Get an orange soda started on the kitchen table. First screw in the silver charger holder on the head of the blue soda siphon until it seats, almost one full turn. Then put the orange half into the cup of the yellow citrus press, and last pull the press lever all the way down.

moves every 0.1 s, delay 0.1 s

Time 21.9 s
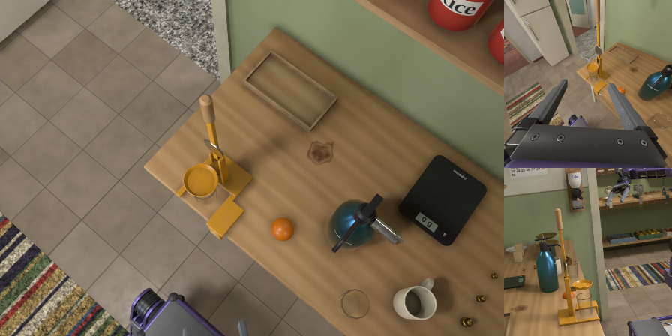C572 R484693246479551584597522511080e417671162

hold
R503502501501499499500
R508504503502498497500
R518509509504496493500e516497507
R528515516506494489500e526496511
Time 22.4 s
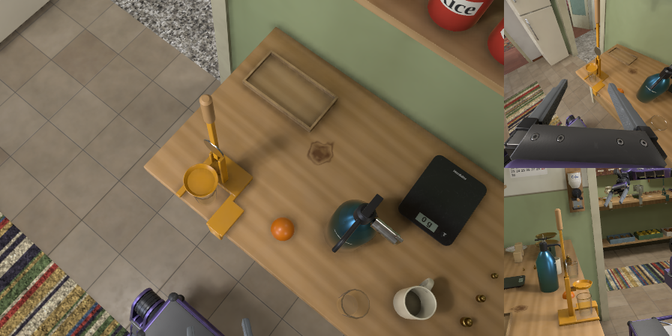C572 R487695247479550584597518514080e418670163

R533518519506494488500e530496515
R531517520505495488500e529498517
R530516519505495489500e527498521
R527514517504496491500e522497530
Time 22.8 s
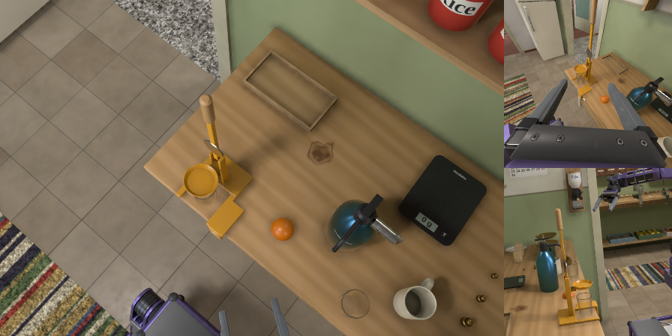C572 R500702255479546586597500523080e430669169

R523511514504496492500e520499520
R521509512504497492500e525505497
R523510511504497492500
R528514514504497490500
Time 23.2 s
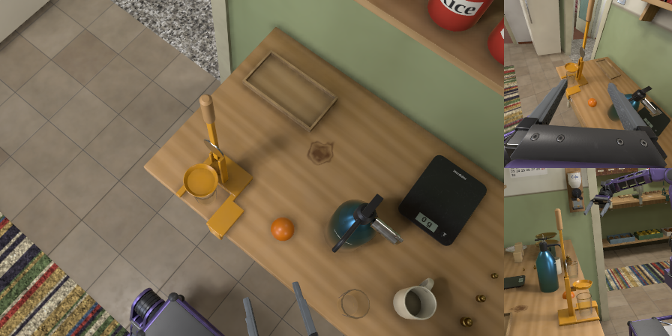C572 R510707261479543588595487529080e440669175

R537518518506495487500
R545521520508494484500
R548522519509493483500
R548522515509493482500e555535497
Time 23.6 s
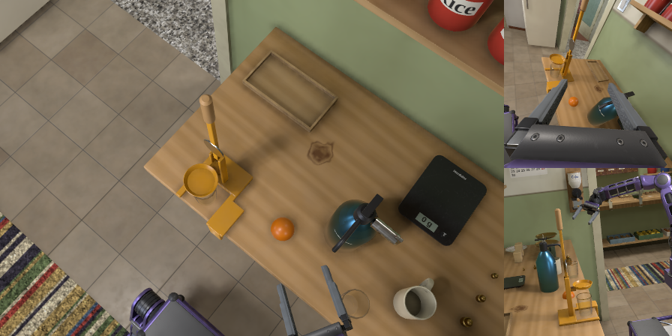C572 R526715269480539590587466535080e462679166

R549522512510494481500e550538500
R549522509512494479500e548542501
R550522504513494478500
R550522502514494477500
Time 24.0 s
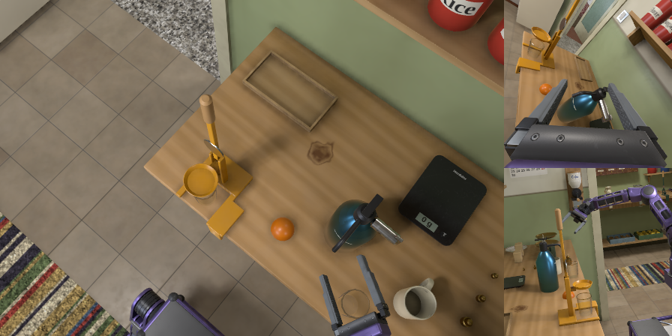C572 R547725274480530593569437535080e485696165

R549522500515494476500
R549522500516495474500
R548522500517496473500
R543522503517498473500
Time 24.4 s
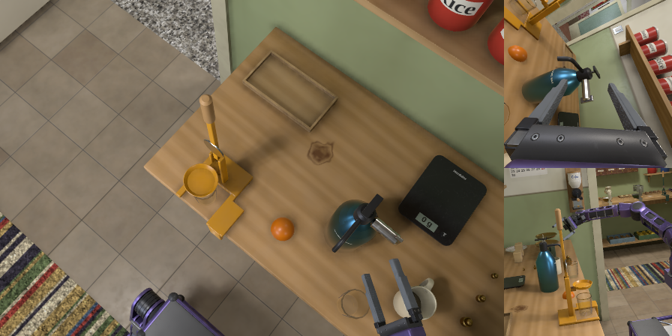C572 R568734274480515597538410522080e503719169

R536520507516499474500
R525514510512500478500
R513508511508501486500
R505501507505501492500
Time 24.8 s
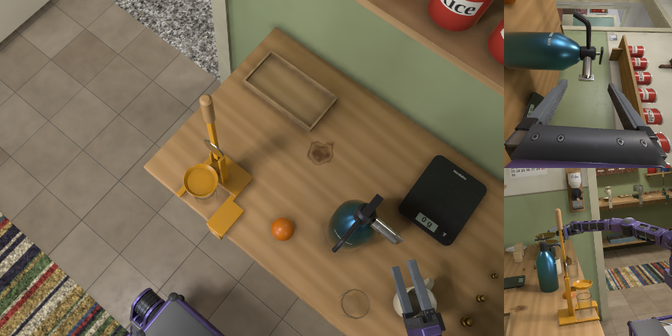C572 R582742278481502598504400503080e512740183

hold
hold
hold
R500500501
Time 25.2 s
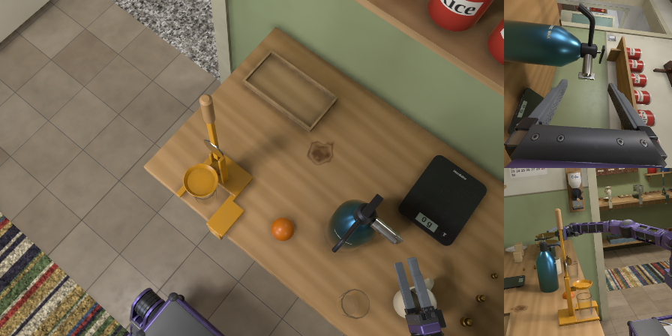C572 R582742279481500598500400500080e512743185

R499501505500500499500
R497501510500500498500
R495501519500500498500
R495501527500500498500
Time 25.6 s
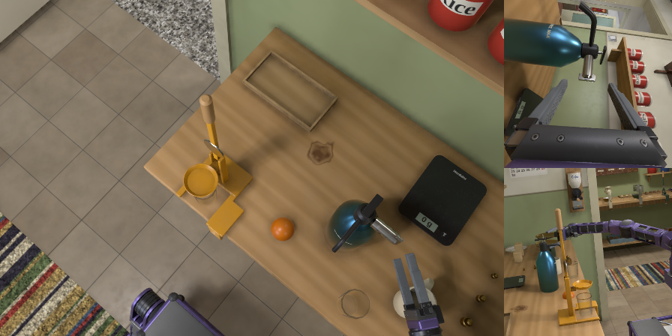C572 R582743282482500598498400500080e512743186

R494501531501500498500
R495500529501500498488
R496500521500500497500
R497500514500500498460
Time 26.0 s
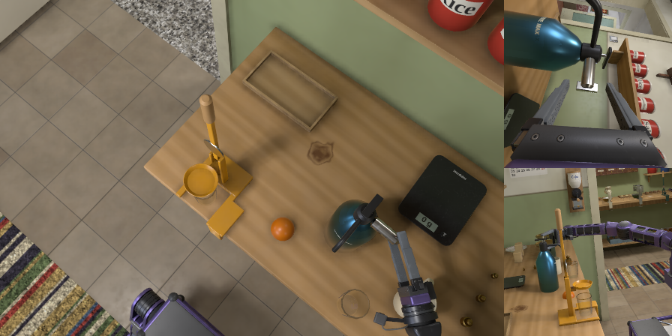C572 R579743294481500598495400499068e512743193

R499499506500500503460
R500500503499500506460
R500498500499500505460
hold
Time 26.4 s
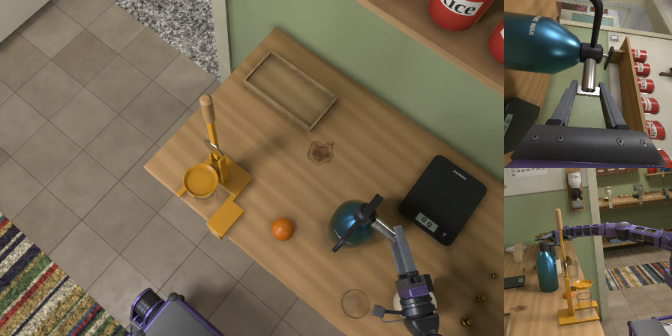C572 R579743297481500598499400500040e512744195

hold
R499499500492501507500
R499501499483502515500
R497502498477504520500
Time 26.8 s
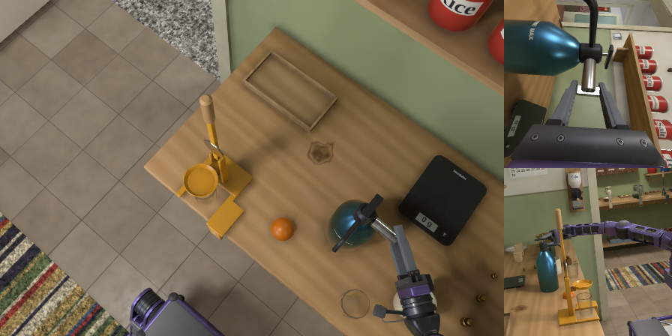C572 R579744297481507598507401508040e512742195

R497502496474506524500
R496502494475508524500e490471514
R495501493478510523500
R492500490484510526500
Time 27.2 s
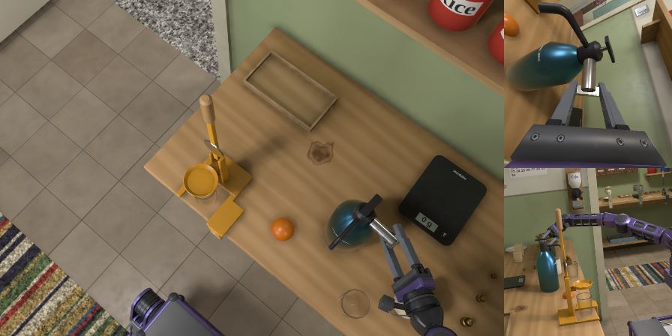C572 R577746295482535592541418540040e509731200

R489498489490508530500
R487495491496507534500
R488494493500506536500
R490494494504506536500
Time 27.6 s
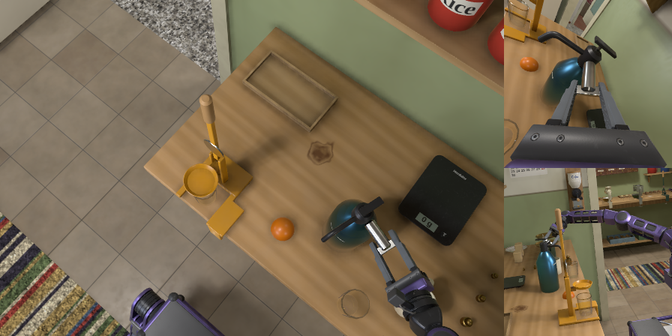C572 R572746292475540588575451544040e507727201

R493493495506505536500
R495493496507504534500
R497494498507503529500
R499495499505503517500
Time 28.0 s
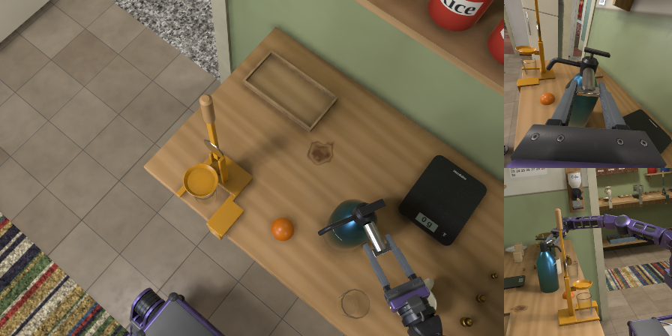C572 R569745290465520591592492538040e510733199

hold
hold
hold
R501498499501501500513
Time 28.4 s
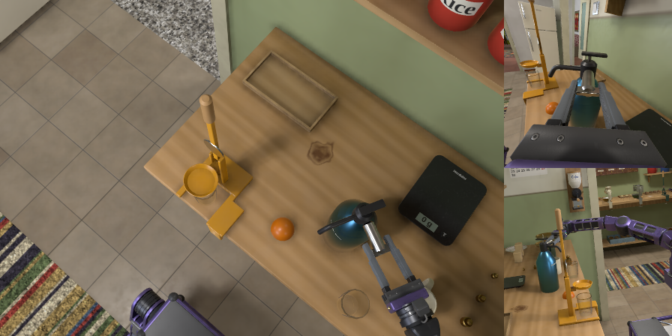C572 R568744290464514592593500536040e510735197

hold
hold
hold
R500501500505499490500
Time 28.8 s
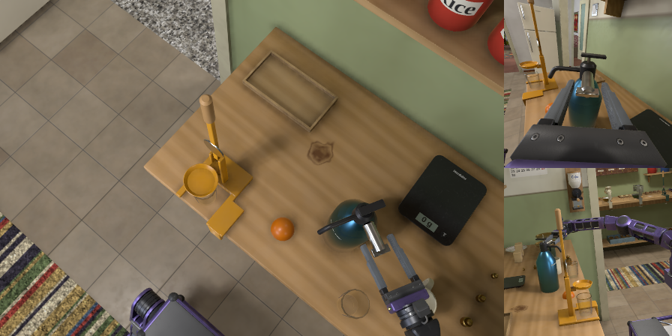C572 R569744290465513593594500535053e510735196

R500500500513496472500
R500500500519494459521
R500500500522494454500e501508499
R500500500522495454500
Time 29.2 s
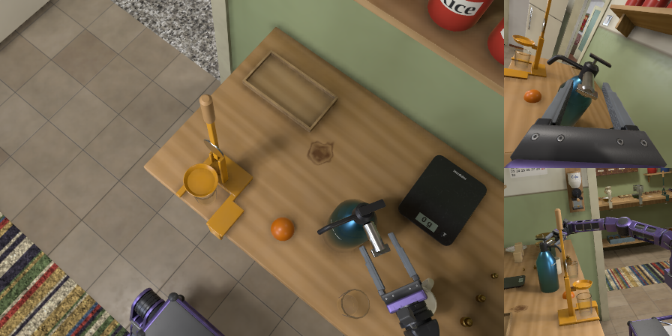C572 R569744290464509593581454536064e511737195

R500500500522496454500
R500500500521497454500
R500500500521497453500
R499500500521498453500
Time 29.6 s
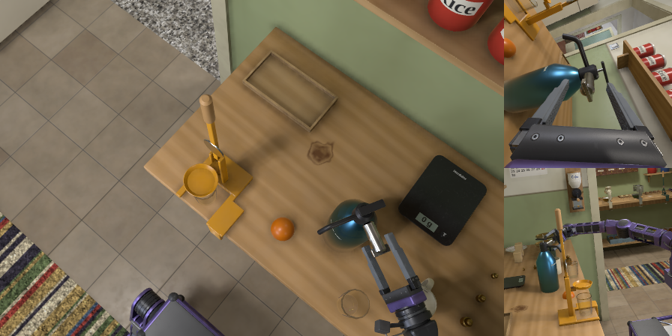C572 R569743290464504593529405515074e512740194

R500501501521498453500
R500499499520499453500
R500500501519499453500
R500499499519500453500e501502498
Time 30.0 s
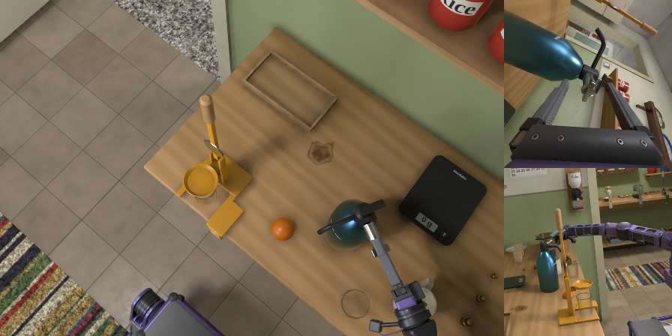C572 R568743290463501593461409485074e512744194

R500500501519500453500
R500500499519500452500
R500501500518500452500
R500500500515500460460
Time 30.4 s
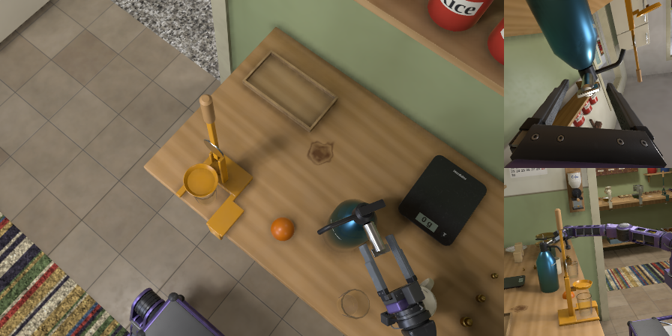C572 R568743290463500593413463466074e513746193

R500500500510500473460
R500501500506500486460
R500500500503500495460
R500500501498500504460
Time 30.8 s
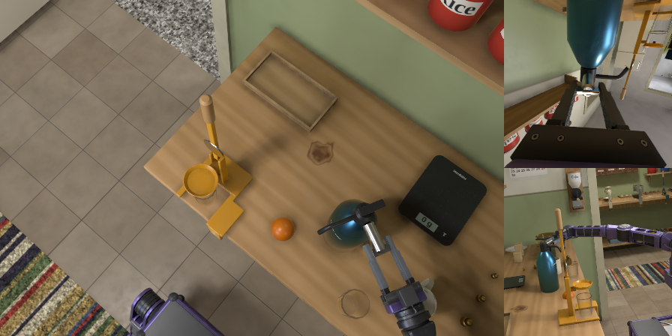C572 R568743290464500593407500464040e513747192

R500500501494500515500
R500500501489500528500
R500500501484500541500
R500500501481500548500e499493503
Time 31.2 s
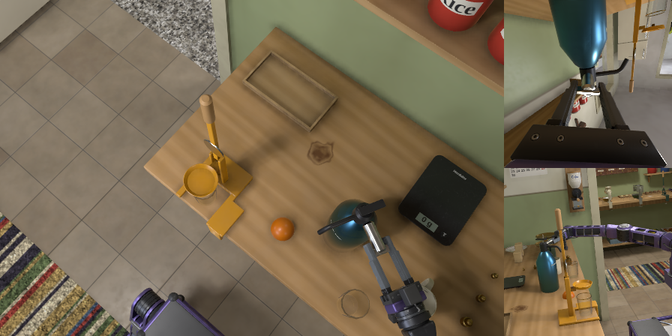C572 R568743290463500593412469465040e513747193

R500500501481500550500
R500500501481500549500
R500500501480500550500
R500499501480500550500
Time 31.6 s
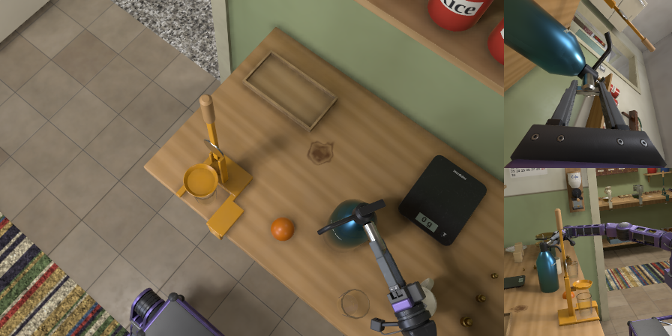C572 R568743290463500593458411483040e512745193

R500499501480500549500
R500499501480501549500
R500499501480501550500e499491500
R500499500480501550500
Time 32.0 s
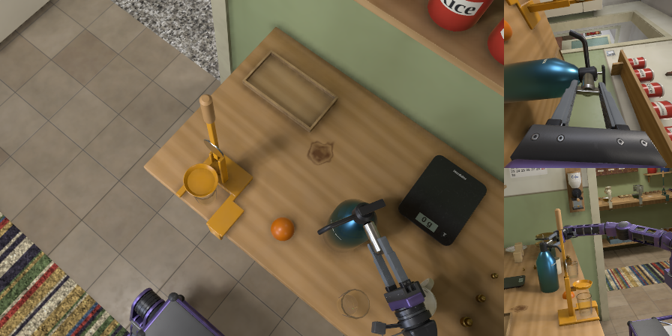C572 R568743290463500593530405512040e512743194

R500499501480500549500
R500499501480500550500
R500499501480501550500
R500499500480501550500
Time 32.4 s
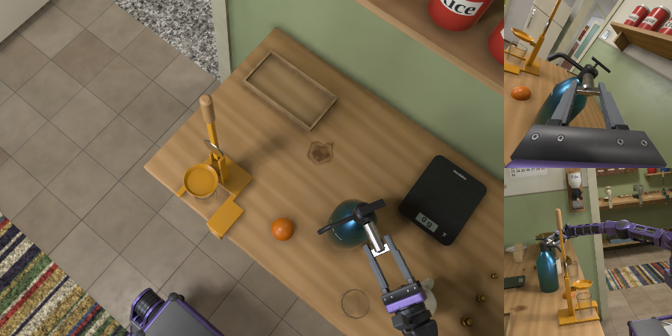C572 R569743290463500593583456533040e512741195

R500499500481501549500
R500499501480500549500e497494503
R500499500480500550500
R500499501480500549500
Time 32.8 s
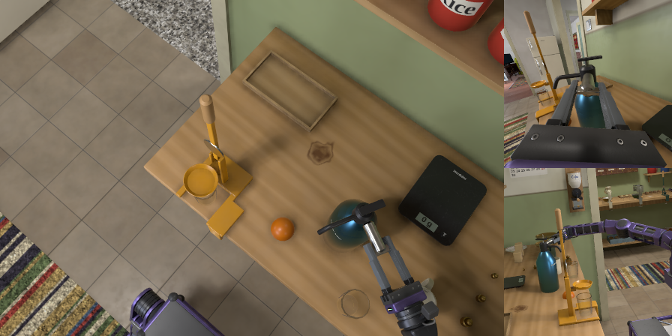C572 R569743290463500593588533535040e512740195

R500499500480501549500
R499499501482501544500
R500499500486500535500
R500499500491500524500
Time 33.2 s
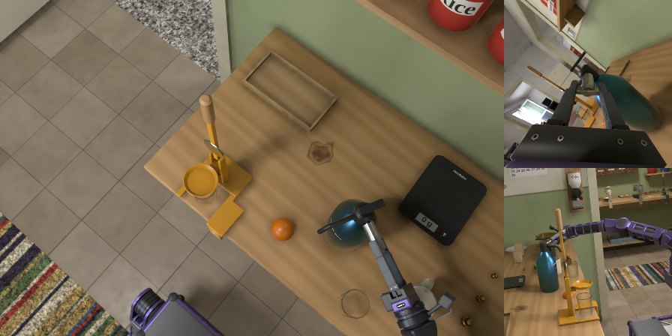C572 R568743290464500593545587518040e511738196

R500499500494500514500e499497504
R499499500497500507500
hold
R499499500499500502500
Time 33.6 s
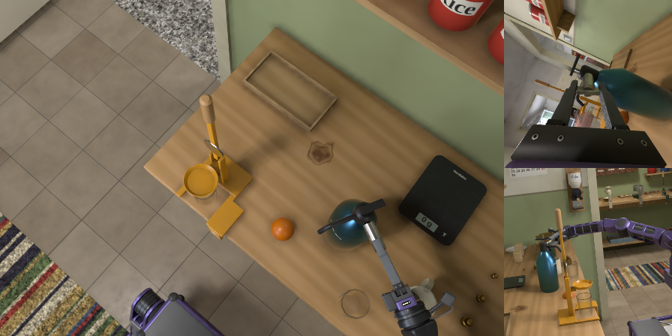C572 R569743290463500593529595512040e511737197

hold
hold
R501499500500500502500
R503499501501501503500
R506498503502502504500
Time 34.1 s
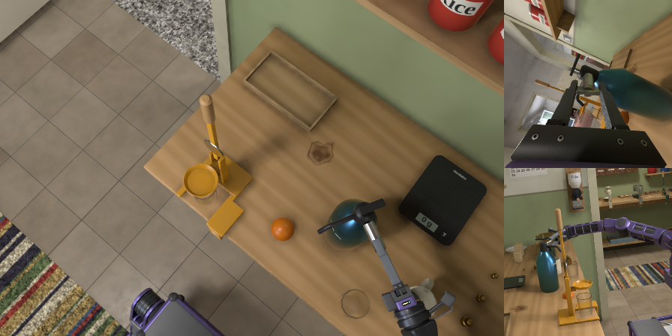C572 R569743290464500593529595512040e511737197

R509498505503503505500
R509498505504503505500
R506499504504503504500
hold
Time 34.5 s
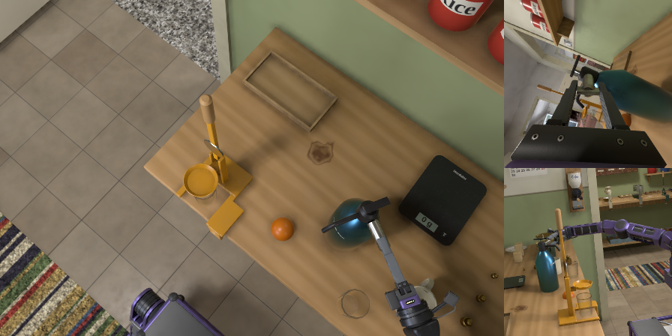C572 R572743291466497594525596511040e511740199

R501500503503501502500
hold
hold
R498500500502500500500
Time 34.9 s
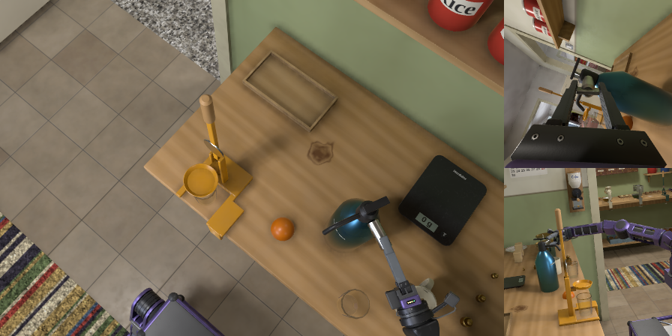C572 R572743291468496595523596512040e511740199

R495501498502500499500
R494501497501500499500
R495501497500500499511
R496500499
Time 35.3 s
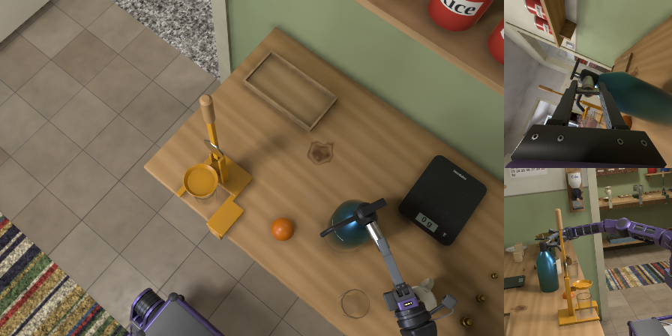C572 R571743290468495594526596514040e511738195

hold
R500501500
R500501500500500500500
R500501500
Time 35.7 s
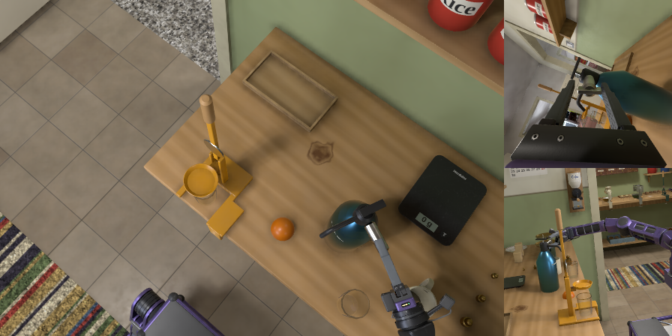C572 R570743290467496594526596513051e511737193

hold
hold
hold
R502500494500500500529
R505501487
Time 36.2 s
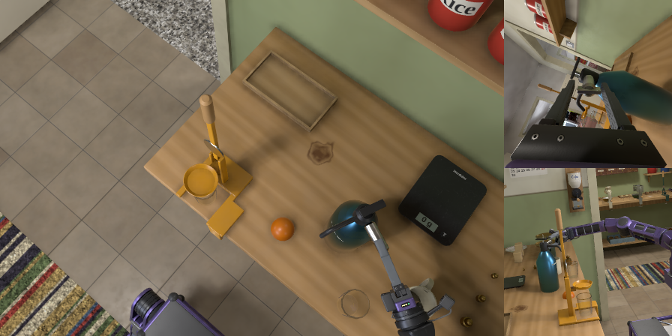C572 R570743290467495594526596514051e511737193

R509501475500501499500
R509503469499501498500
R501508475498504491500
R489516489496507484500e487464461
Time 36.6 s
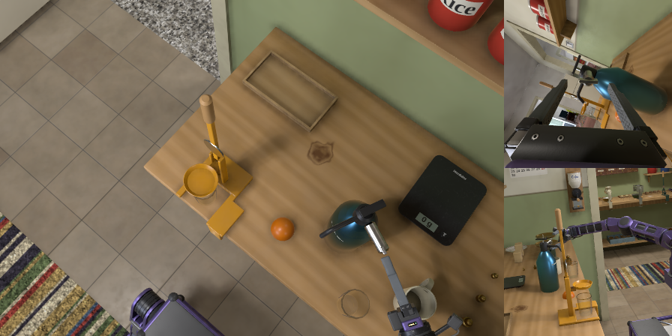C572 R573744280469497595529595512080e511737189

R481520496494509480500
R474527503491511477500
R467532509489511474500
R461534514488510474500
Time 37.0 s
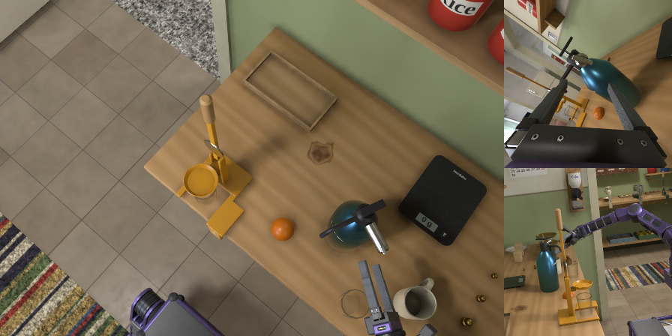C572 R564754279485514598558582497080e504721173

R462534517487509475500
R462532518485508477500
R461529519484508478500
R461527520485507480500
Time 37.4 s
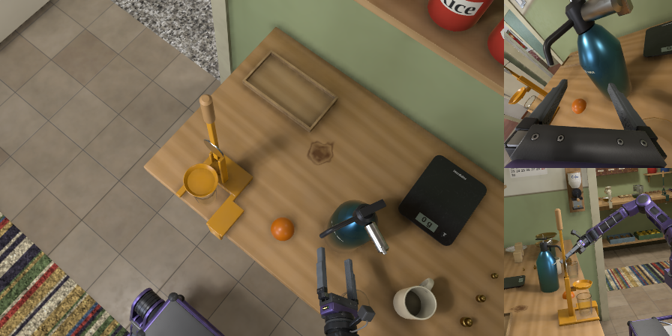C572 R547767286507535594581553474080e495709164

R461524521485506481500
R461522522484506483500
R461520522485505485500
R465519521486504487500
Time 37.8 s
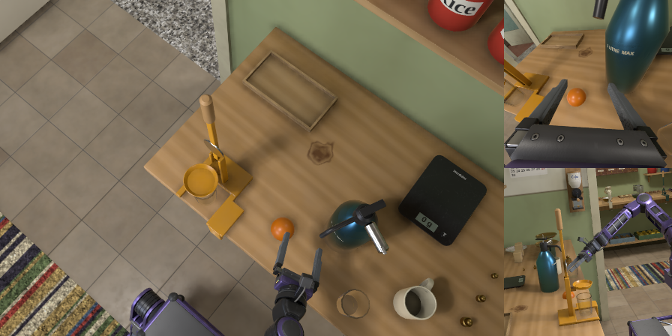C572 R530777295526550582588522459080e495708164

R472517518487503489500
R482514514490502492500
R492511508494502495500
hold
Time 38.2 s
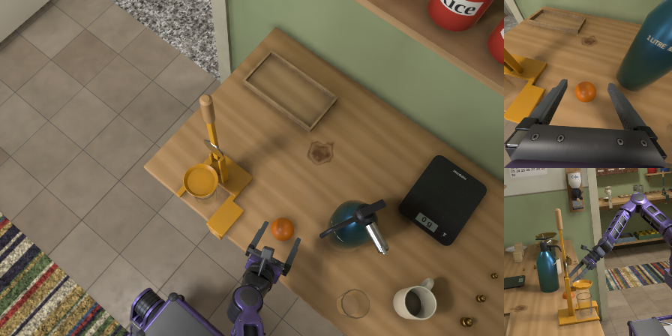C572 R519784302537558572589501454080e496704178

hold
R501500499
hold
R500501501
R501505502
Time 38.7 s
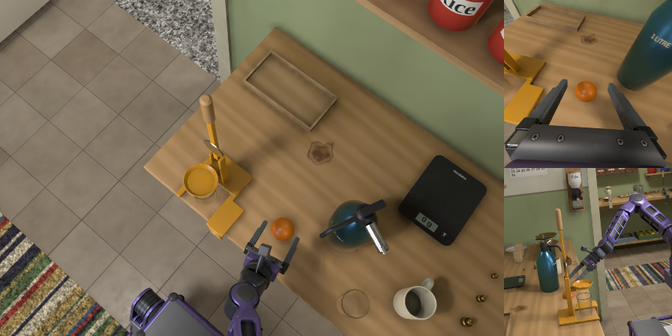C572 R519785303538559571588500453080e496704181

R502510504500500500497
R504518507
R505525511500500500497
R506528511
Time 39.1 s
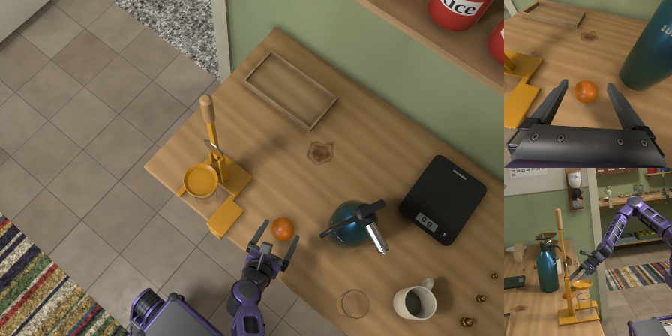C572 R520790305538559571588500453074e500709182

R505526510500500500497
R503520506
R501513503500500500497
hold
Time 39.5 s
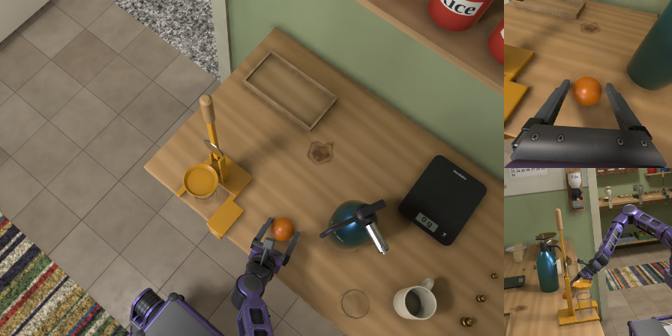C572 R522800309538559571588500453068e506720186

R500502500500500500497
hold
R500500500500500500497
hold
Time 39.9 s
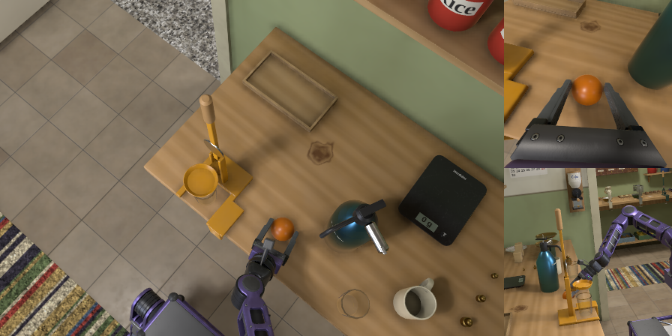C572 R522801309538559571588500453062e506722187

R500500500500500500497
hold
R500500500500500500497
R499499500
R498494499500500500497
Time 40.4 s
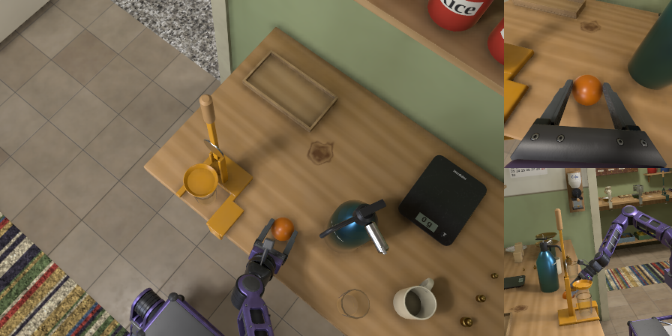C572 R522801309538559571588500453059e506722187

R495486499500499500497
R487476500500499500497e488475500
R480467502e483468501
R474460505501500500497e480465503
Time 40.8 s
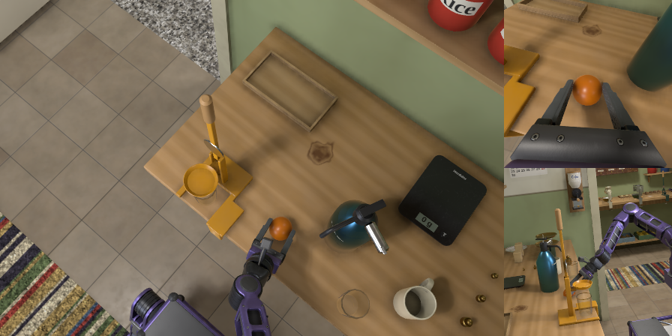C572 R519796308537559572589500454057e504716186

R471457508502499500500e477464504
R468457510
R468459511501499501497
R466459512501498500500
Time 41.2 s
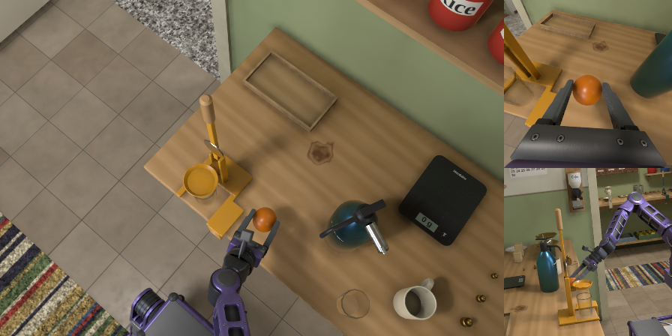C572 R508778311537558573589501454056e494701188

R464461512501498500500
R461465513500497500500
R459469514500496500500
R456474515500496500500
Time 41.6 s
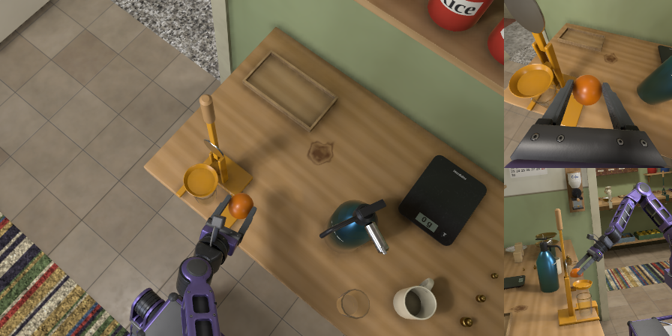C572 R492762316535557574590501457056e481687191

R455479516499496500500
R456487516498496500500
R462495515499497500500
R475502512500498500500
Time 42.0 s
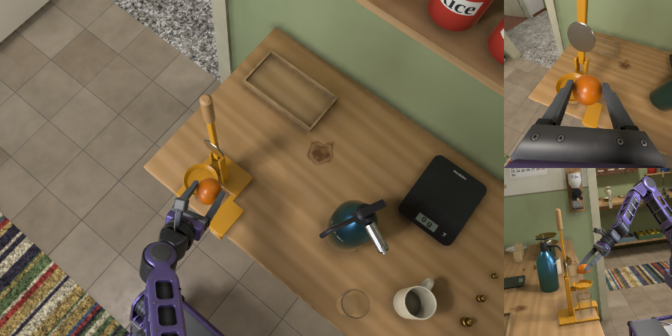C572 R474753323530559575593500462056e471680197

R488505509500498500500
R497504505
hold
hold
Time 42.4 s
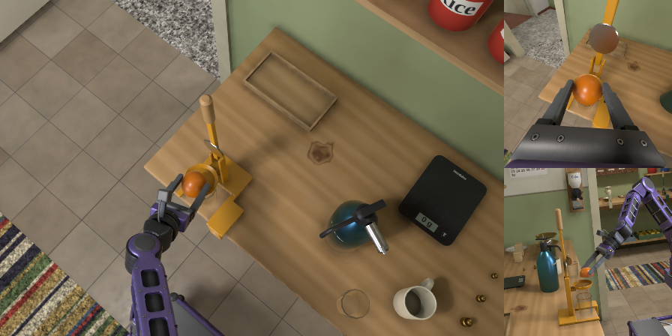C572 R467754327528559576594500465056e471681202

hold
hold
R501502502
R503505505
R505510509
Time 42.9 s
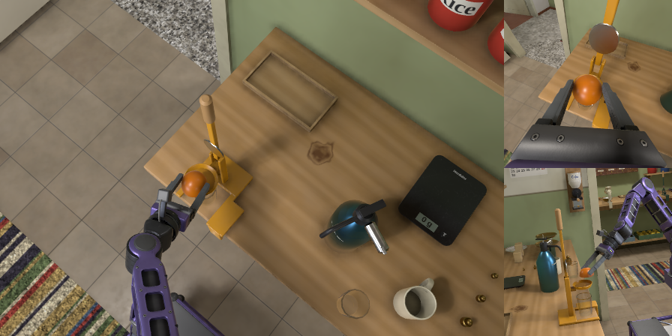C572 R467755327528559576594500465056e471681202

R506515511
R505518509
R503518506
R501514503
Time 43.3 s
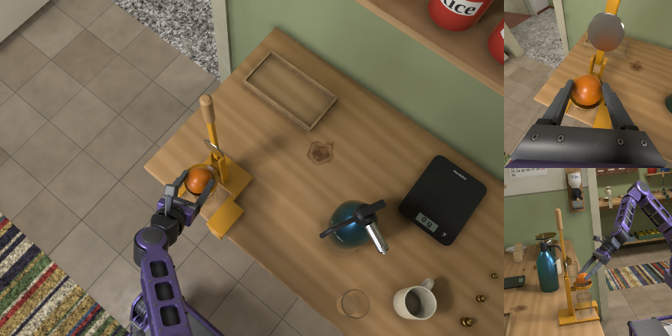C572 R469761331528559576594501465056e476685208

R501510501
R501505499
hold
hold
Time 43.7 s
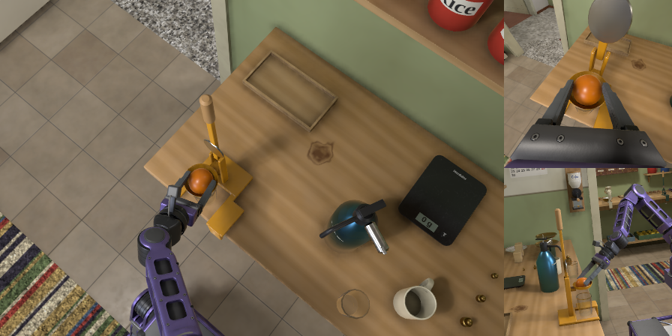C572 R469765332528559576594500465056e478688210

R500501500499500500513
hold
R499501500500500500500
R500501500
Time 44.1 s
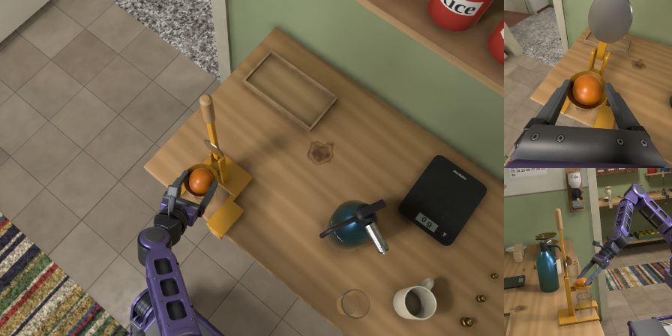C572 R469765332528559576594500465068e478688210

hold
hold
R500495499
R499488498
R499474496500498500500
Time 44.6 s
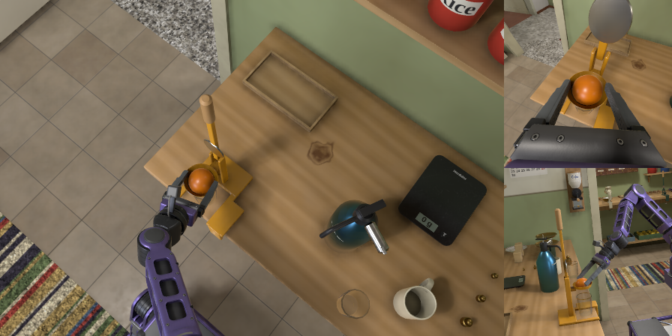C572 R469764332528559576594500465069e478688210

R501464496499495500500
R505456499499493500500
R508452504500491499500
R511450507500489499500
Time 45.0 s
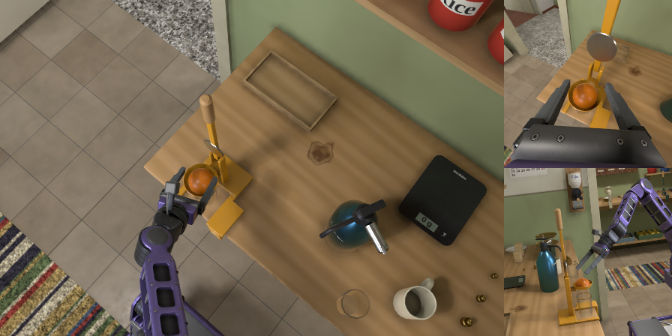C572 R470750331524560577596500470069e472681202

R512450507500489500500
R512451507500488500500
R511451505500487500500
R510451503500487500500
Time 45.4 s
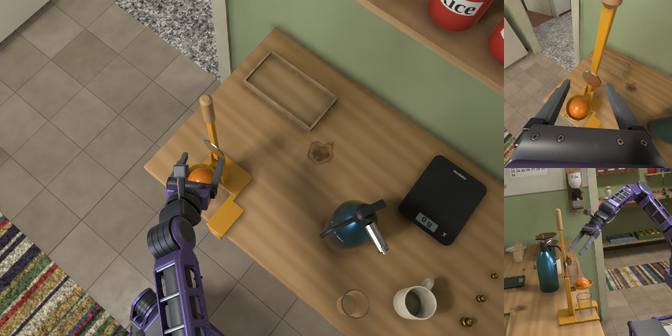C572 R475728334511559580599499486069e481688196

R510450501501486500500
R509450499501485500500
R509452498501485500500
R504460508501487500500
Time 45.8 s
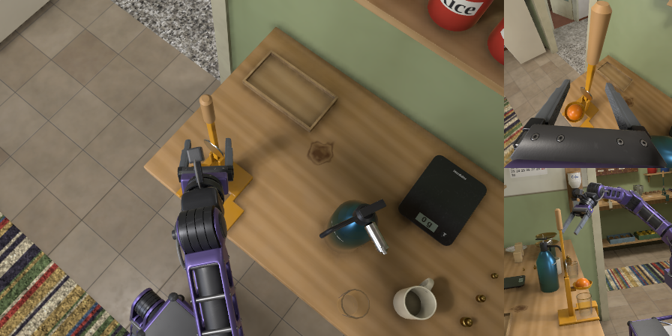C572 R480707334494559581600500507069e491699201

R500472520502489500500
R495488529501493500500
R494500530501498500460
R494503525500500500460
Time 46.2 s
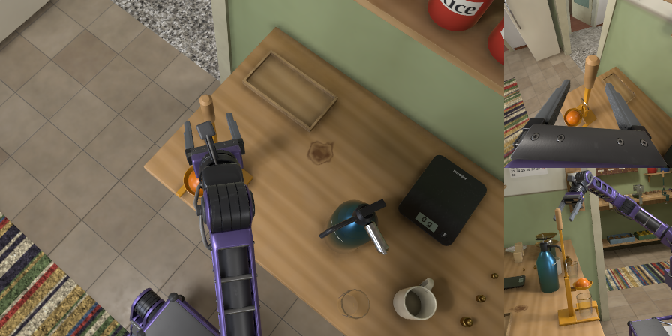C572 R480694341481558579597500523069e491702215

R496502516500501500460
R498501508501501499460
R499500502501500499464
hold
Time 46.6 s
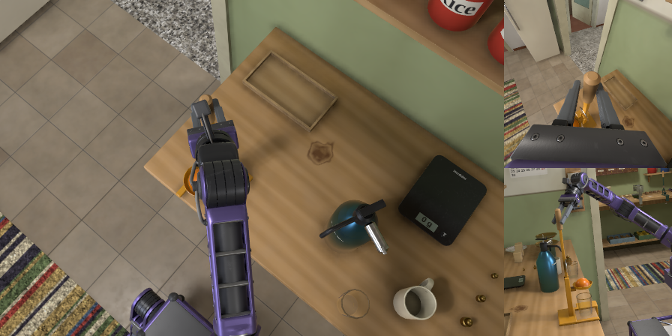C572 R479696349482557580597500522023e488703222

hold
hold
hold
R492500495503497498500
R487500489506495496500
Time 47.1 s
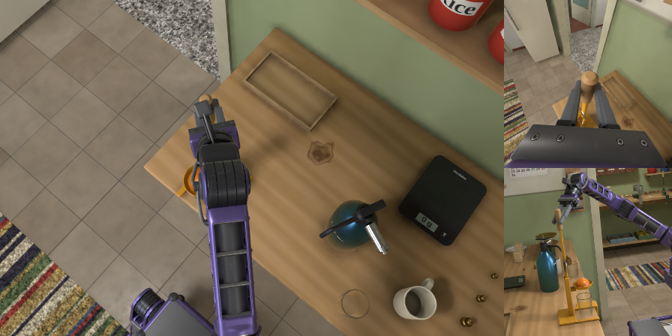C572 R479696349482557580597500523023e488703222

R479501481510491493500
R474502475512488491500
R471505472512486490500
R470507471512486489500
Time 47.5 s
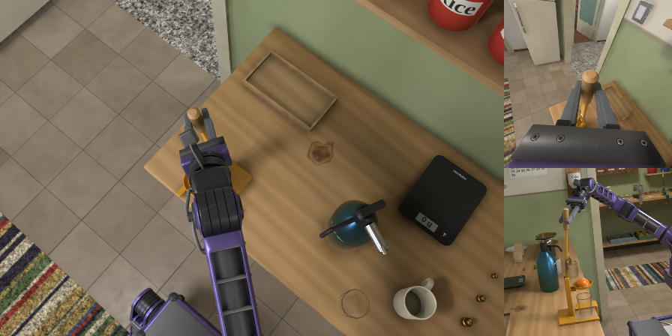C572 R473695342477545586594487531024e495706212

R470509472512486488500
R470512472511486487500
R470515473511486486500
R470517474510487486500
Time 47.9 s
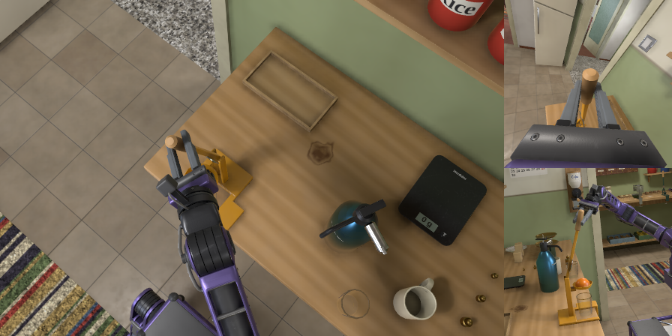C572 R464698331468532589584467542024e503715200

R470519475510487486500e511523484
R470522475510487485500e508518481
R471524476509486484500e505512480
R471527477508486483500e503509481
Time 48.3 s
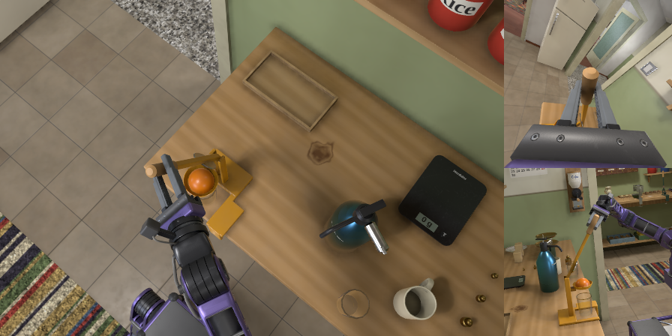C572 R455704320459523588570446547023e508725191

R472529478508487483500e503510483
R473532479507487482500e503511487
R474534480506487481500e502509490
R476536482506487481500e502509491
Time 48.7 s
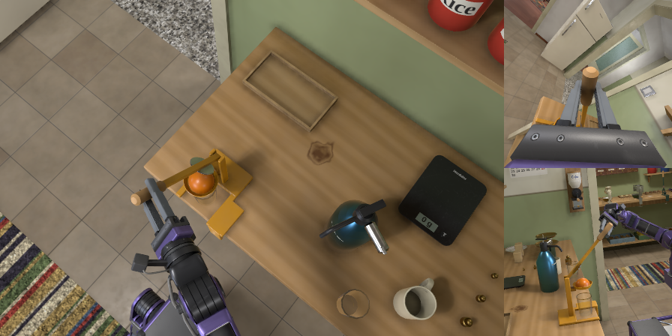C572 R447714311450520584549427547024e509730182

R478538483506488481500e501507491
R479540484505489480500e500503491
R481542486505489480500e498498492
R484543488505489480500e498497493
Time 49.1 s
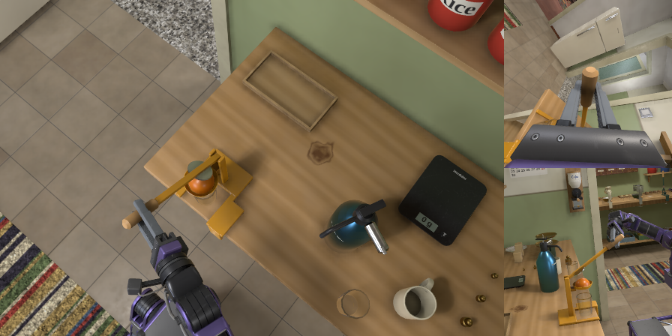C572 R440726304443525579523413544024e510734177

R486544490504490480500e498495494
R488545491504491480500e497492496
R490546493504492479500e497490497
R493547495503493479500e497489500
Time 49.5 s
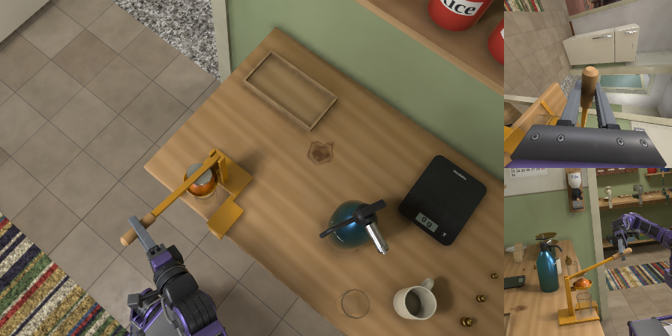C572 R435742299441533574495407537023e509733174

R495547497502494479500e496486503
R497545499502494480500e496483505
R499540500501495482500e495480507
R501535501500497484500e493477508
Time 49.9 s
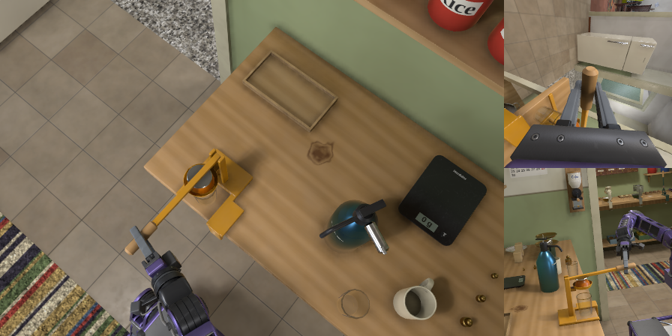C572 R434758297445543572469410530024e508730173

R502532502500498485500e492474508
R503531503500498486500e490471510
R503530503499498487500e489470511
R504529504499499488500e488470512
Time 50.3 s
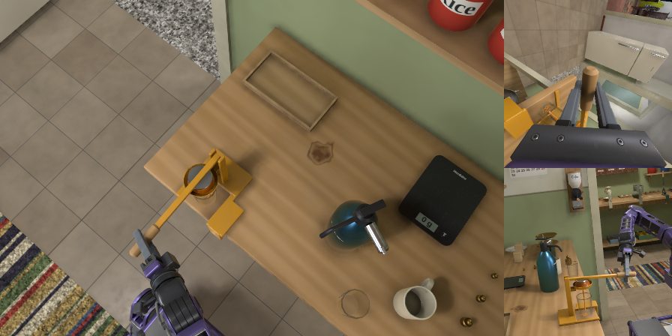C572 R434767297450549572454415526024e505722175

R504526504499499490500e489473512
R504524503499499492500e491479511
Re493485509
Re495489508
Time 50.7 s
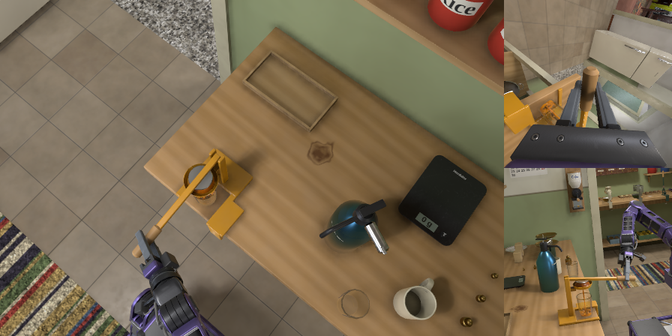C572 R434771298454552572447419525024e503716177

Re495490508
Re495490508
Re496491507
Re495490508
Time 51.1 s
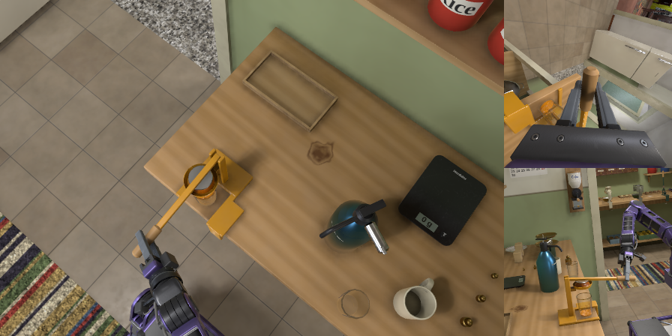C572 R434771298454552572447419525024e502715177

Re495490508
Re496491508
Re495490508
Re496490507
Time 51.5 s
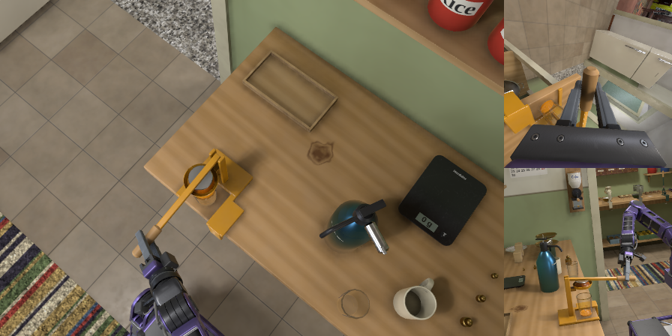C572 R434771298454552572447419525024e502715177

Re496491507
Re495490508
Re496491507
Re496491508
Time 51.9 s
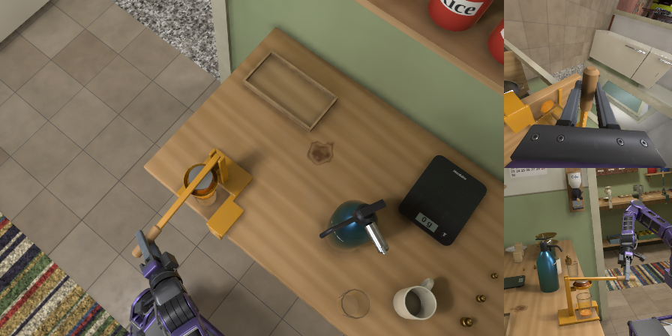C572 R434771298454553572447419525024e502715177

Re496491508
Re496491507
Re496491507
Re496491507
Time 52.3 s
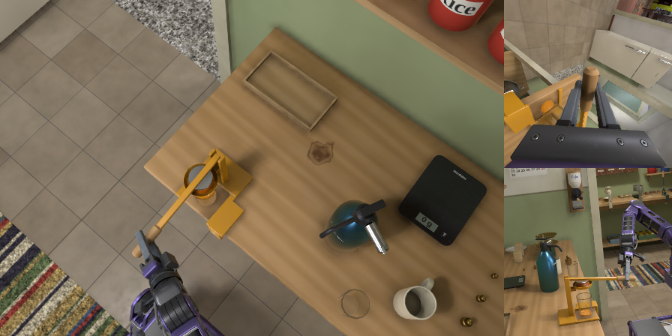C572 R434771298454553572447419525024e502715177

Re496491507
Re496491507
Re496491507
Re496491508
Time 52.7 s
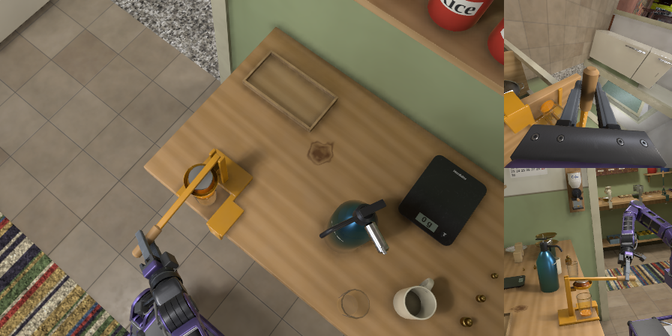C572 R434771298454553572447419525024e502715177

Re496491508
Re496491507
Re496491507
Re496491507
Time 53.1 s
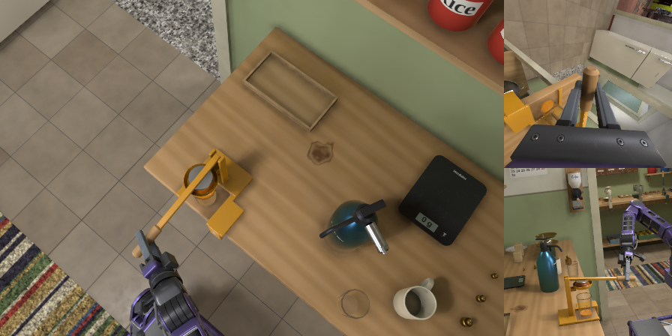C572 R434771298454553572447419525024e502715177

Re496491507
Re496491507
Re496491507
Re496491507
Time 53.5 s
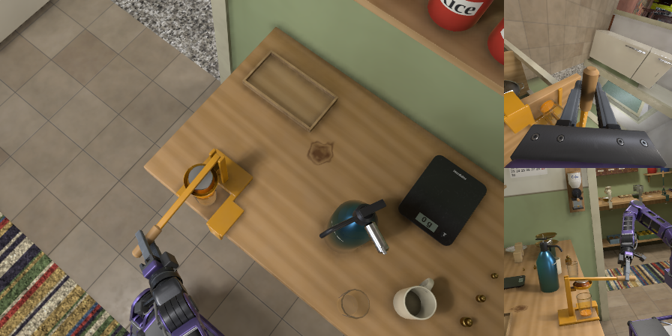C572 R434771298454553572447419525024e502715177

Re496491507
Re496491508
Re496491507
Re496491507
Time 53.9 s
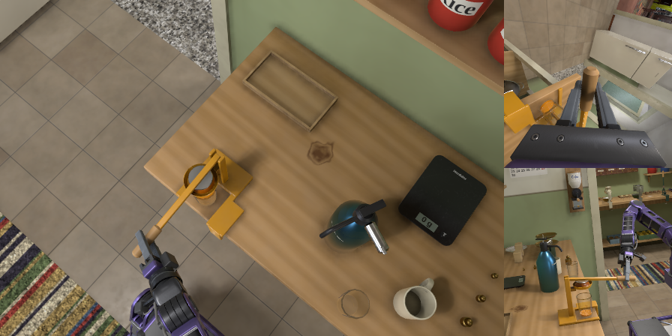C572 R434771298454553572447419525024e502715177

Re496492507
Re496491508
Re496491507
Re496491507
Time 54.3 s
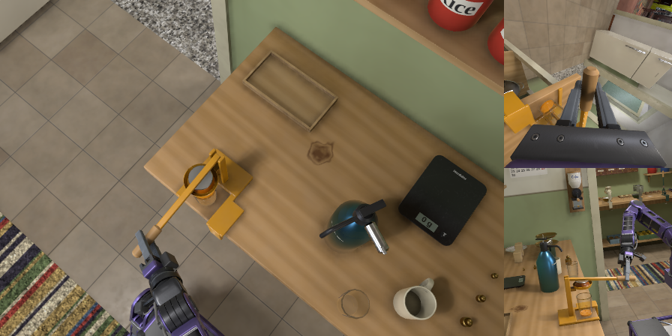C572 R434771298454553572446419525024e502715177

Re497492507
Re496492508
Re496492507
Re497492507
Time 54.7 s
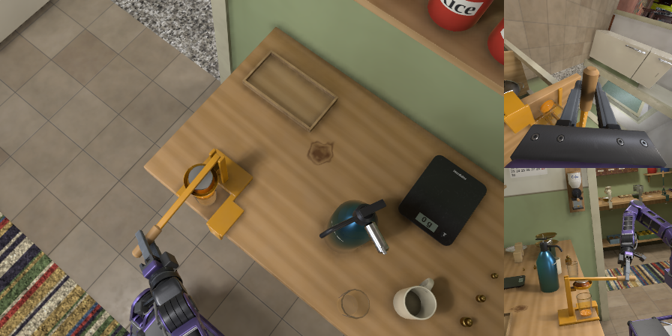C572 R434771298454553572446419525024e502715177

Re496491508
Re496491507
Re497493507
Re497492507
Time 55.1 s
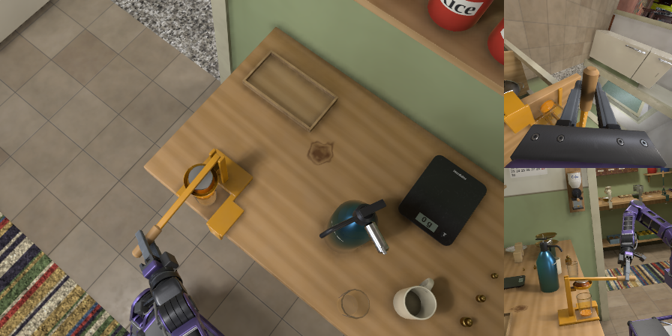C572 R434771298454553572446419525024e502715177

Re496492507
Re496492507
Re497492507
Re496491508
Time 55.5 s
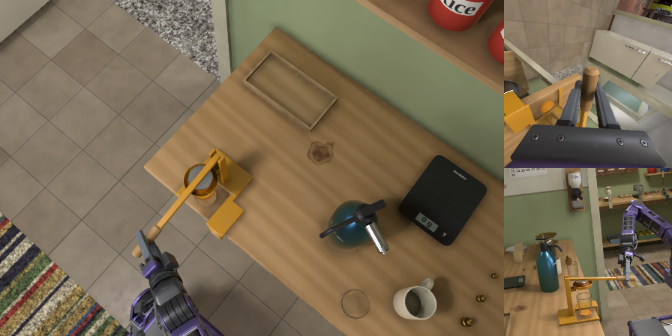C572 R434771298454553572446419525024e502715177

Re496492507
Re497493507
Re497492507
Re496491507
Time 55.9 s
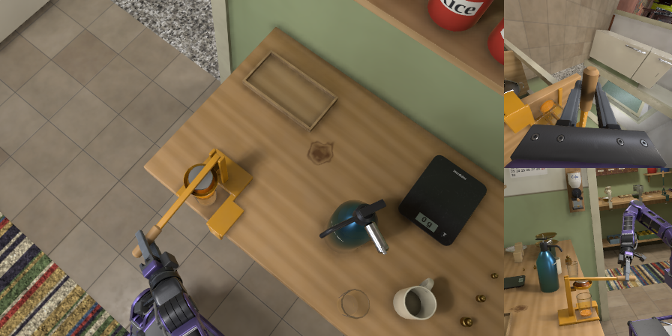C572 R434771298454553572446419525024e502715177

Re496492507
Re497493507
Re497492507
Re497492507
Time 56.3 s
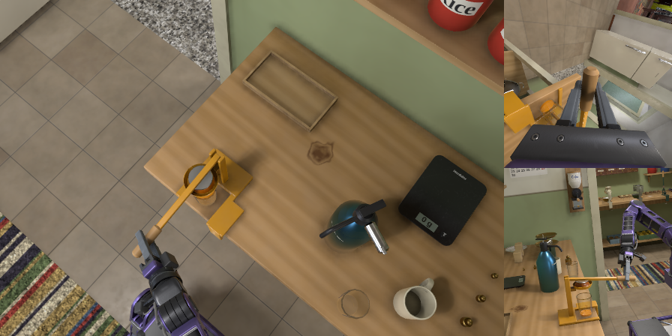C572 R434771298454553572446419525024e502715177

Re497492507
Re496492507
Re496492507
Re497493507
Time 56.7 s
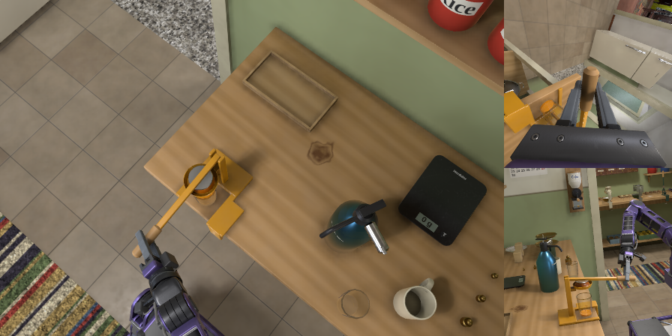C572 R434771298454553572446419525024e502715177

Re497492507
Re497492507
Re497492507
Re496492507
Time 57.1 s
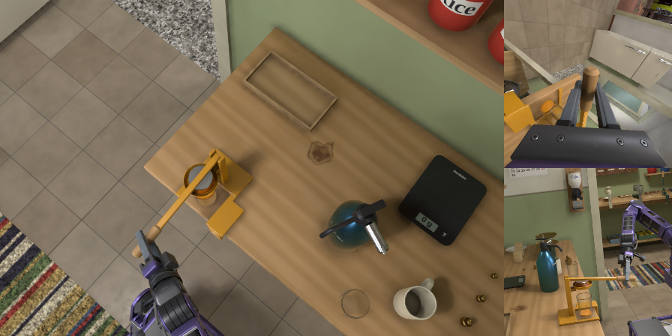C572 R434771298454553572446419525024e502715177

Re496492507
Re497493507
Re497492507
Re497492507
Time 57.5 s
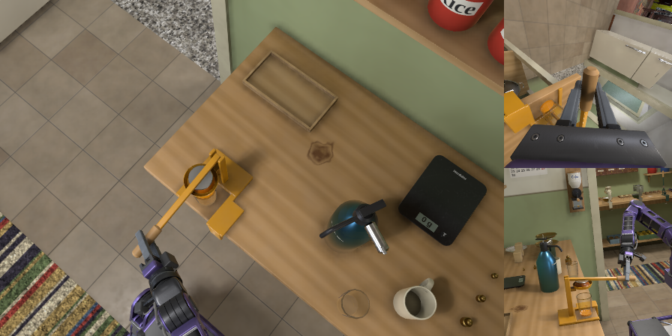C572 R434771298454553572446419525024e502715177

Re497492507
Re496492507
Re496493507
Re497493507
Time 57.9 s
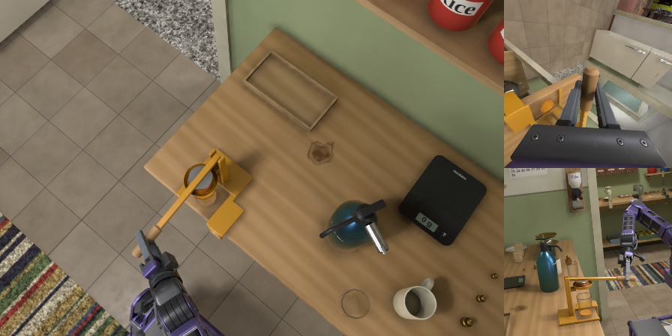C572 R434771298454553572446419525024e502715177

R503518503e496491508
R504521503499500495500e493484510
R504524504499500494500e488476513
R505527505498500493500e482467517
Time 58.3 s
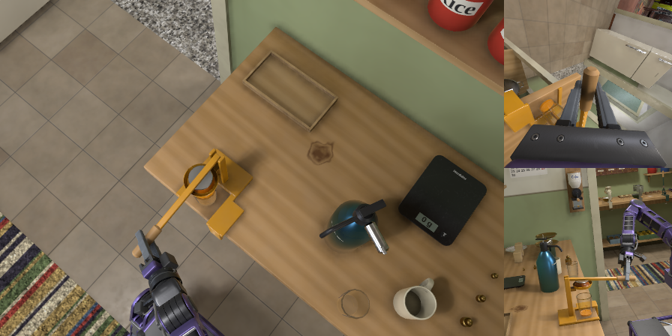C572 R434771298455552573445420524024e502714177

R506530505497500492500
R501502502499500501500e502503499
R502500501e507513495
hold
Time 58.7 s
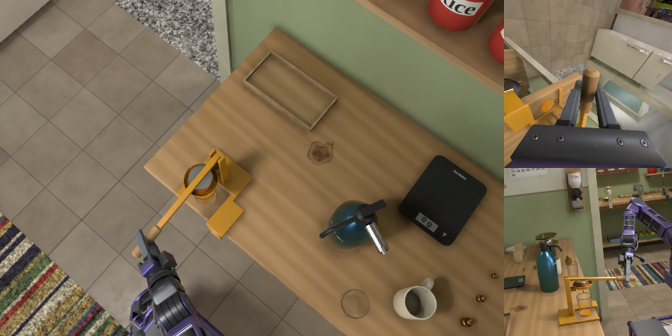C572 R434771298455553572446420526024e500711178

hold
hold
hold
hold
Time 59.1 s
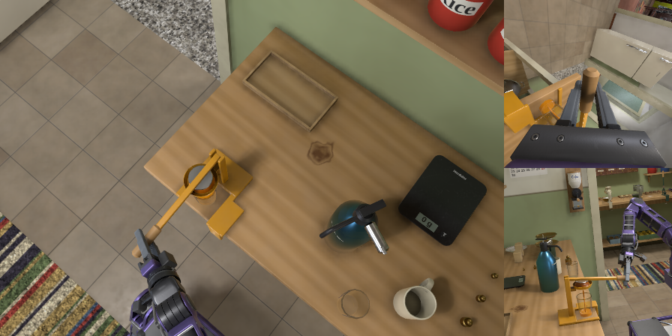C572 R434771298456553572446420526024e500711178

hold
hold
hold
hold
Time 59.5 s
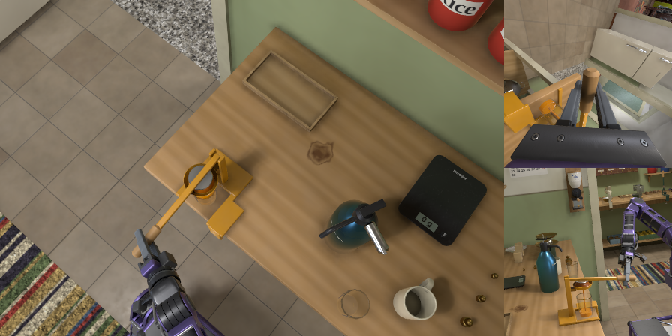C572 R434771298456553572446420526024e500711178

hold
hold
hold
hold
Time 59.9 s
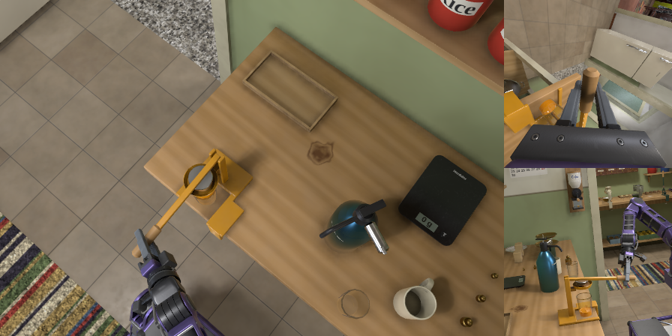C572 R434771298456553572446420526024e500711178

hold
R503506502
R503509502502499498512
R503509502
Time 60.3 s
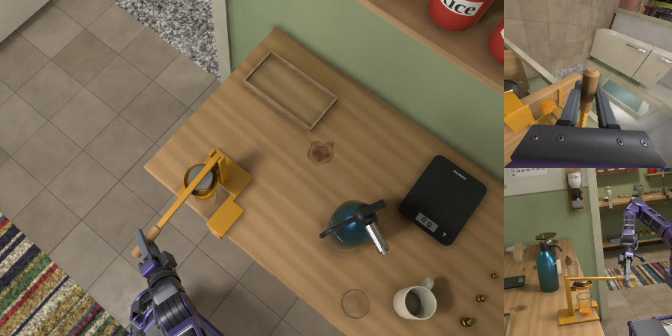C572 R434771298456553573446420525024e500711178

hold
hold
R500501499500500500540
R500500499500500500540
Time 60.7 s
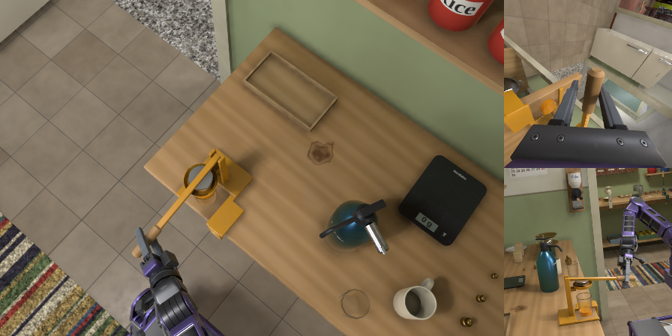C572 R435773299456553573445420524043e500710179

R500497499500500500530
R503495498
R507493497
R515488494
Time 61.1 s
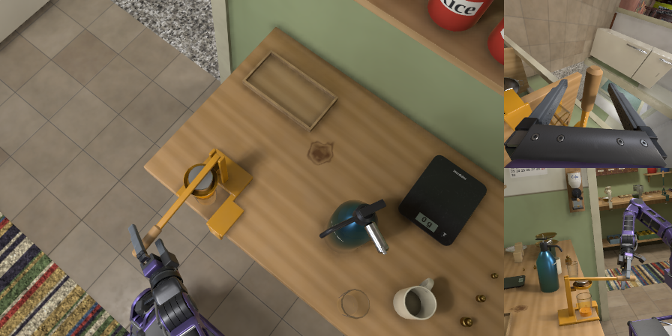C572 R435772298456553573445420524080e501712178

R522483491
R529478487e505528471
R531475486e497513471
R529475488e497510476
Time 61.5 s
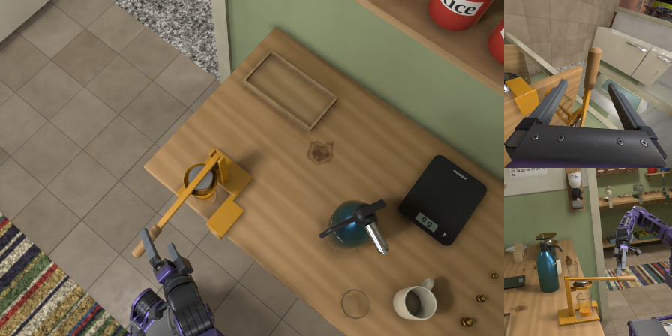C572 R446763294456553573445420524080e505725168

R524480490e497508483
R517486493e496502488
R510491495e496498493
R505496498e498498497
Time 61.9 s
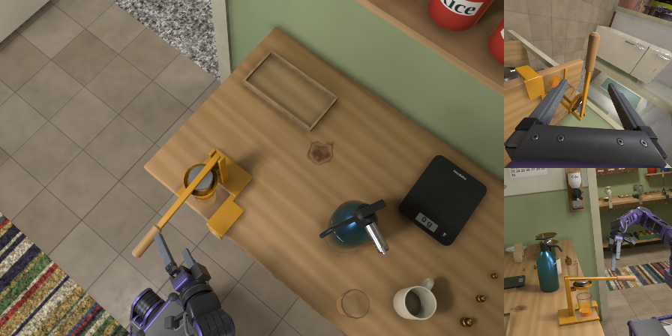C572 R455756290456552573445420524080e503728159

Re499499500
hold
hold
hold
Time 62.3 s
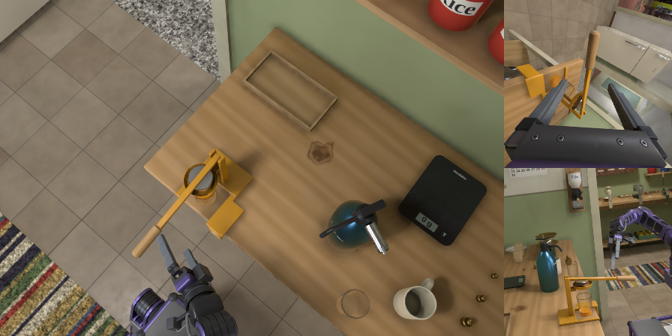C572 R455755290456553573445420524080e503727158

hold
hold
hold
hold
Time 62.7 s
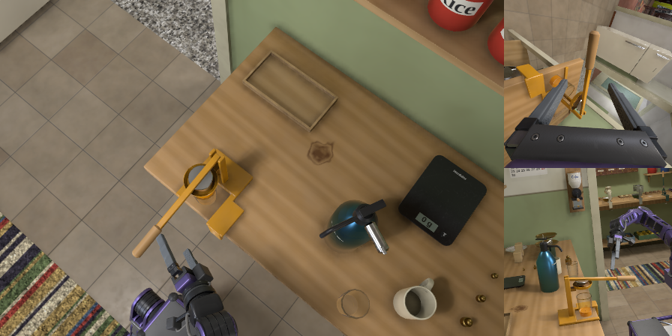C572 R455755290456553573445420524080e503727158

hold
hold
hold
hold
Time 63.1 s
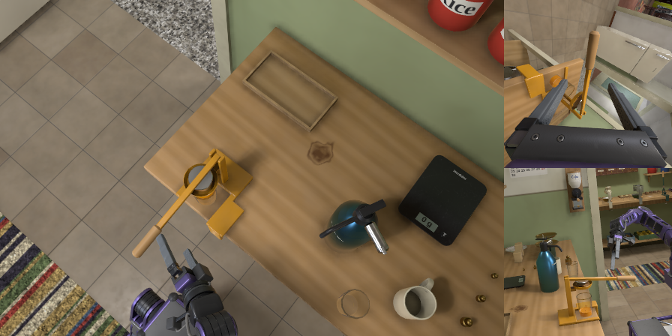C572 R455755290456553573445420524080e503727158

hold
hold
hold
hold
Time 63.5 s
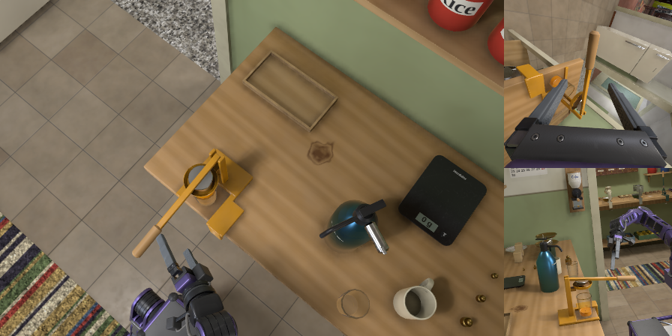C572 R455755290456553573445420524080e503727158

done
